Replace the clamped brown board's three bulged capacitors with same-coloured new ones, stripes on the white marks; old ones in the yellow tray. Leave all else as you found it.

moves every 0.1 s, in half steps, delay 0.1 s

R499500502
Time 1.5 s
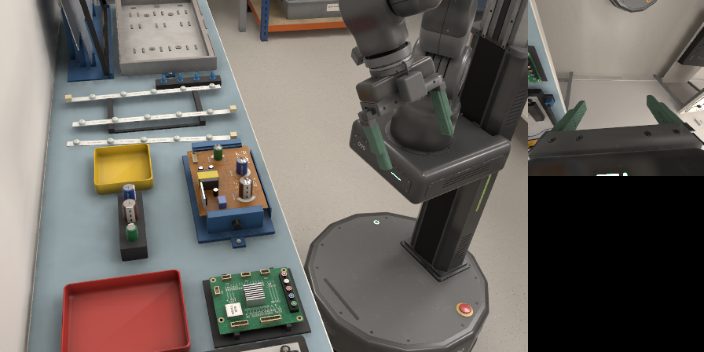C539 R567630430540586468584479550110e595544519

R496500505499496504500
R488500513498492512500
R474502523497484524500
R460504536493476536500
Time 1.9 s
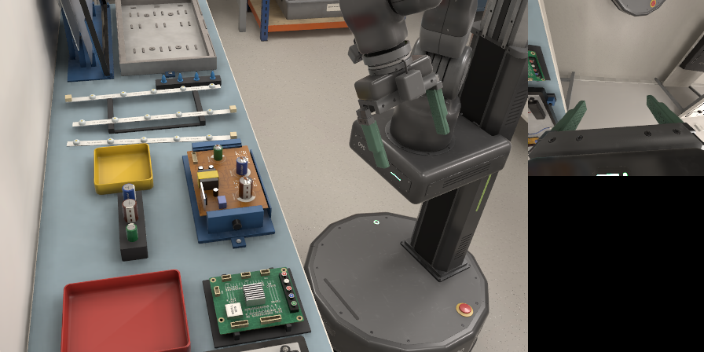C539 R564630433535589469582487555110e596544520

R448506547494466546500
R439504554498460554500
R437504556501458557500
R434504557504456556500
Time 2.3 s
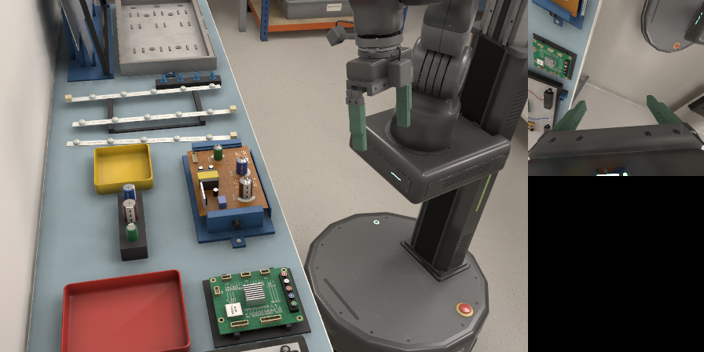C539 R552631443508596473563516576110e600542528

R434504557508456555500
R434502557512456556500
R430502549516458555500
R422502541519458554500
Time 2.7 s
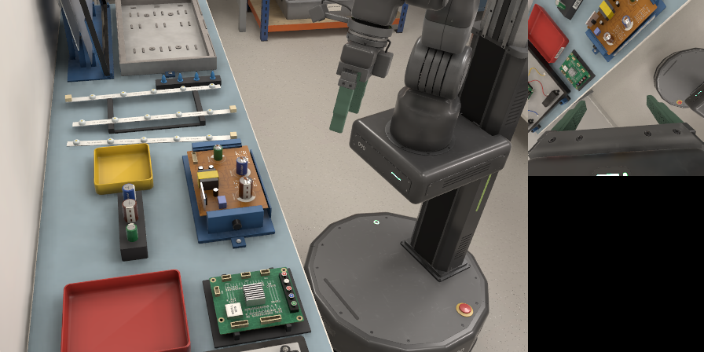C539 R538632455477595478526528593110e604542535

R418502535523458553500
R419500540528460553500
R435498547527464548500
R459498558525470541500
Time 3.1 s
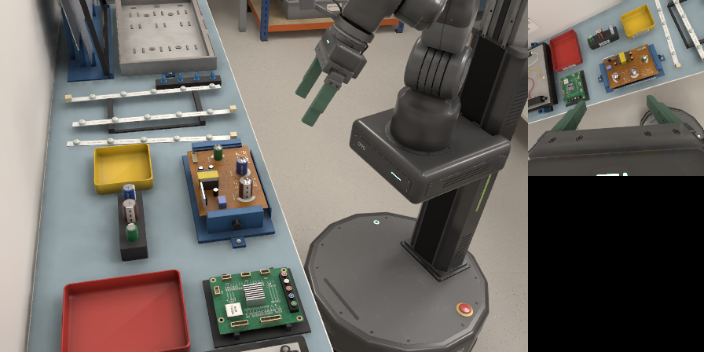C539 R522632463450585484489513599110e604542535

R481498553520480529500
R493498536511490518500
R499500516506496508500
hold
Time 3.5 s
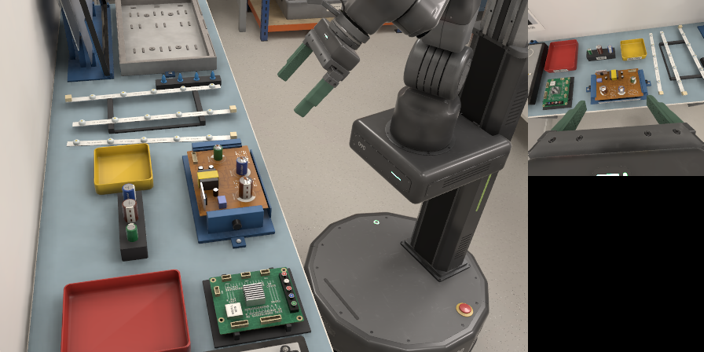C539 R519632471439578486478500598110e607542540

R499500502
hold
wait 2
R500506500
R500520500e500518500
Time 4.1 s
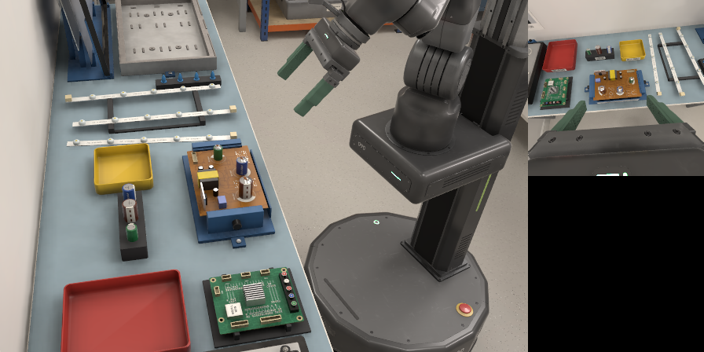C539 R519632471439578486478500598110e607542540

R500536500e501536503
R500546500e500546500
R500550500e499544497
R500548500e499544497
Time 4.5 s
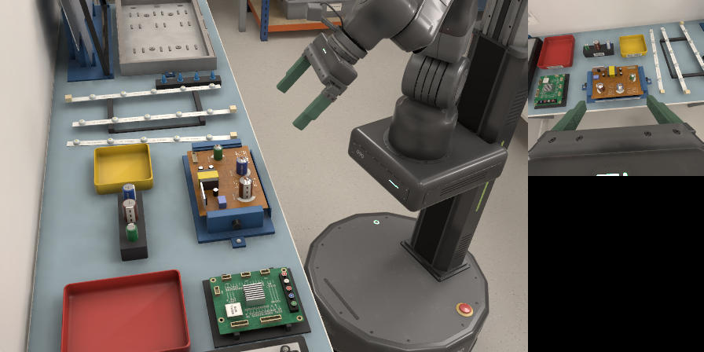C539 R519642471439578487478500598110e606551539

R500538500e503544505
R500520500e504534508
hold
hold
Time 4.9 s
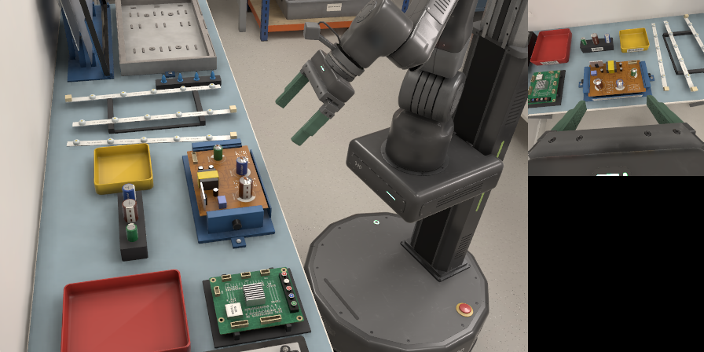C539 R519647471439578486478500598110e607558540

hold
hold
R499502502500500500492
R490506505500498500500
R478512510500498500471
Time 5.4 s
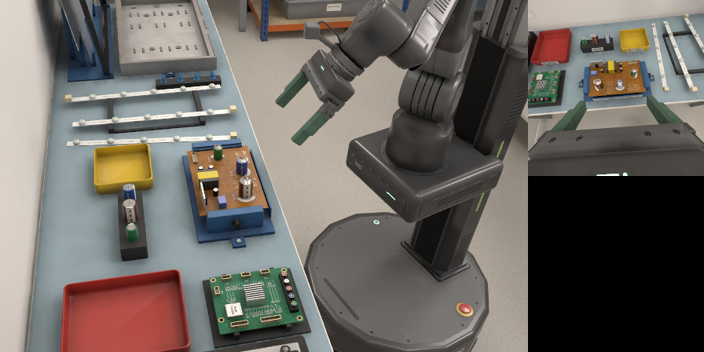C539 R519647471439578486478500598110e607557539

R457522518500496500500
R439532527500494500472
R427540532500492500500
R423544532500492500478
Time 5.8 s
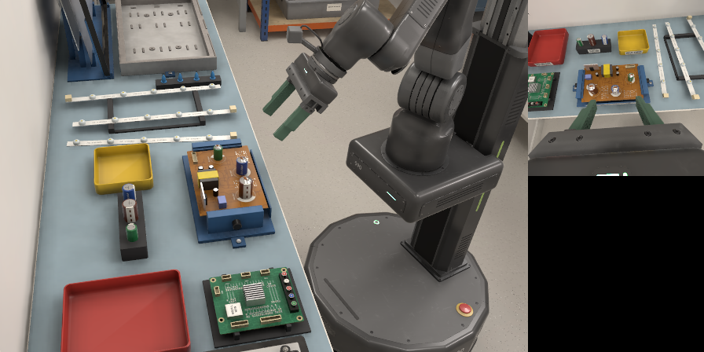C539 R509653476440578484474500597054e601557533

R426542529500492500500
R436540524500494500496
R448542511500496500500
R456542499
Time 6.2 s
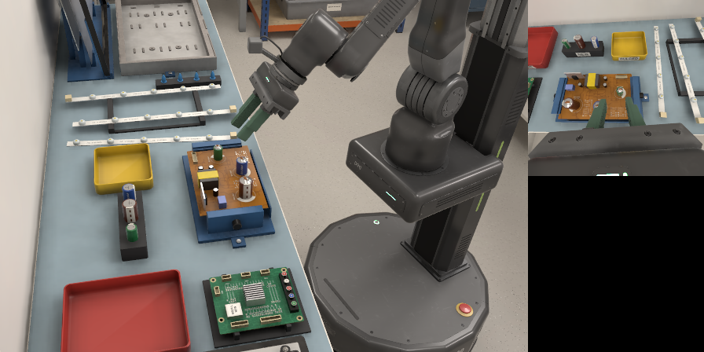C539 R494662481441578481469500595034e590559525

R464540493
R471534493
R481526494
R489516496
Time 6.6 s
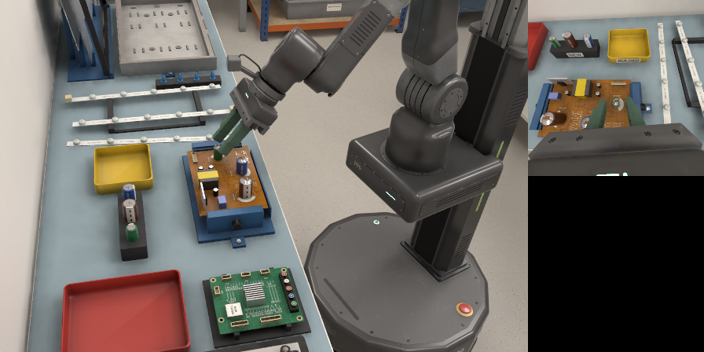C539 R487670480441578481469500595034e580561519

R494508498
hold
hold
R502498501500500500466
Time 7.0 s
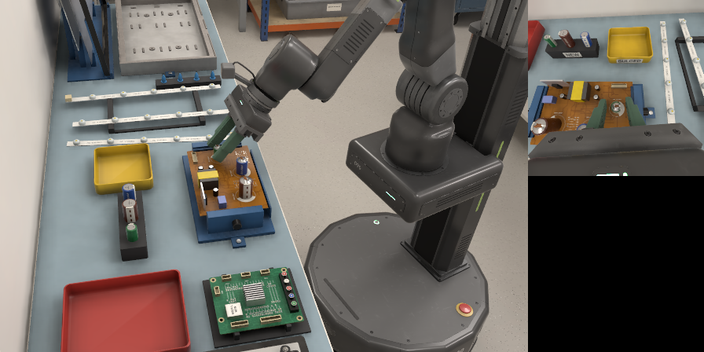C539 R485672479441578481469500595034e578562518

hold
hold
hold
hold
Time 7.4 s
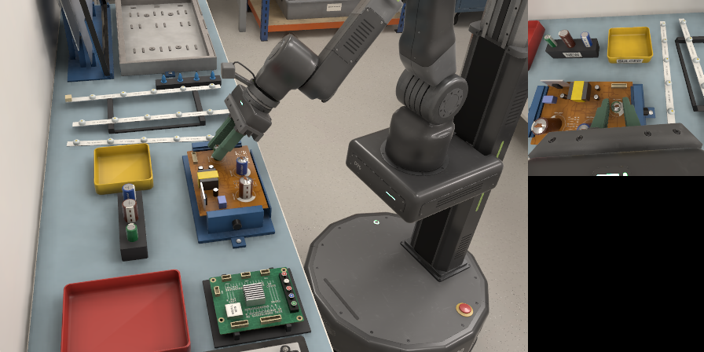C539 R485672479441578481469500595016e578562518

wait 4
R502498501
hold
R501496503
hold
hold
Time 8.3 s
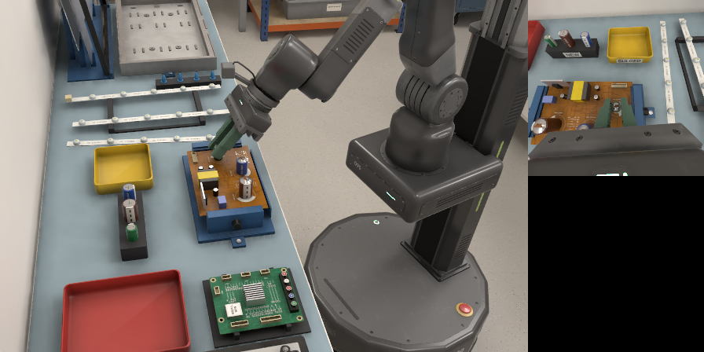C539 R485672479441578481469500595016e578562518

R501484503
R501470503
R502448501
R499438502
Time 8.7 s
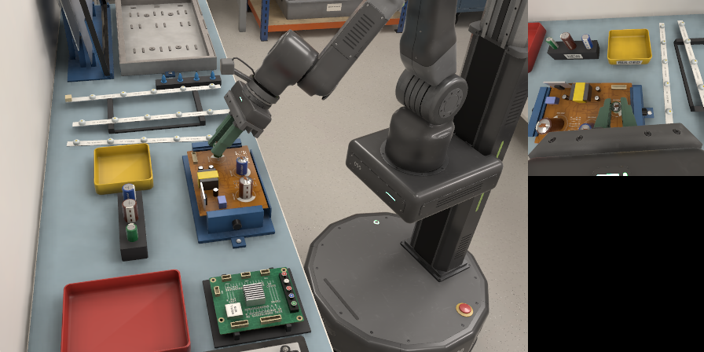C539 R485667479441578481469500595016e582561520

R483446501501502496500
R462458501503502490500
R435478499505502483500
R414496500507504479500
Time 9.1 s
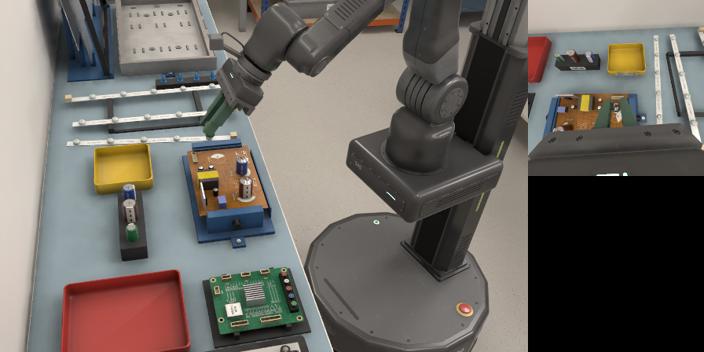C539 R478658479446582483470500595016e581561520

R403510501506504481500
R404516499505504485500
R416518499503502490500
R433520500
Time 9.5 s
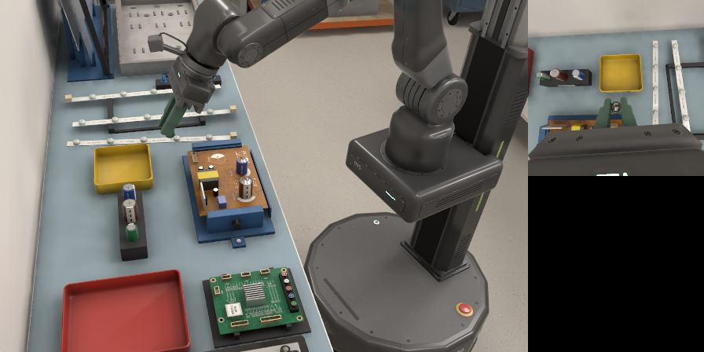C539 R458661479456589487472500596016e562568512

R457514503502500501500
R474508502
hold
R498500499
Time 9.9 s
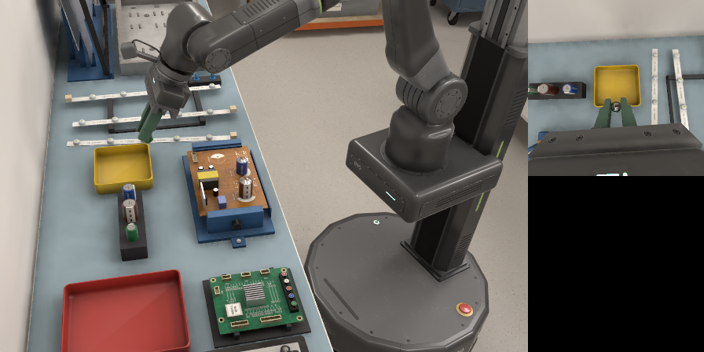C539 R451663479456589488472500596016e556572511

hold
hold
R494504494
R483510486
R467522473500498500500
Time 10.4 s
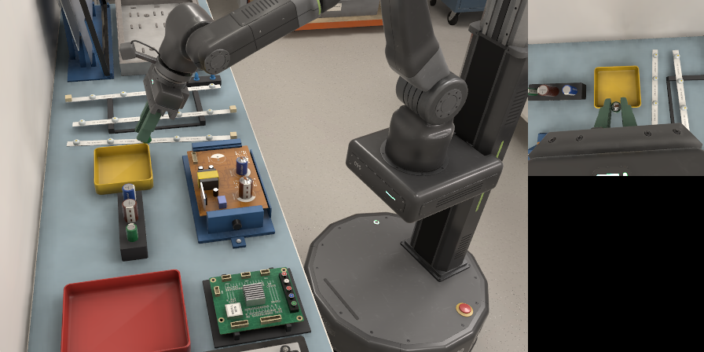C539 R449664478456589488472500596016e554573509

R455530463
R453538462
R461540469
R476542484497498501500
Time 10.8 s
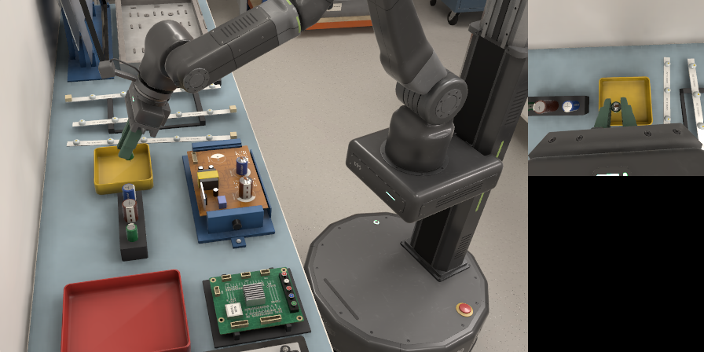C539 R440672471457589488472500596016e545581503

R487540494
R496530501
R500518500
R502508501
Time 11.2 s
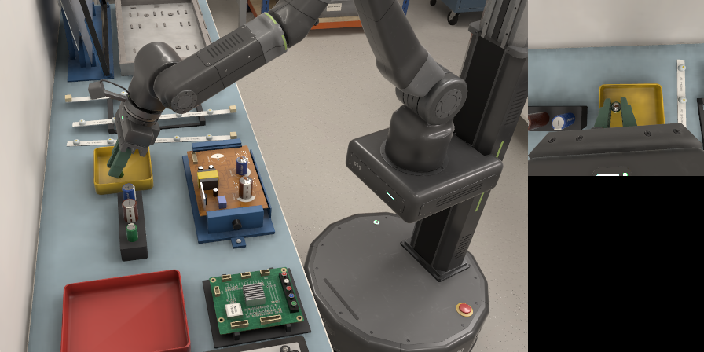C539 R437679470456589486471500596016e541584502

hold
hold
R502498501500500500511
hold
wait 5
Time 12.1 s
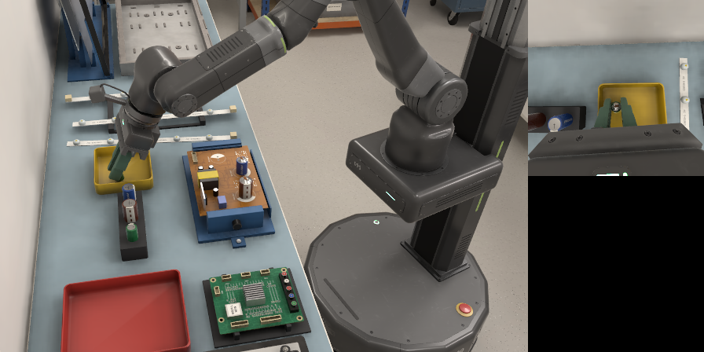C539 R437680470457589486471500596022e541584502

hold
hold
hold
hold
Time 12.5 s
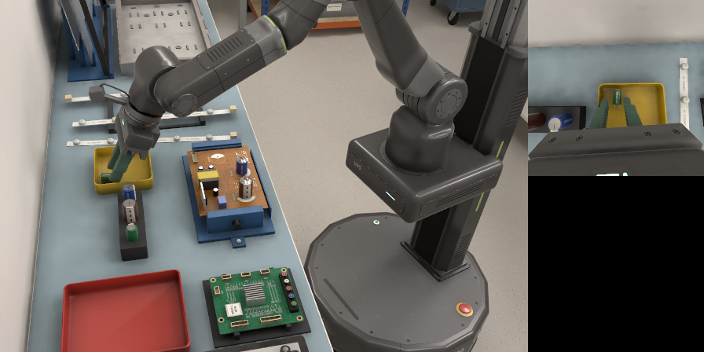C539 R437680470457589486471500596027e541584502

hold
R508488502
R513474504
R524454505
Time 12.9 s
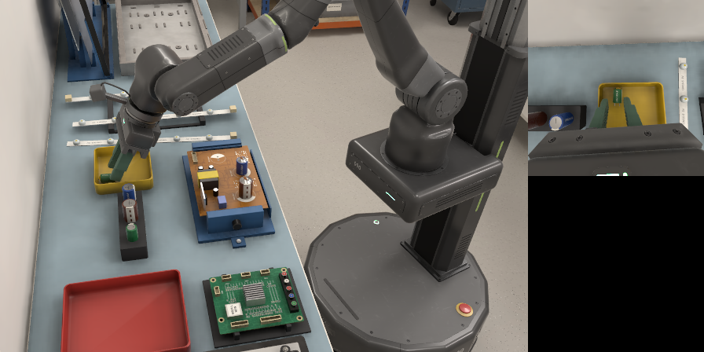C539 R439678470456589486471500596027e543583502

R530442505
R535444490499500502500
R535456467499500504503
R538472439500498506500
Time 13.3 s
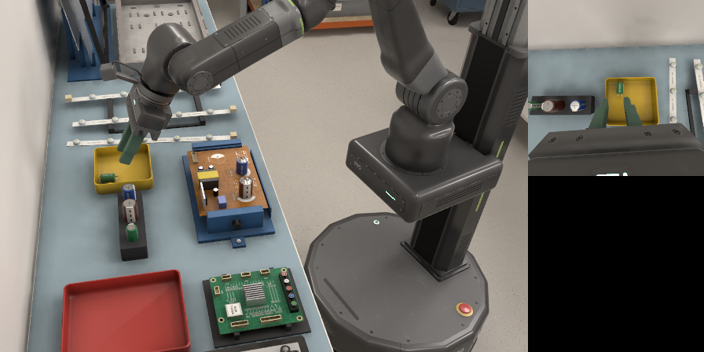C539 R445667467455588486471500596027e551577504

R540482418500498508505
R540486406497498510500
R540486406495496509500
R541488408495496509500
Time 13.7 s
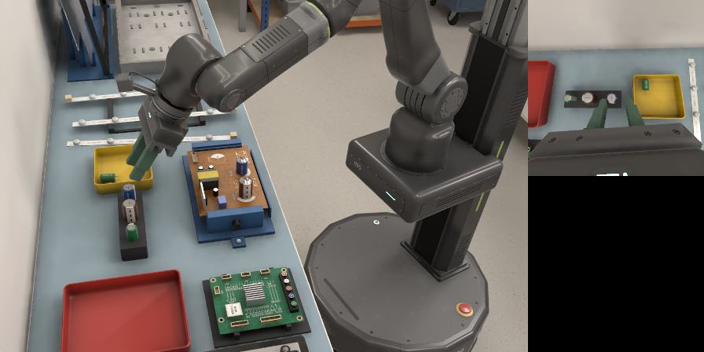C539 R453664448450585484469500595032e557576498

R538488411497498510503
R535490423498498508500
R528490437498498508500
R519492458
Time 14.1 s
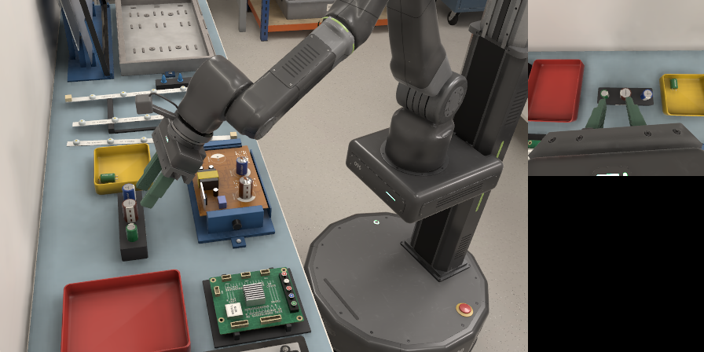C539 R461662431445582482468500595035e561577491

R512496474
R505498489
hold
hold
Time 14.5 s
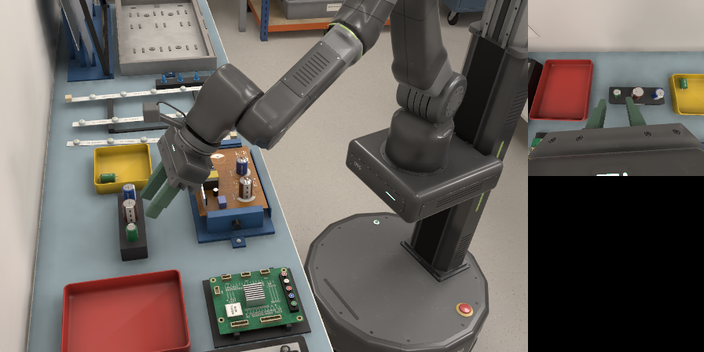C539 R462661428445581481467500595035e562577490

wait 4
R501498504
hold
hold
hold
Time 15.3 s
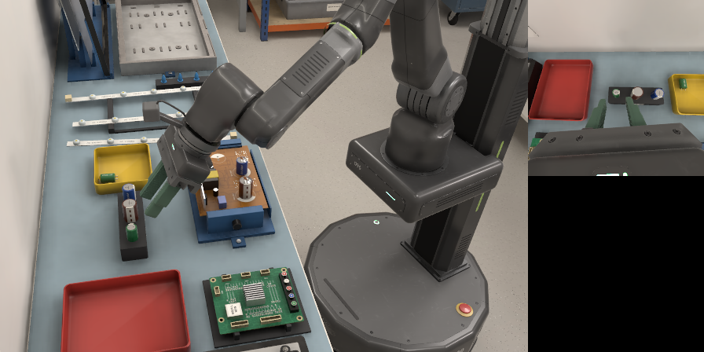C539 R462661428445581481467500595035e562577490

R494508500
R486518498
R476534495
R471542493
R473542494
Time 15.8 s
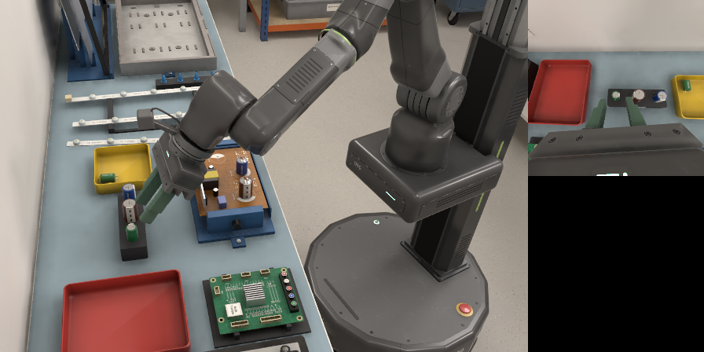C539 R458667427445581481468500595035e557581487

R477534493
R483524495
R488518498
hold
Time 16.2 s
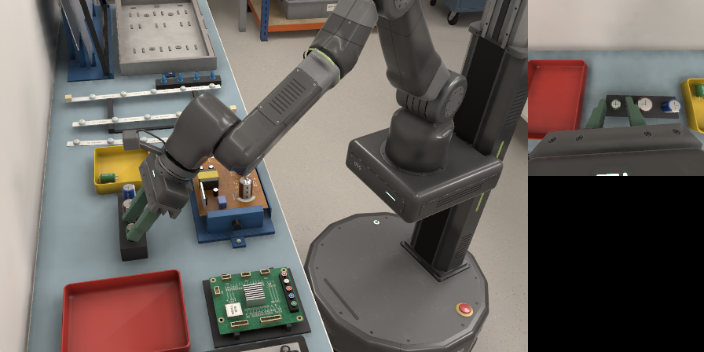C539 R453674426445581481467500595035e553586484

hold
R502498501499500502465
hold
hold
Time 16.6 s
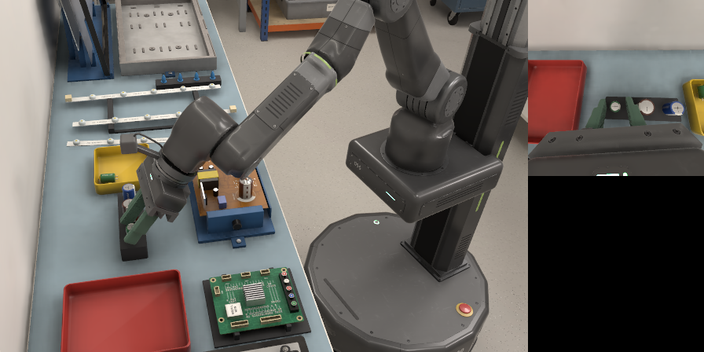C539 R453675425444581481467499595035e553586484

R501498503
hold
hold
hold
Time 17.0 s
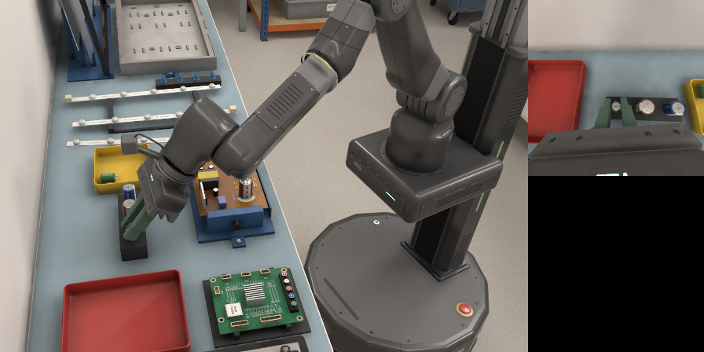C539 R453675425444581481467500595016e553586484

hold
R501486503
R501470503
R501444503
R504430508
R518434529
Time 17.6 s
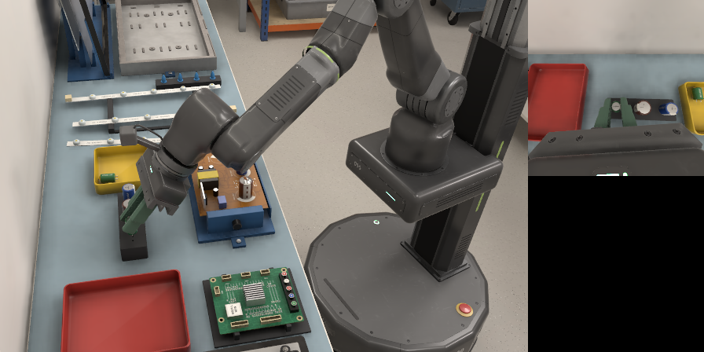C539 R453667426444581481467500595016e555582486

R530450551
R546472575
R554490588
R558498596
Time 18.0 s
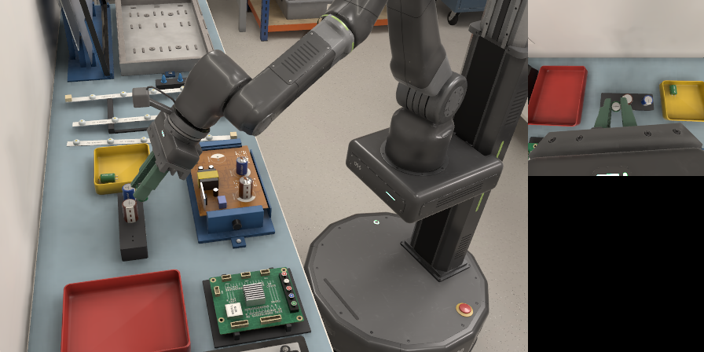C539 R460658438444581481467500595016e564572498

R558500596
R558500596
R558500596
R558498596
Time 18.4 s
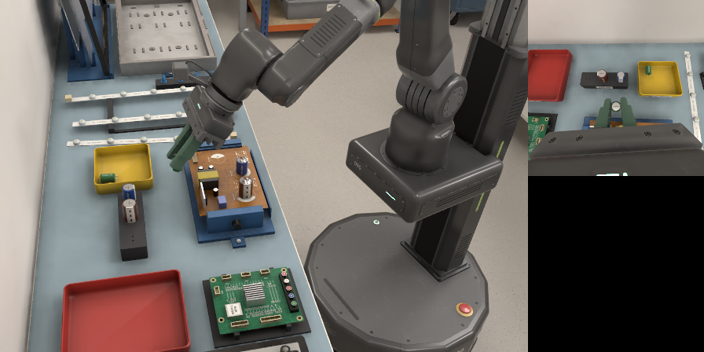C539 R473658458444581481467500595016e575564511

R557500591
R548508580
R539518562
R524536539501500498500
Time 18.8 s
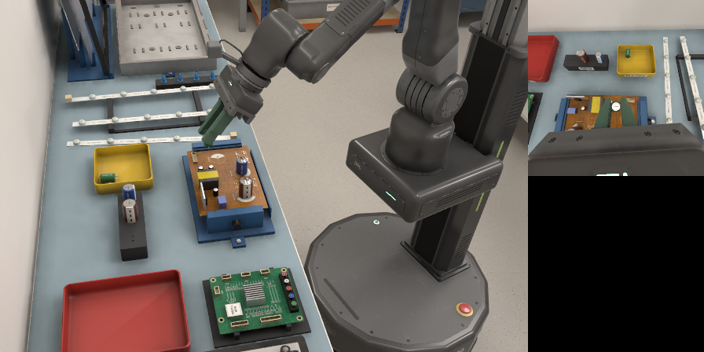C539 R483659476444581481467500595016e585560521

R512548516
R503544503
R500528500
R500512500
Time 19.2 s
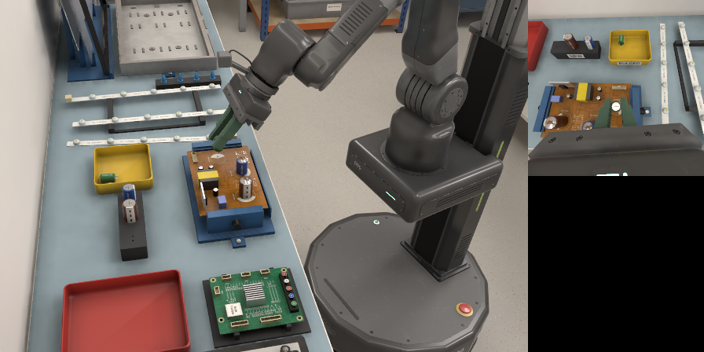C539 R486668479445581481467500595016e581561519

hold
R502500501
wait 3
R500502500
R500504500
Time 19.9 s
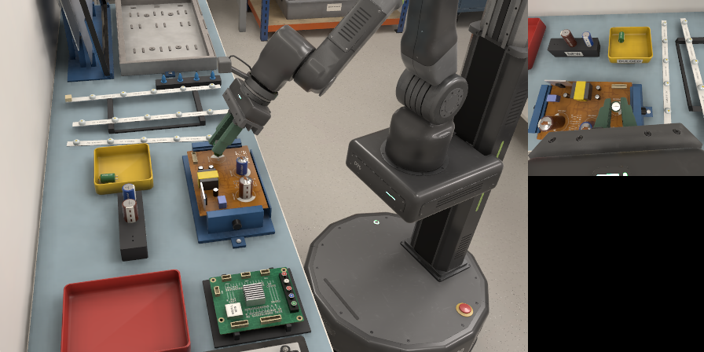C539 R486669479445581481467500595016e580561519

R500508500
R502508501
R502512501
R501516503
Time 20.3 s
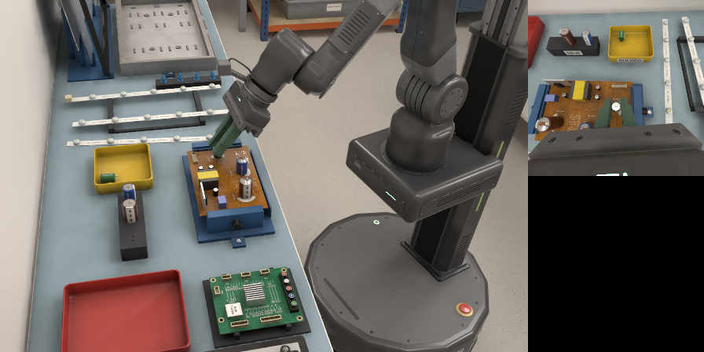C539 R486671479444581481467500595016e579562518

R499522502500500500500
R499526502
R499522502
hold
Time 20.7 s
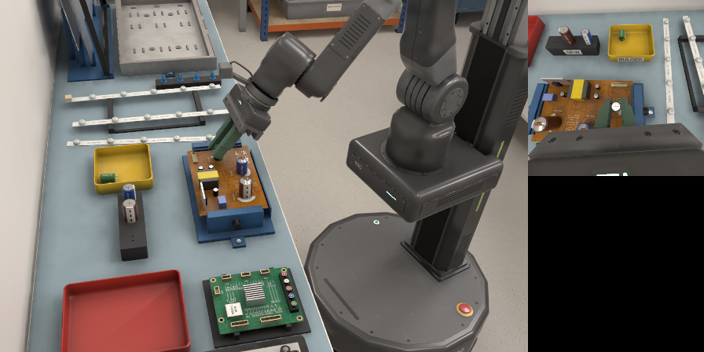C539 R486672479443580480467500594016e578562517

hold
R499516502
R499508502
R499502502
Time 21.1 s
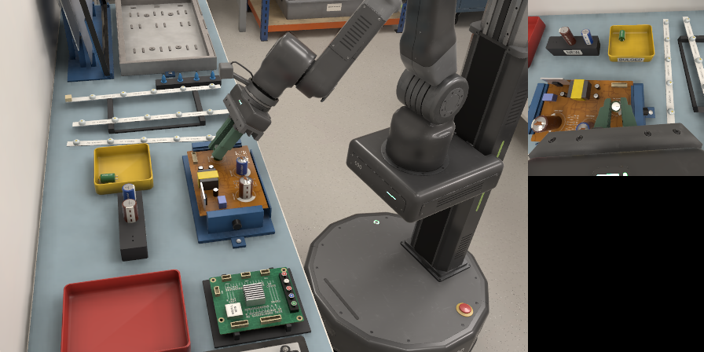C539 R486672479443580480467500594016e578562518

R499496502
hold
hold
hold
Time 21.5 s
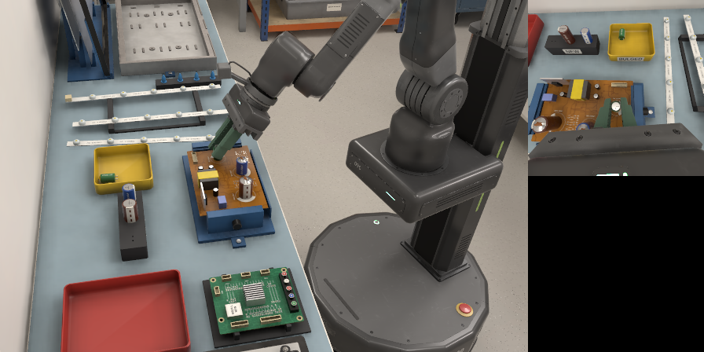C539 R486672479445581481467500594016e579562518

R502498501
hold
hold
R501498503500500500516
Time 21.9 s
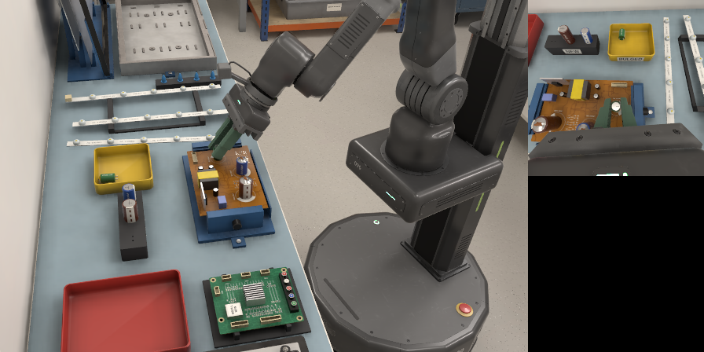C539 R486672479444581481467500594016e579562518

hold
hold
hold
hold
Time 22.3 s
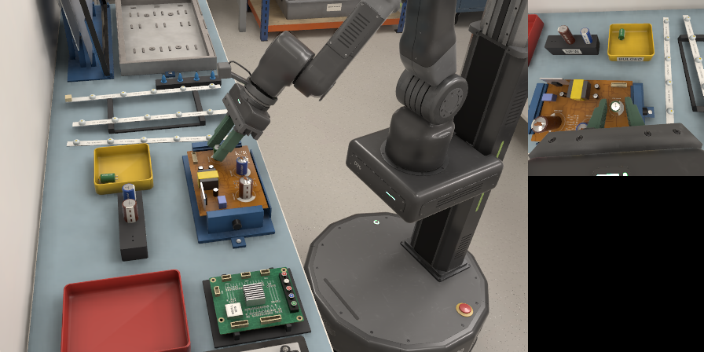C539 R486672480445581481467500594032e579562518

hold
hold
hold
R501500498
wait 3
R508488502
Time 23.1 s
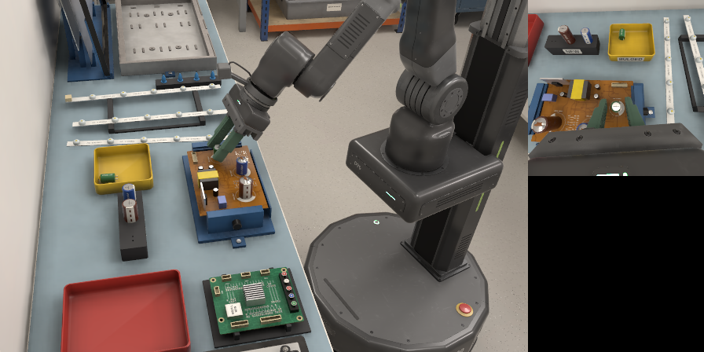C539 R486672479445581481467500594032e578562517

R517476505
R531460510
R539452508500500500503
R550456495499500502500
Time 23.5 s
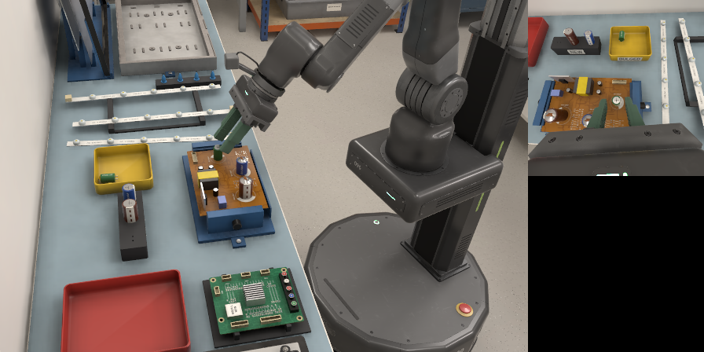C539 R491665481444581481467500594032e587559523

R558468476499500504505
R557486465499500504500
R547500462498500506506
R521518467
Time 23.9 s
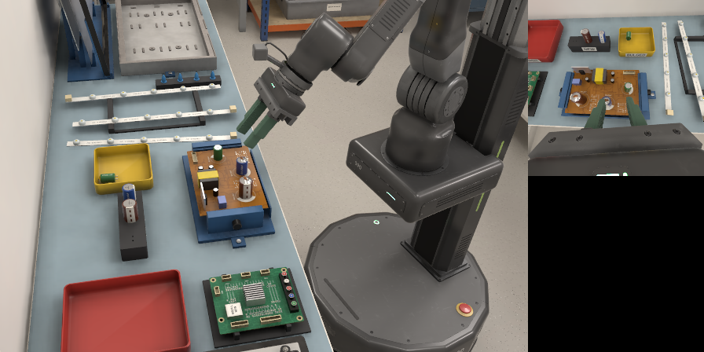C539 R502661474442579480467499594038e595558527

R496534474497500501500
R479542481
R474538488
R479528493
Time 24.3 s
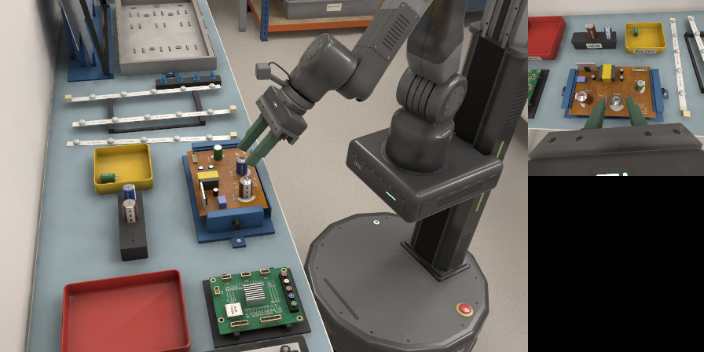C539 R499669470441578480467500595038e587560520

R487518496
hold
hold
hold
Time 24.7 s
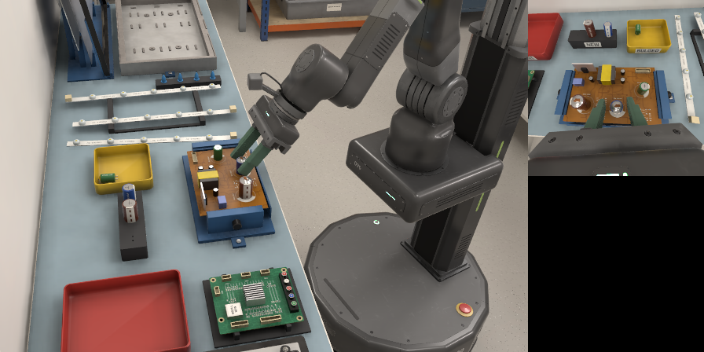C539 R498671469441578480467500594038e584561518

R499500502500500500462
hold
hold
R502498501
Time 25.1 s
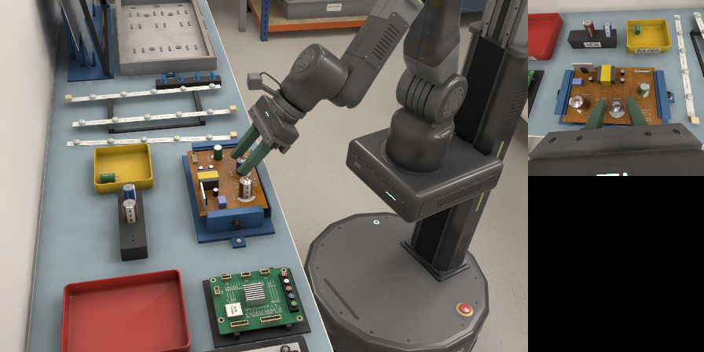C539 R497671469441578480467500595021e584561518

hold
hold
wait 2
R502486501
R500470500
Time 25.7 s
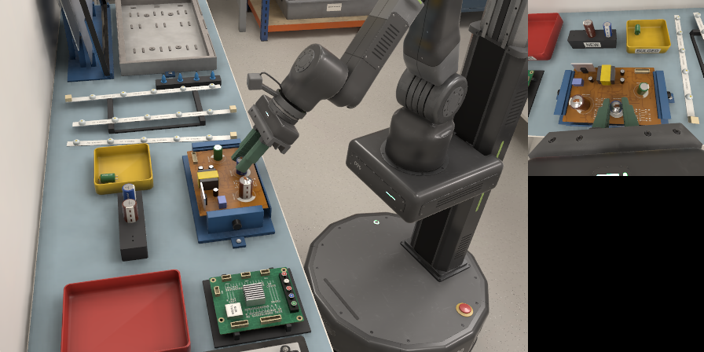C539 R497671469441578480467500595020e584561518

R500448500
R497440501
R481446507501502498500
R459458510500502494500
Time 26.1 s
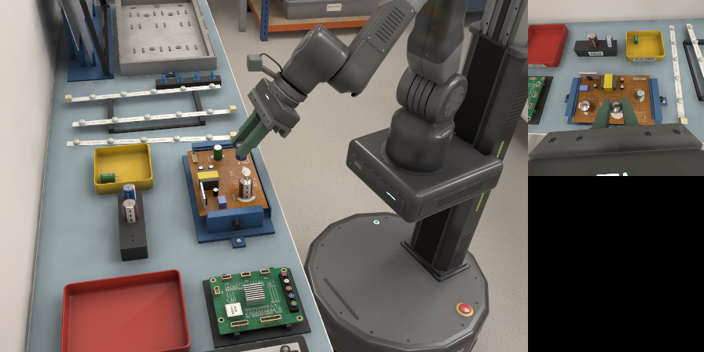C539 R496660470441578480468500595020e590559522

R430478516497502489500
R407494521497504484500
R398502525497504484500
R399502523497504484500
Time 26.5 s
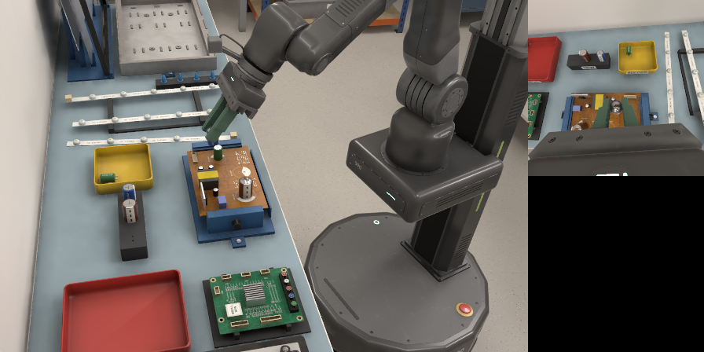C539 R478657473449584479470506595020e580561518

R399506523495504488500
R401514522497502491500
R414520521
R432520517501502498500
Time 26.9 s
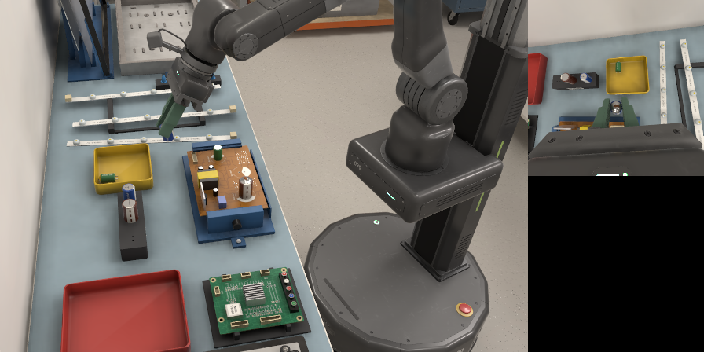C539 R457660478456587478472510595020e563568514

R457516512
R475510507500500500500
R489504503
hold
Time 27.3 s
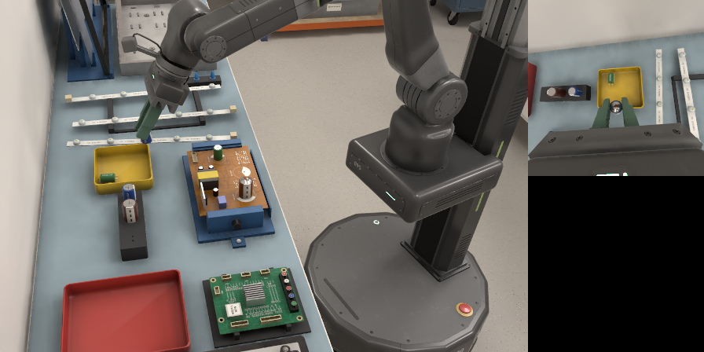C539 R450663479456587478472510596020e556571513

hold
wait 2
R492506504499500502500
R481518507499502504500
R465538510498502506500
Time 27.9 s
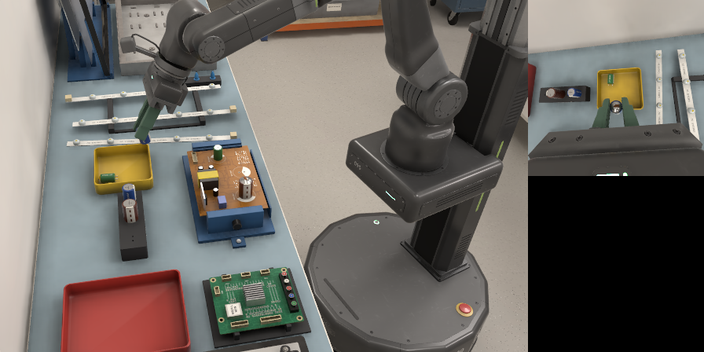C539 R448664480455587478473510596020e555572513

R461550511498502508500
R469554507
R482548503499500504500
R494536500
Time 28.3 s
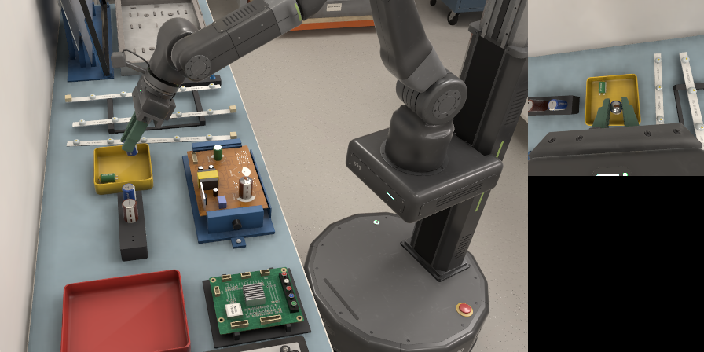C539 R441675481452585477473510596020e547577511

R500522500
R502510501
hold
hold
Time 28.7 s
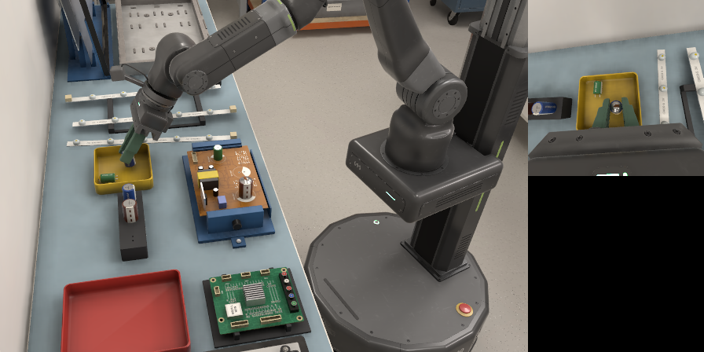C539 R440679481451584477473511596020e545578510

R502500501500500500511
hold
hold
hold
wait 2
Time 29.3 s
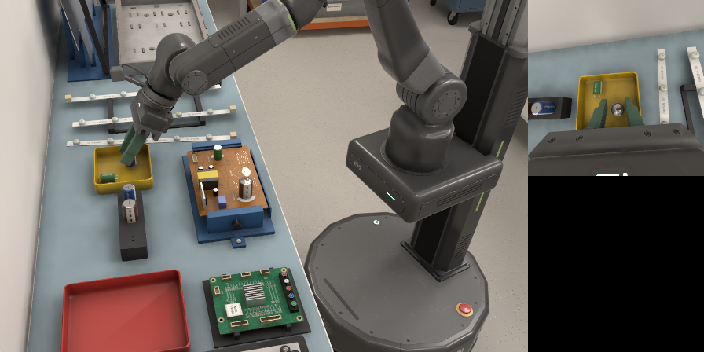C539 R440679481451584477473511596031e545579510

hold
hold
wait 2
R503496499
hold
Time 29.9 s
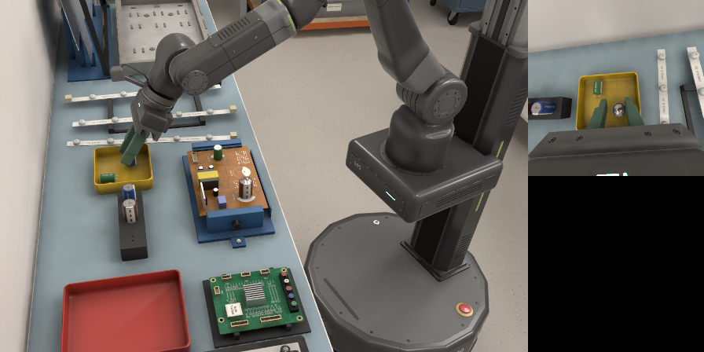C539 R440679481451584477473511596031e545578510

hold
hold
R507488504
R515476507
R526458512
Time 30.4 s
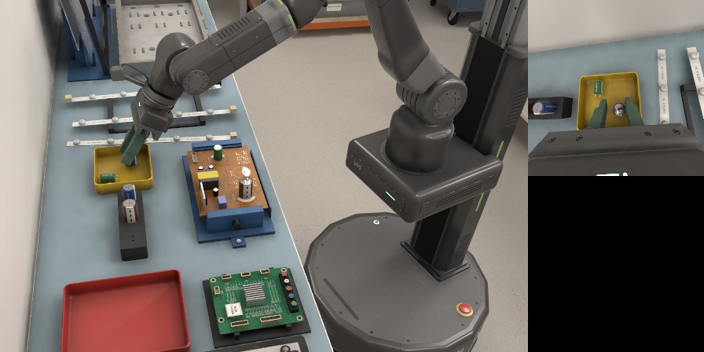C539 R441677482451584477473511596031e547577511

R532446510
R535446496502500501500
R533458475503498503504
R528470444505496506500
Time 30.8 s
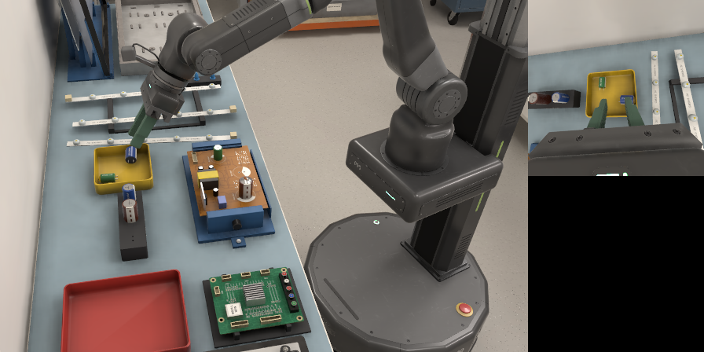C539 R448667482451584478473510596031e556571513

R527478420506496508506
R526482410506496508500
R525484412506496508508
R522486423506496506500
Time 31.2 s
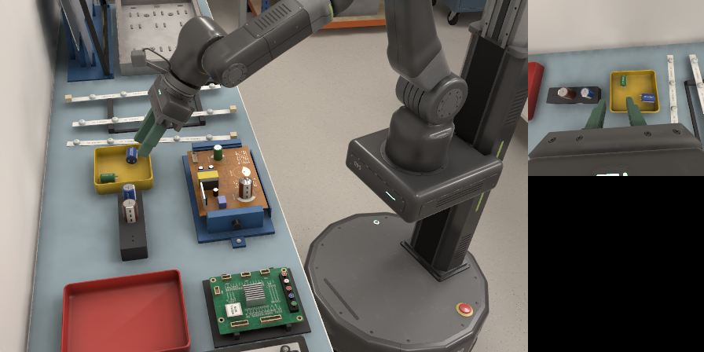C539 R453663465447582480470504595039e560571506

R518488436505496506500
R513492458
R508494475501498503500
R504496489
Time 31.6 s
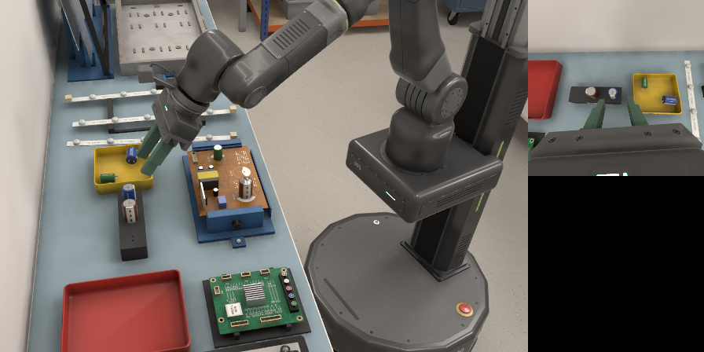C539 R456661453445581481468500595039e562572502

hold
hold
hold
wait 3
R501500503
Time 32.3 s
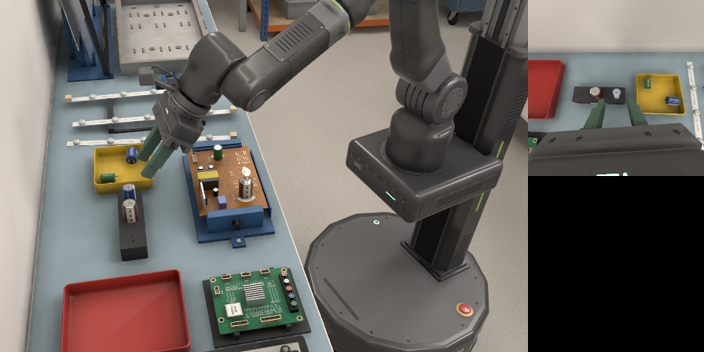C539 R456661452445581481467500595039e562572502

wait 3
R496508501
R488520498
R478536495
R471544493
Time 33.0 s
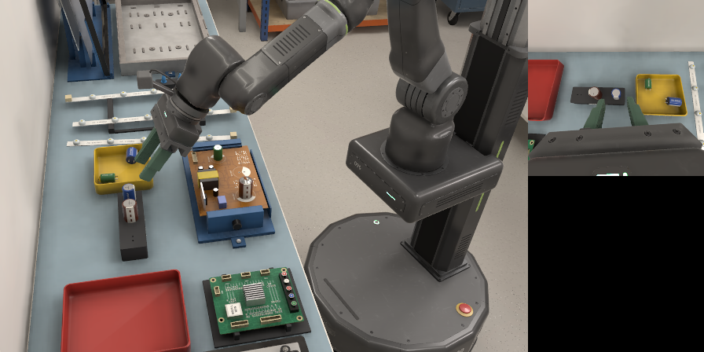C539 R454664452445581481467500594039e558574500

R471544493
R475536492
R483524495
R489516496
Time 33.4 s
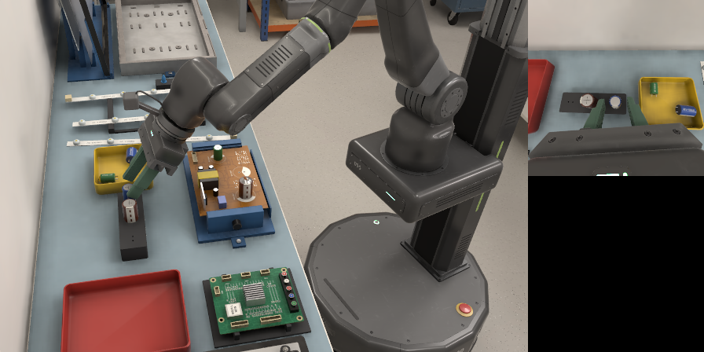C539 R448673450445581481467500595039e552580496

hold
R500502500
hold
R502498501500500500461
hold
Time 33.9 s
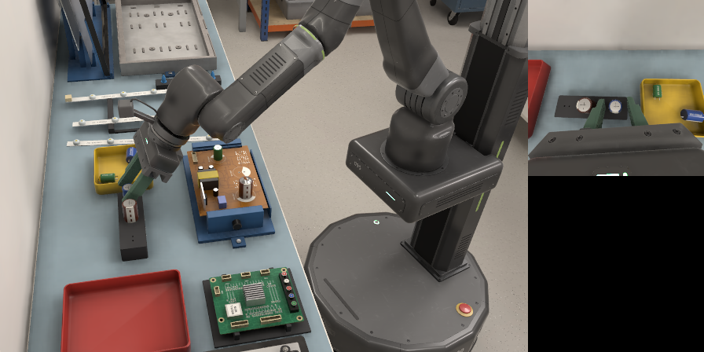C539 R447675450445581481467500595039e551580495

hold
hold
hold
hold
hold
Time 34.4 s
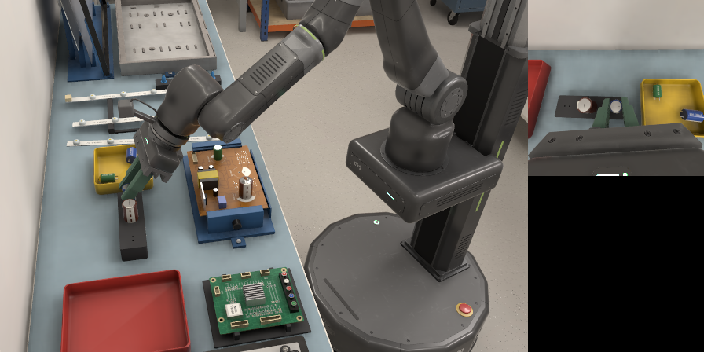C539 R447675450445581481467500595020e551580495

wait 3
R501488503
R502474501
R502450501
R506436502
R520434508
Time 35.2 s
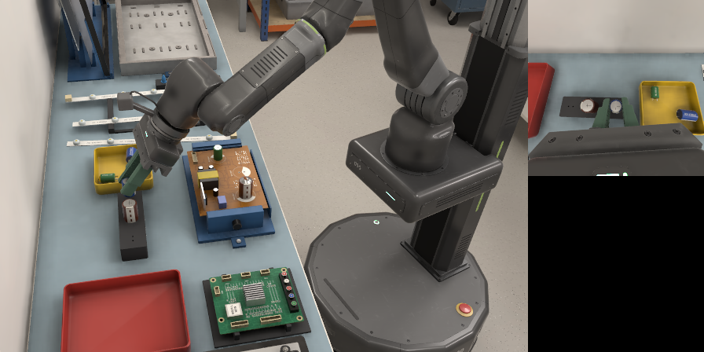C539 R447668450445581481467500595020e554577498

R539446516
R565466527
R584484533
R595494538
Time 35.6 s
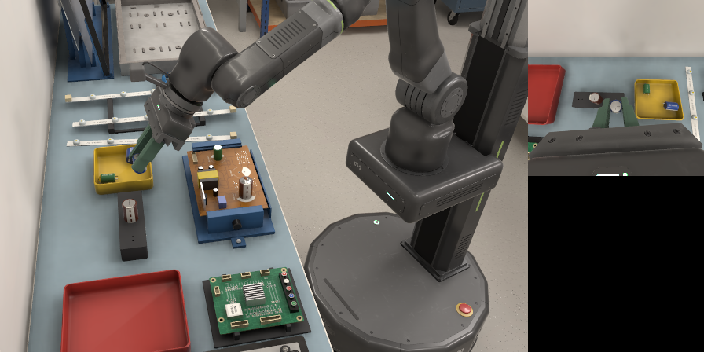C539 R458658454444581481467500594020e565569505

R597498539
R597500539
R595500538
R593500537
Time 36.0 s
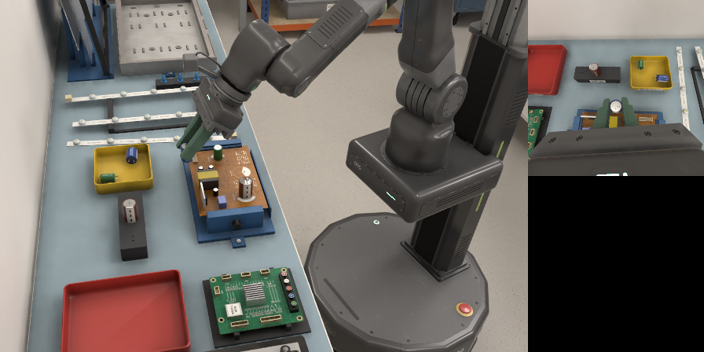C539 R478658462444581481467500594020e580562514

R589502536
R575510530
R556524522
R532538512
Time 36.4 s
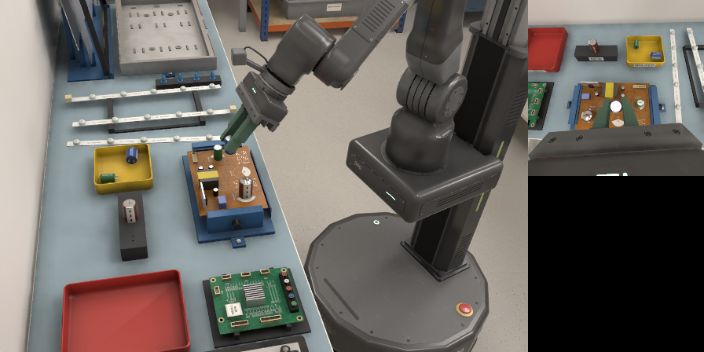C539 R495660469444581481467500595020e590559521

R513546506
R502540501
R500526500
R502512501
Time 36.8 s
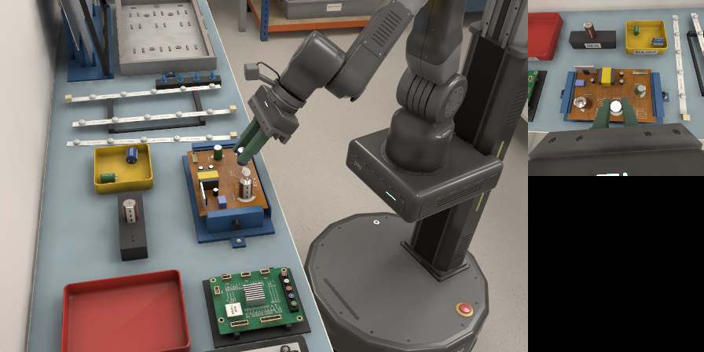C539 R498668469445581481467500594020e586560519

hold
hold
hold
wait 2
R498504499
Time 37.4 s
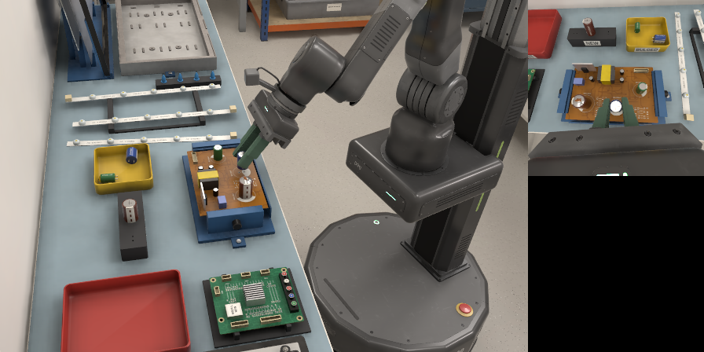C539 R498669470445581481467500594020e586560518

R498508499
R498510499
R499508502
R500512500
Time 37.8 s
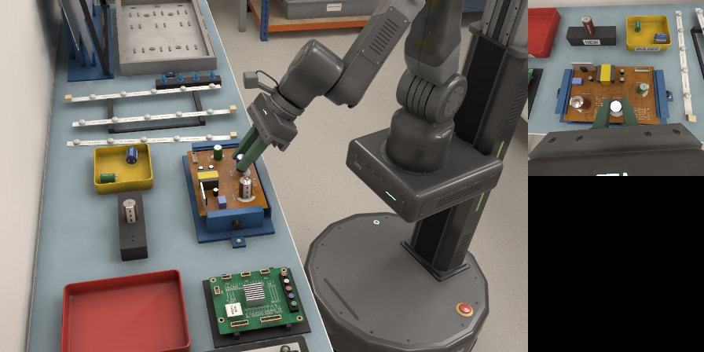C539 R498671469445581481467500594020e585561517

R502516501
R499522502
R499526502
R499522502
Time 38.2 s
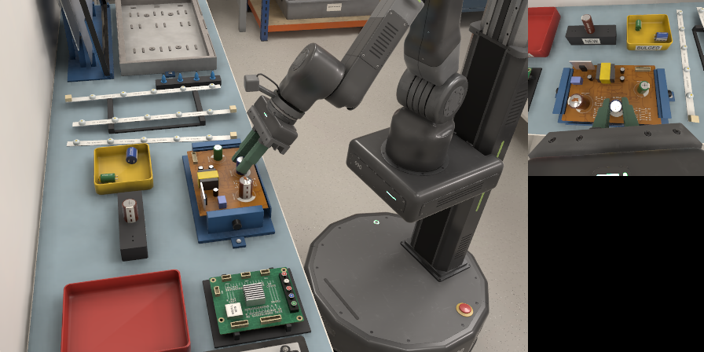C539 R498672469444580480467500594020e583561517

R499520502501500498500
hold
hold
hold
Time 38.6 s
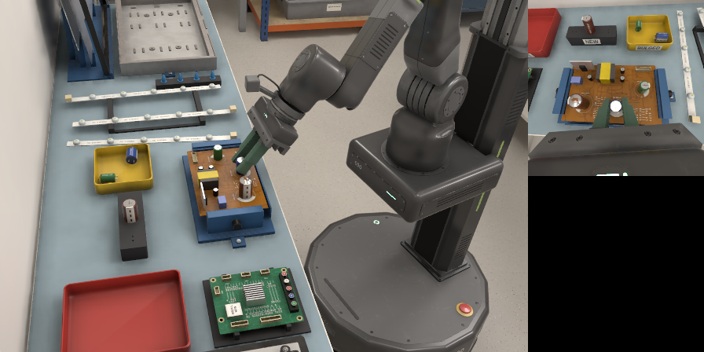C539 R498672469443580480467500594020e583561517

R499514502
R501510503
R499502502
R499496502
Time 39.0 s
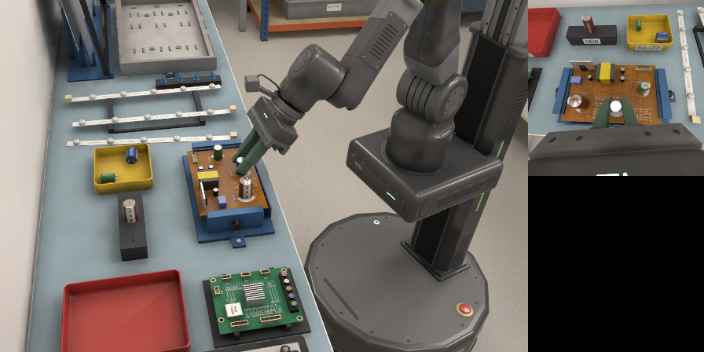C539 R498673469444580480467500594020e583561517

hold
hold
hold
R502498501
hold
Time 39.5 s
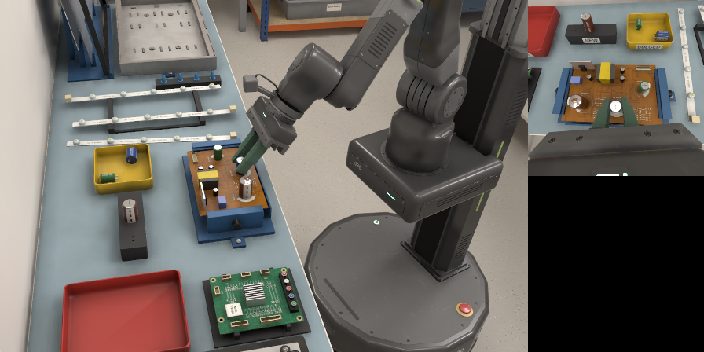C539 R498673469445581480467500594020e584561517

hold
R501498503500500500516
hold
hold
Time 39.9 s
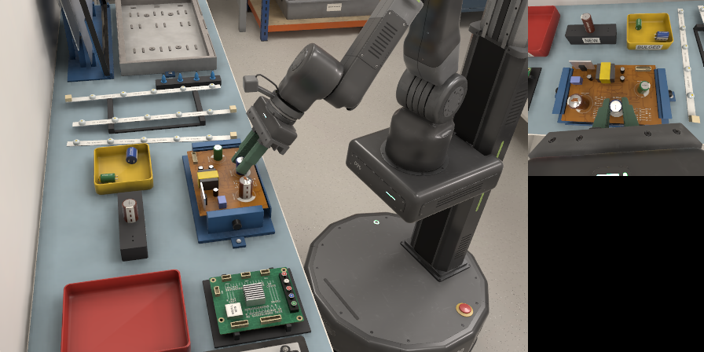C539 R498673469445581480467500594020e584561517

hold
hold
R500500500
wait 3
R508490502
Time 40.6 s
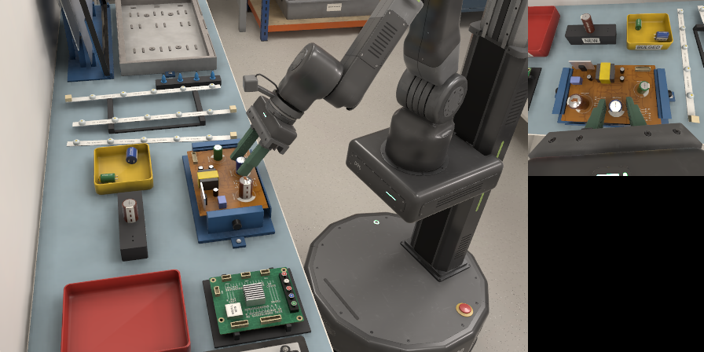C539 R498672469445581481467500594036e584561517

R517476505
R529460509
R536450507500500500503
R533454487499500502500
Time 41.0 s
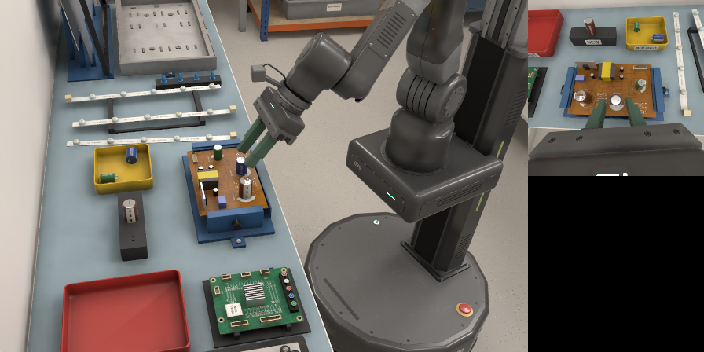C539 R503665471444581480467500594036e592559523

R526464462499500504504
R518480441499500504500
R509492430499500504500
R493514441499500504500
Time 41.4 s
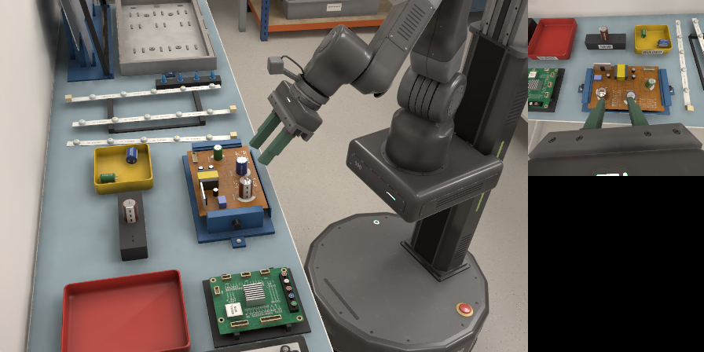C539 R507660460442579480467500594040e593559521

R477530459
R471538478
R473536487
R479528493
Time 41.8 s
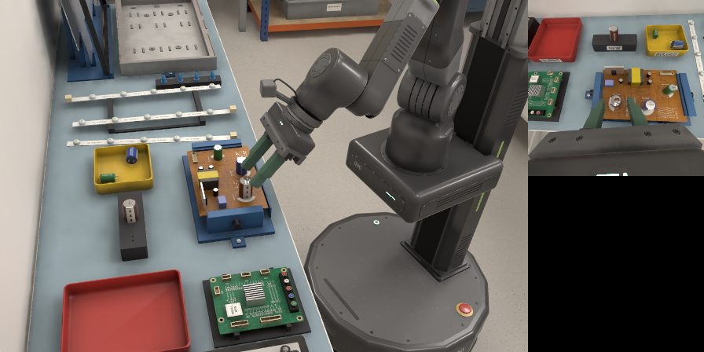C539 R502667453441579480467500594040e586561512

R486518498
hold
R499500502
hold
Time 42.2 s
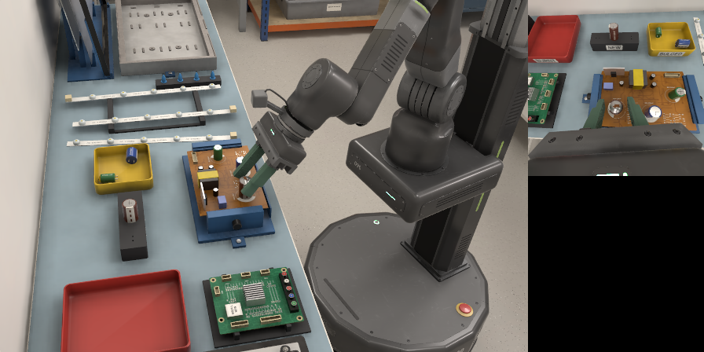C539 R500670453441578480467500594040e583562510

R502500501500500500460
hold
hold
hold
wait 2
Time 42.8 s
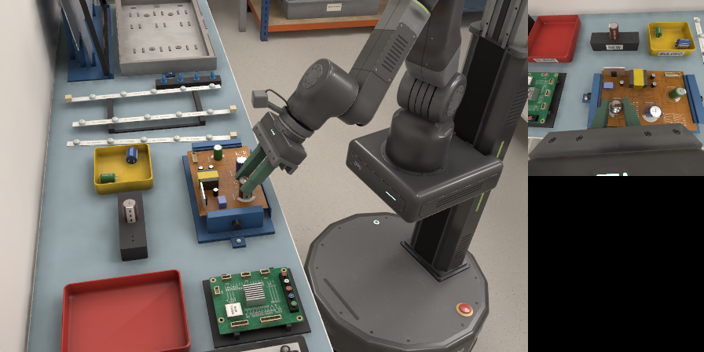C539 R500670453441579480467500594023e583562510

hold
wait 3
R499488502
R499474502
R499452502
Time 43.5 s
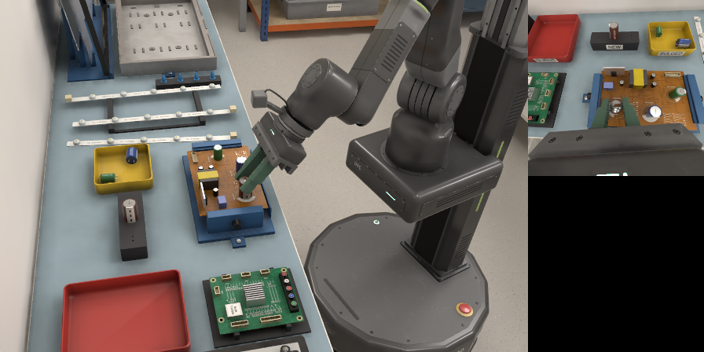C539 R500669453442579480467500594023e584562511

R499434502
R489442509
R471452518501502498500
R444472531501504496500
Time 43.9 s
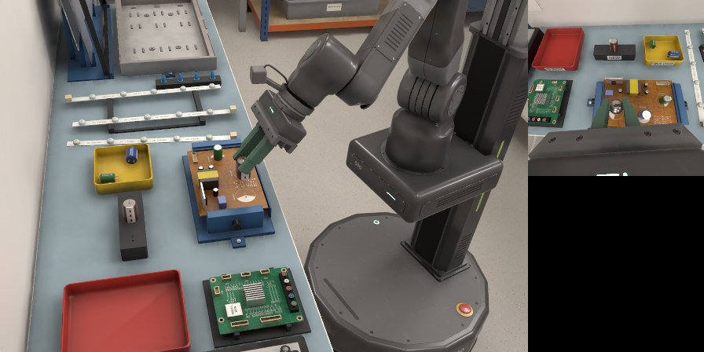C539 R497657454442579480467500595023e588560516

R424488543502504494500
R414498549502504494500
R411498550502504494500
R411500552504504495500
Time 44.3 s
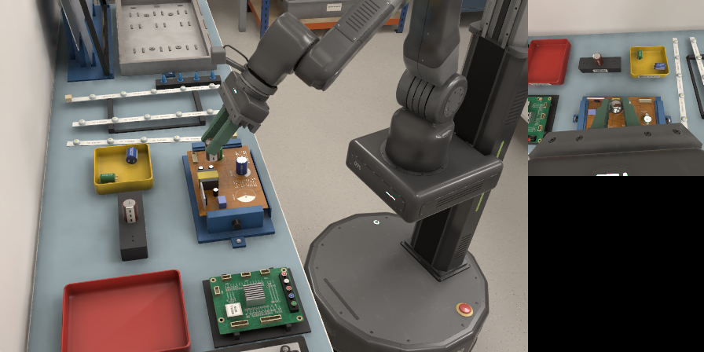C539 R479655464445582482470501595023e580562515

R411502552503504497500
R415508551501504496500
R418514548501502496500
R429518541
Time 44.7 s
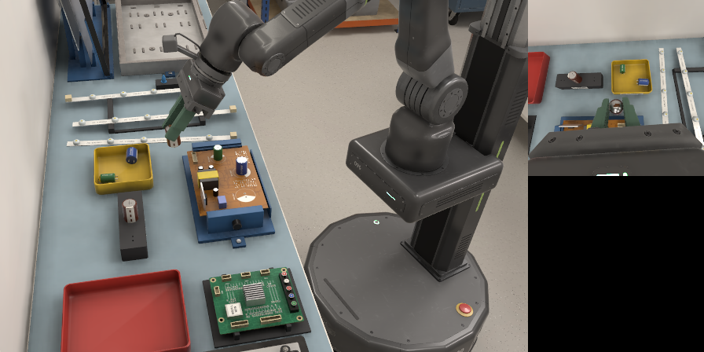C539 R461657474448584484472500596023e568566513

R444518531
R464512522
R479508514
hold
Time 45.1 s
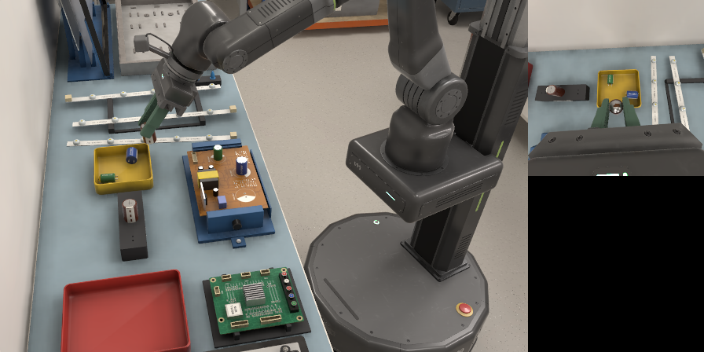C539 R451661480448584485472500596023e561569512

hold
hold
R502498501
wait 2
R494508498
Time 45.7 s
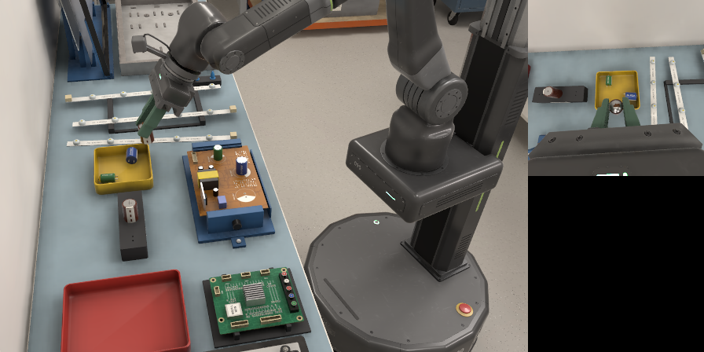C539 R451661480448584485472500596023e560569512

R485520493
R474540490
R468552490
R473554492
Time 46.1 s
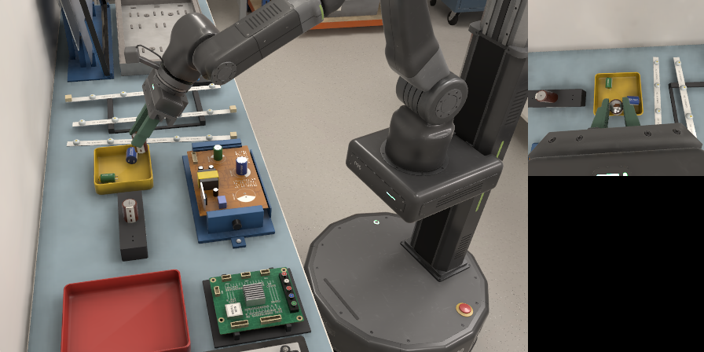C539 R446669478448584485472500596023e553574509

R487548496
R496534501
R499522502
R502508501
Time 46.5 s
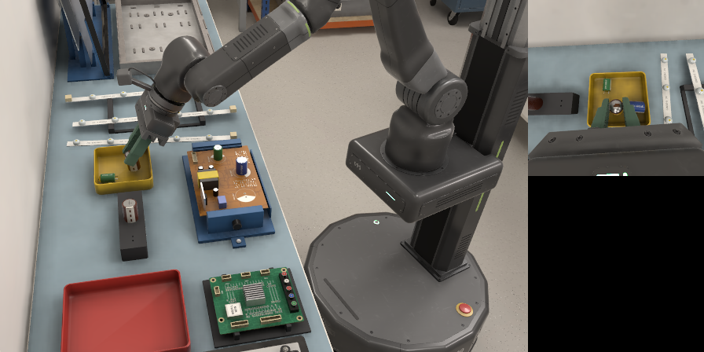C539 R443677477448584485472500596023e549577507

R502502501
hold
hold
R502498501500500500511
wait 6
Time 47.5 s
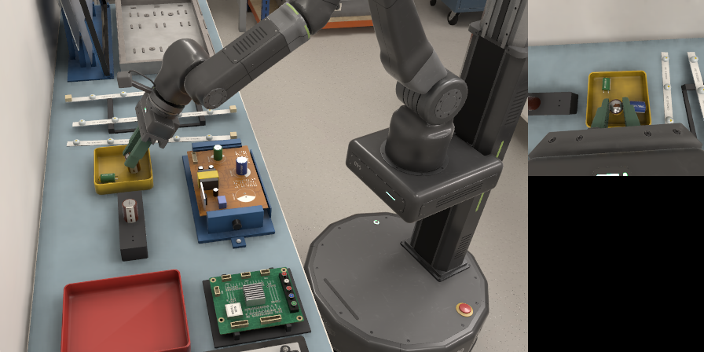C539 R443677477448584485472500596026e548577507

hold
hold
hold
hold
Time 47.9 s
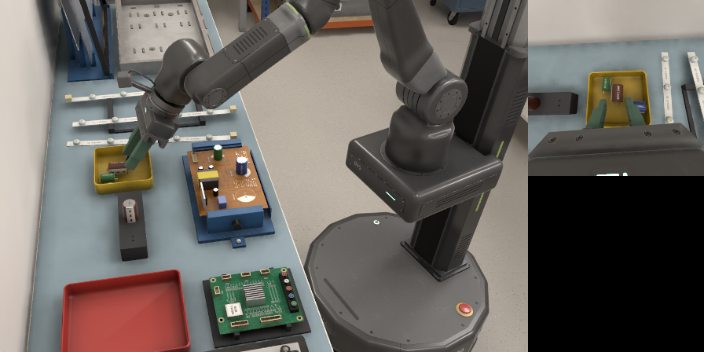C539 R443677477448584485472500596034e548577507

hold
R510486503
R517472505
R529454507
R537444503
R537448482499498502500
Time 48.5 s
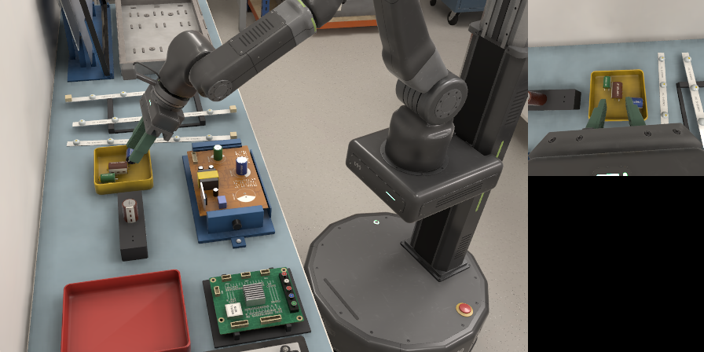C539 R448671478448584485472500596034e555572510

R532462458499498502504
R525478426499498502500
R522486404499496504507
R522490396499496504500
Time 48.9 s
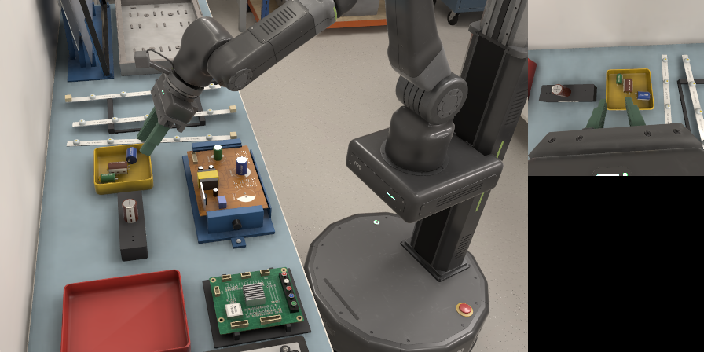C539 R454664467447583484471500596041e560571506

R523488398499496504500
R520490410499496504500
R516492428
R511494451497498501500
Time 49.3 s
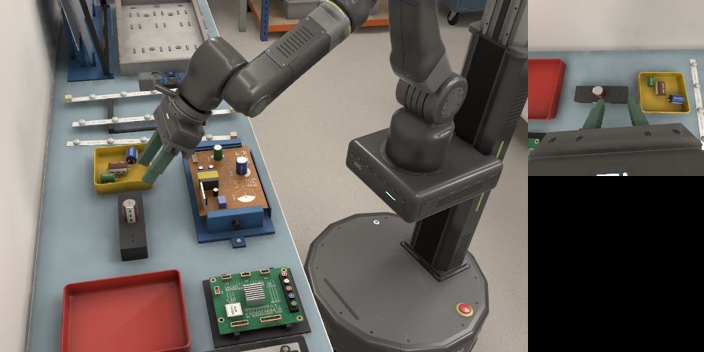C539 R458662446445582482468499595041e561574498

R507496471497498501503
R504498487
hold
hold
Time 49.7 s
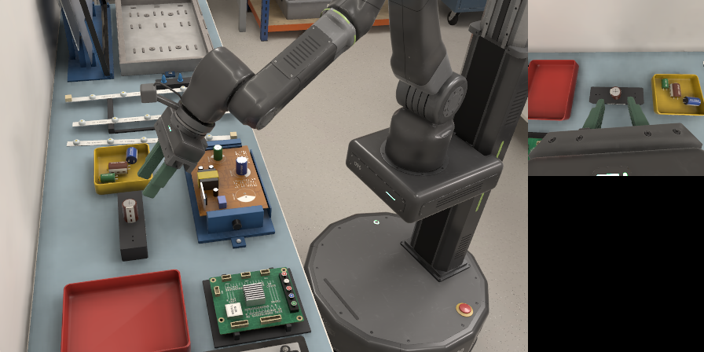C539 R459661440445581481467500595041e562574496

R501498503500500500503
hold
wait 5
R494508500
R486518498
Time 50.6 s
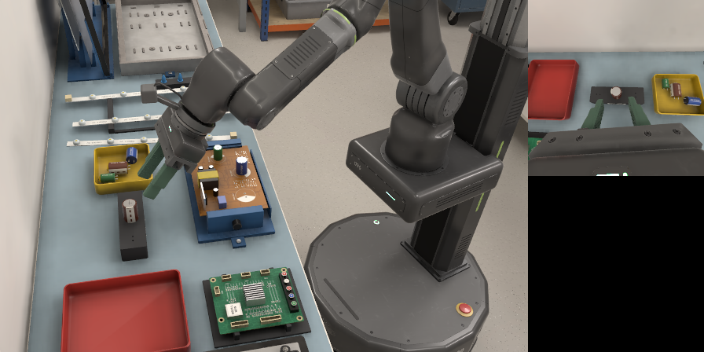C539 R459661440445581481467500594044e561575496

R477534493
R471542491
R471542491
R475536492
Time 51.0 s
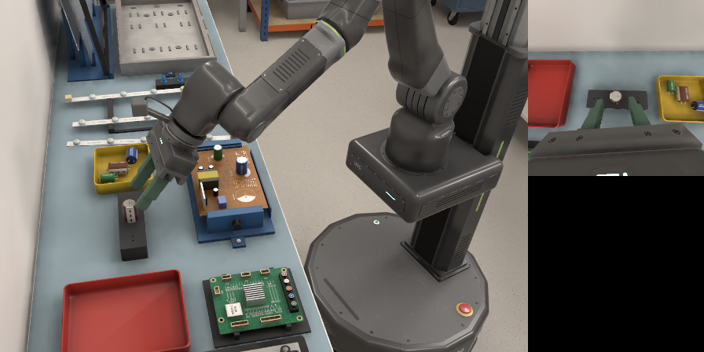C539 R454669438445581481467500595044e555580492

R482526497
R490516499
R496506501
hold
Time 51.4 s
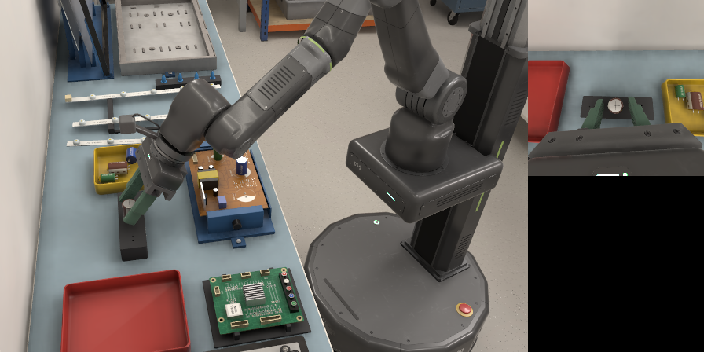C539 R450675437445581481467500595044e552583490

hold
R502498501500500500460
R502498501500500500460
R502498501499500502460
hold
R502498501500500500500
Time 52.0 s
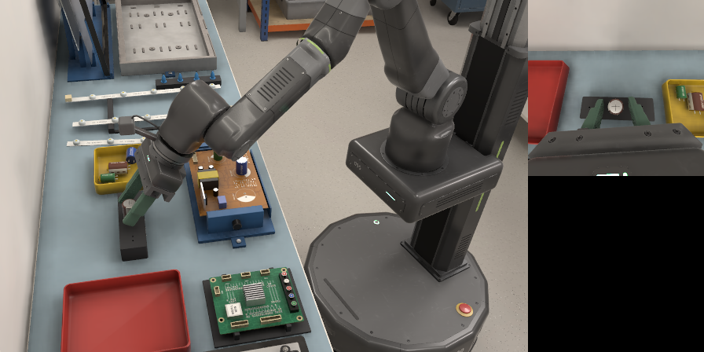C539 R450675437444581481467500595044e552583490

hold
hold
R501498503500500500466
hold
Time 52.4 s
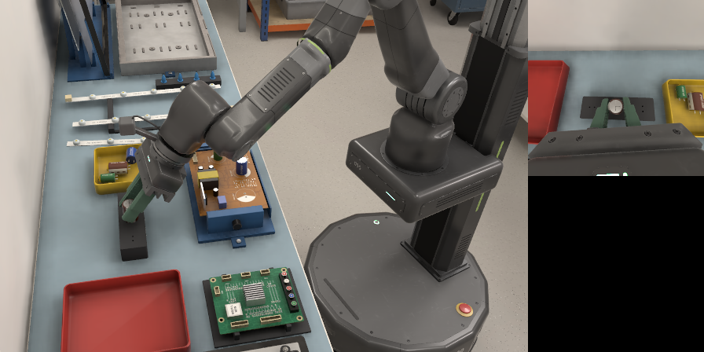C539 R450675437444581481467500595023e552583490

hold
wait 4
R502484501
R502468501
R504446501
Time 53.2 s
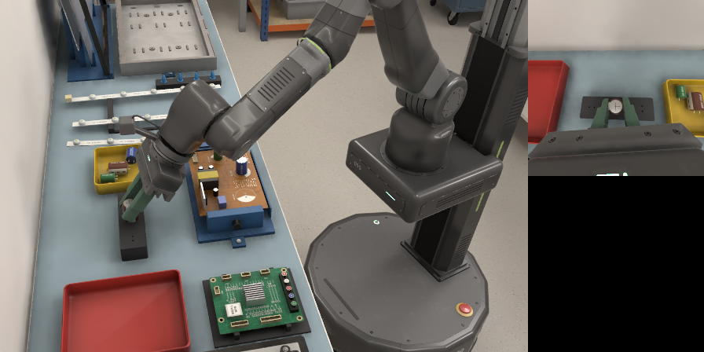C539 R450673437444581481467500595023e553582490

R509432505
R530434511
R557452520
R584474526
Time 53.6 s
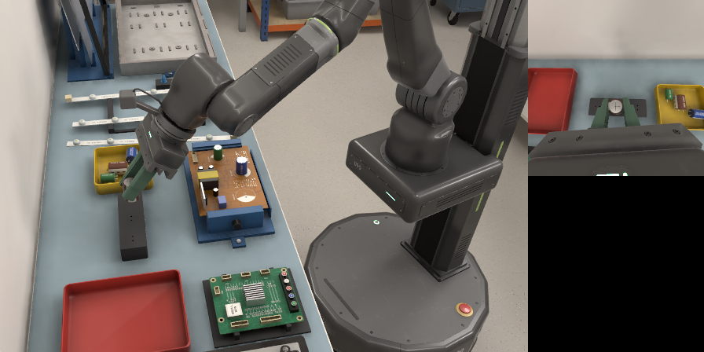C539 R454660439444581481467500595023e560575496

R601490532
R607498533
R607500533
R607500533
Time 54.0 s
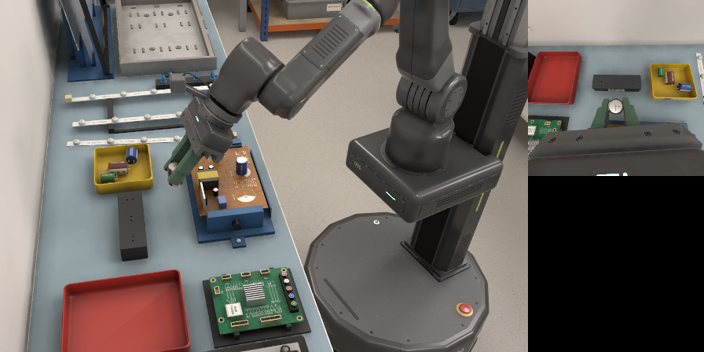C539 R475658445444581481467500595023e575566505

R605500533
R592506529
R572518525
R543536516
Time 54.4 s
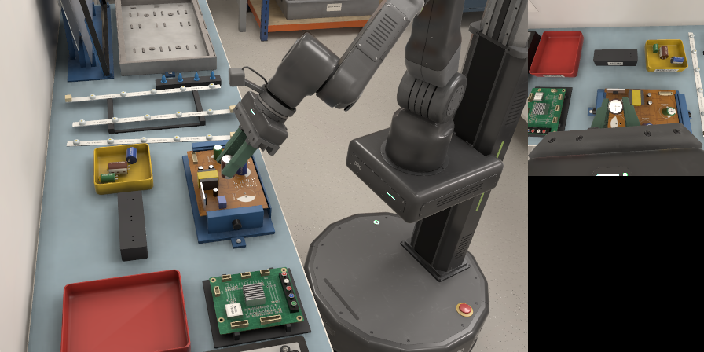C539 R496659451444581481467500595023e586561513

R519550506
R506544502
R502530501
R502512501
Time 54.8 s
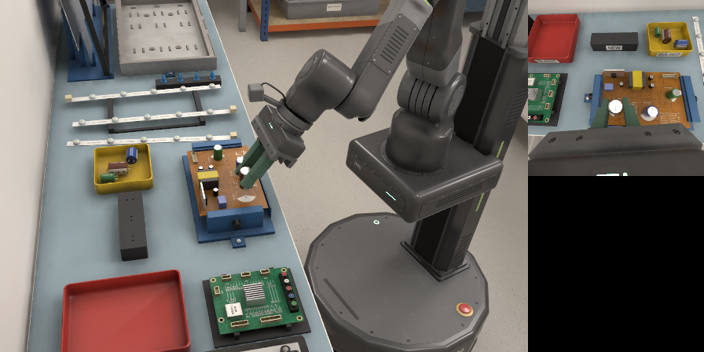C539 R500668453445581481467500595023e584562510

hold
hold
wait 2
R499504502
R499508502
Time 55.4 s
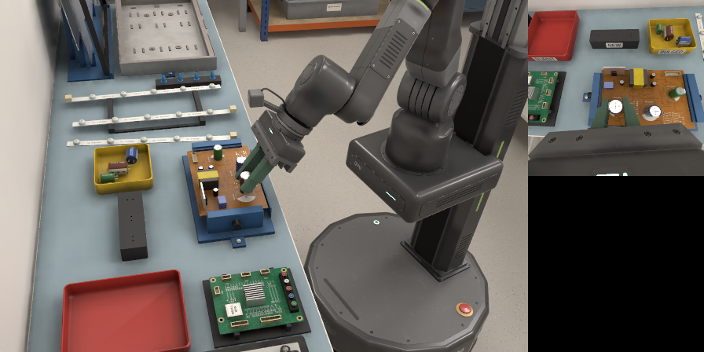C539 R500669453445581481467500595023e584562510

R499508502
R499508502
R499510502
R499516502
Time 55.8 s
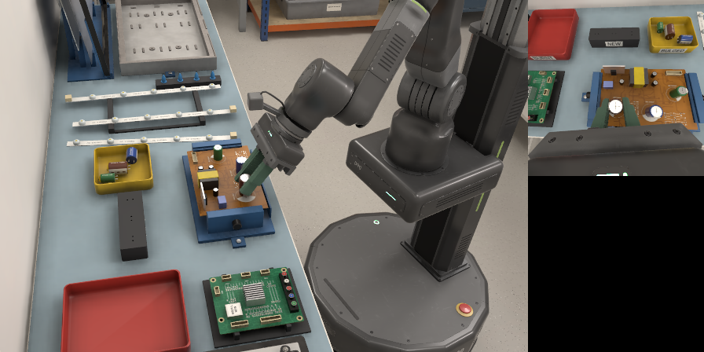C539 R500671453445581481467500594023e582563509

R499522502
R499526502
R499524502
hold
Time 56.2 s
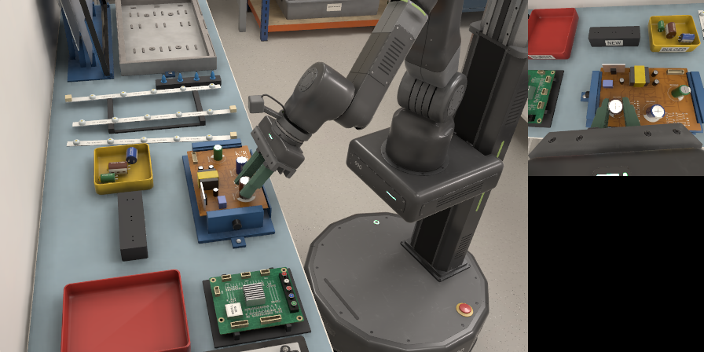C539 R500672453444580480467500594023e582563508

hold
R499516502
R499510502
R499504502
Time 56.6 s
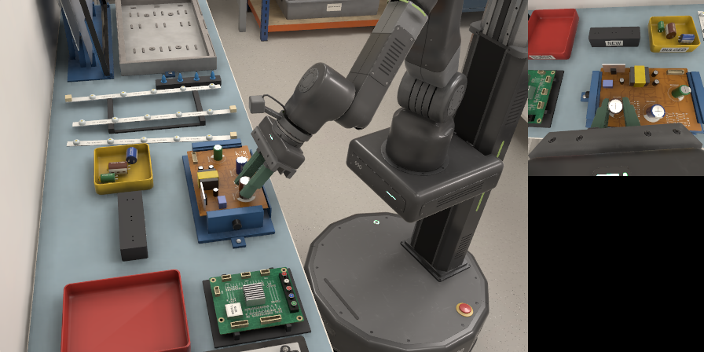C539 R500672453444580480467500594023e582563509

R499498502
R501496503
hold
hold
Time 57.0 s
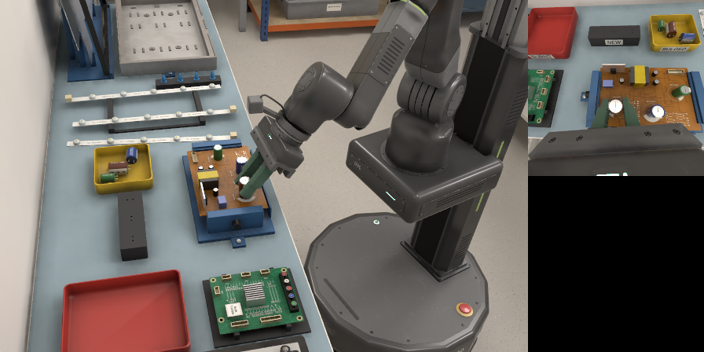C539 R500672453445581481467500594023e582563509

R501498503
hold
hold
R499498502500500500516
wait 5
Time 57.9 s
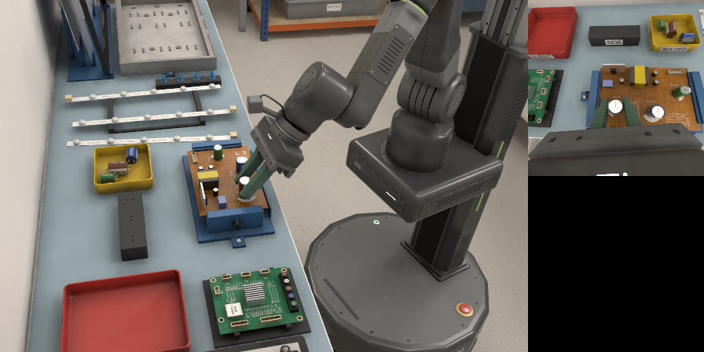C539 R500672453445581481467500594039e582563509

R506496502
R511488504
R518472508
R528458511
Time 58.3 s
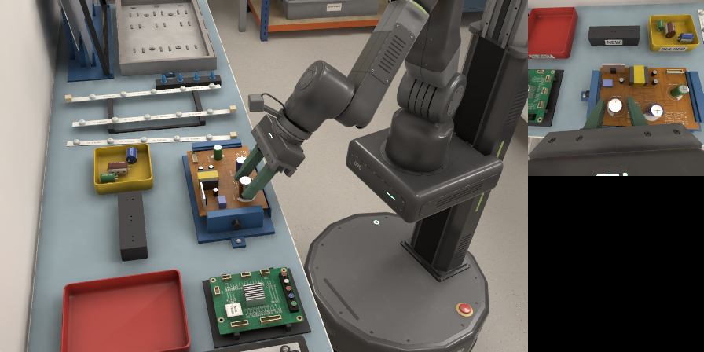C539 R501671453445581481467500595039e585562511

R538448514499502502508
R540446514499506504500
R536452513498508506522
R530460511498512508500
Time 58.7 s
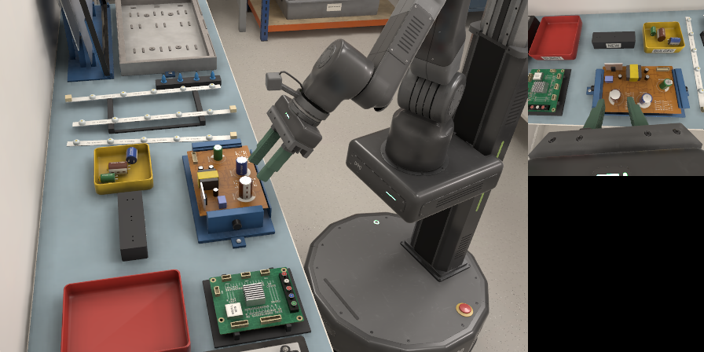C539 R508660456442580482470500595057e594559520

R523472507498512508505
R515482505498510506500
R508492502
R501496503
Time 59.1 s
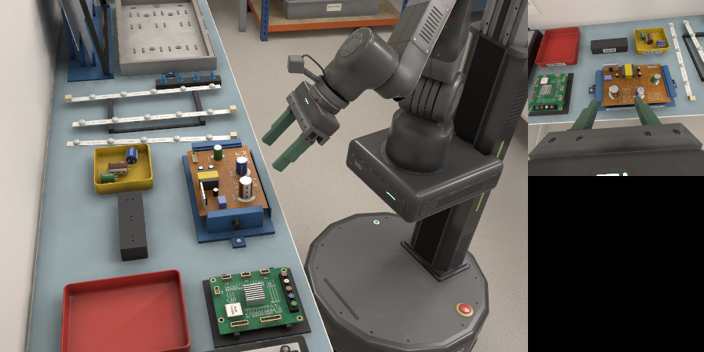C539 R513654457437577485477500597066e597558524

hold
hold
hold
hold
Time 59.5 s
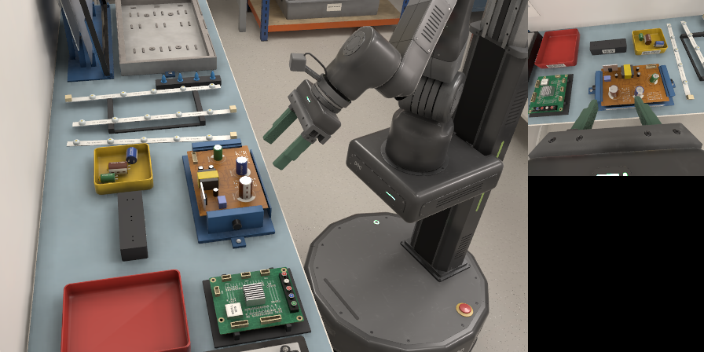C539 R513654457437577485477500597066e597558524

hold
R500500500
hold
R500500500
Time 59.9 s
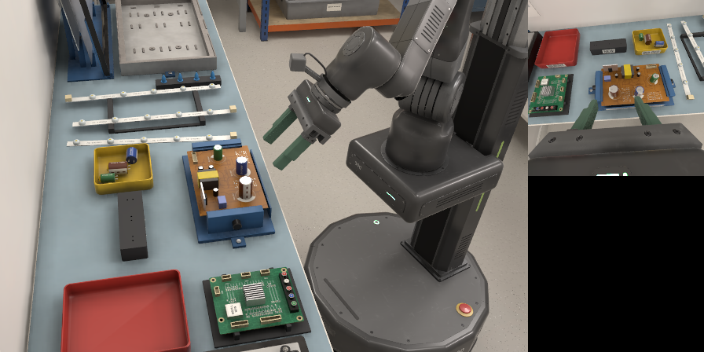C539 R513654457438577485477500597066e597558524

hold
hold
hold
hold
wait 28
done
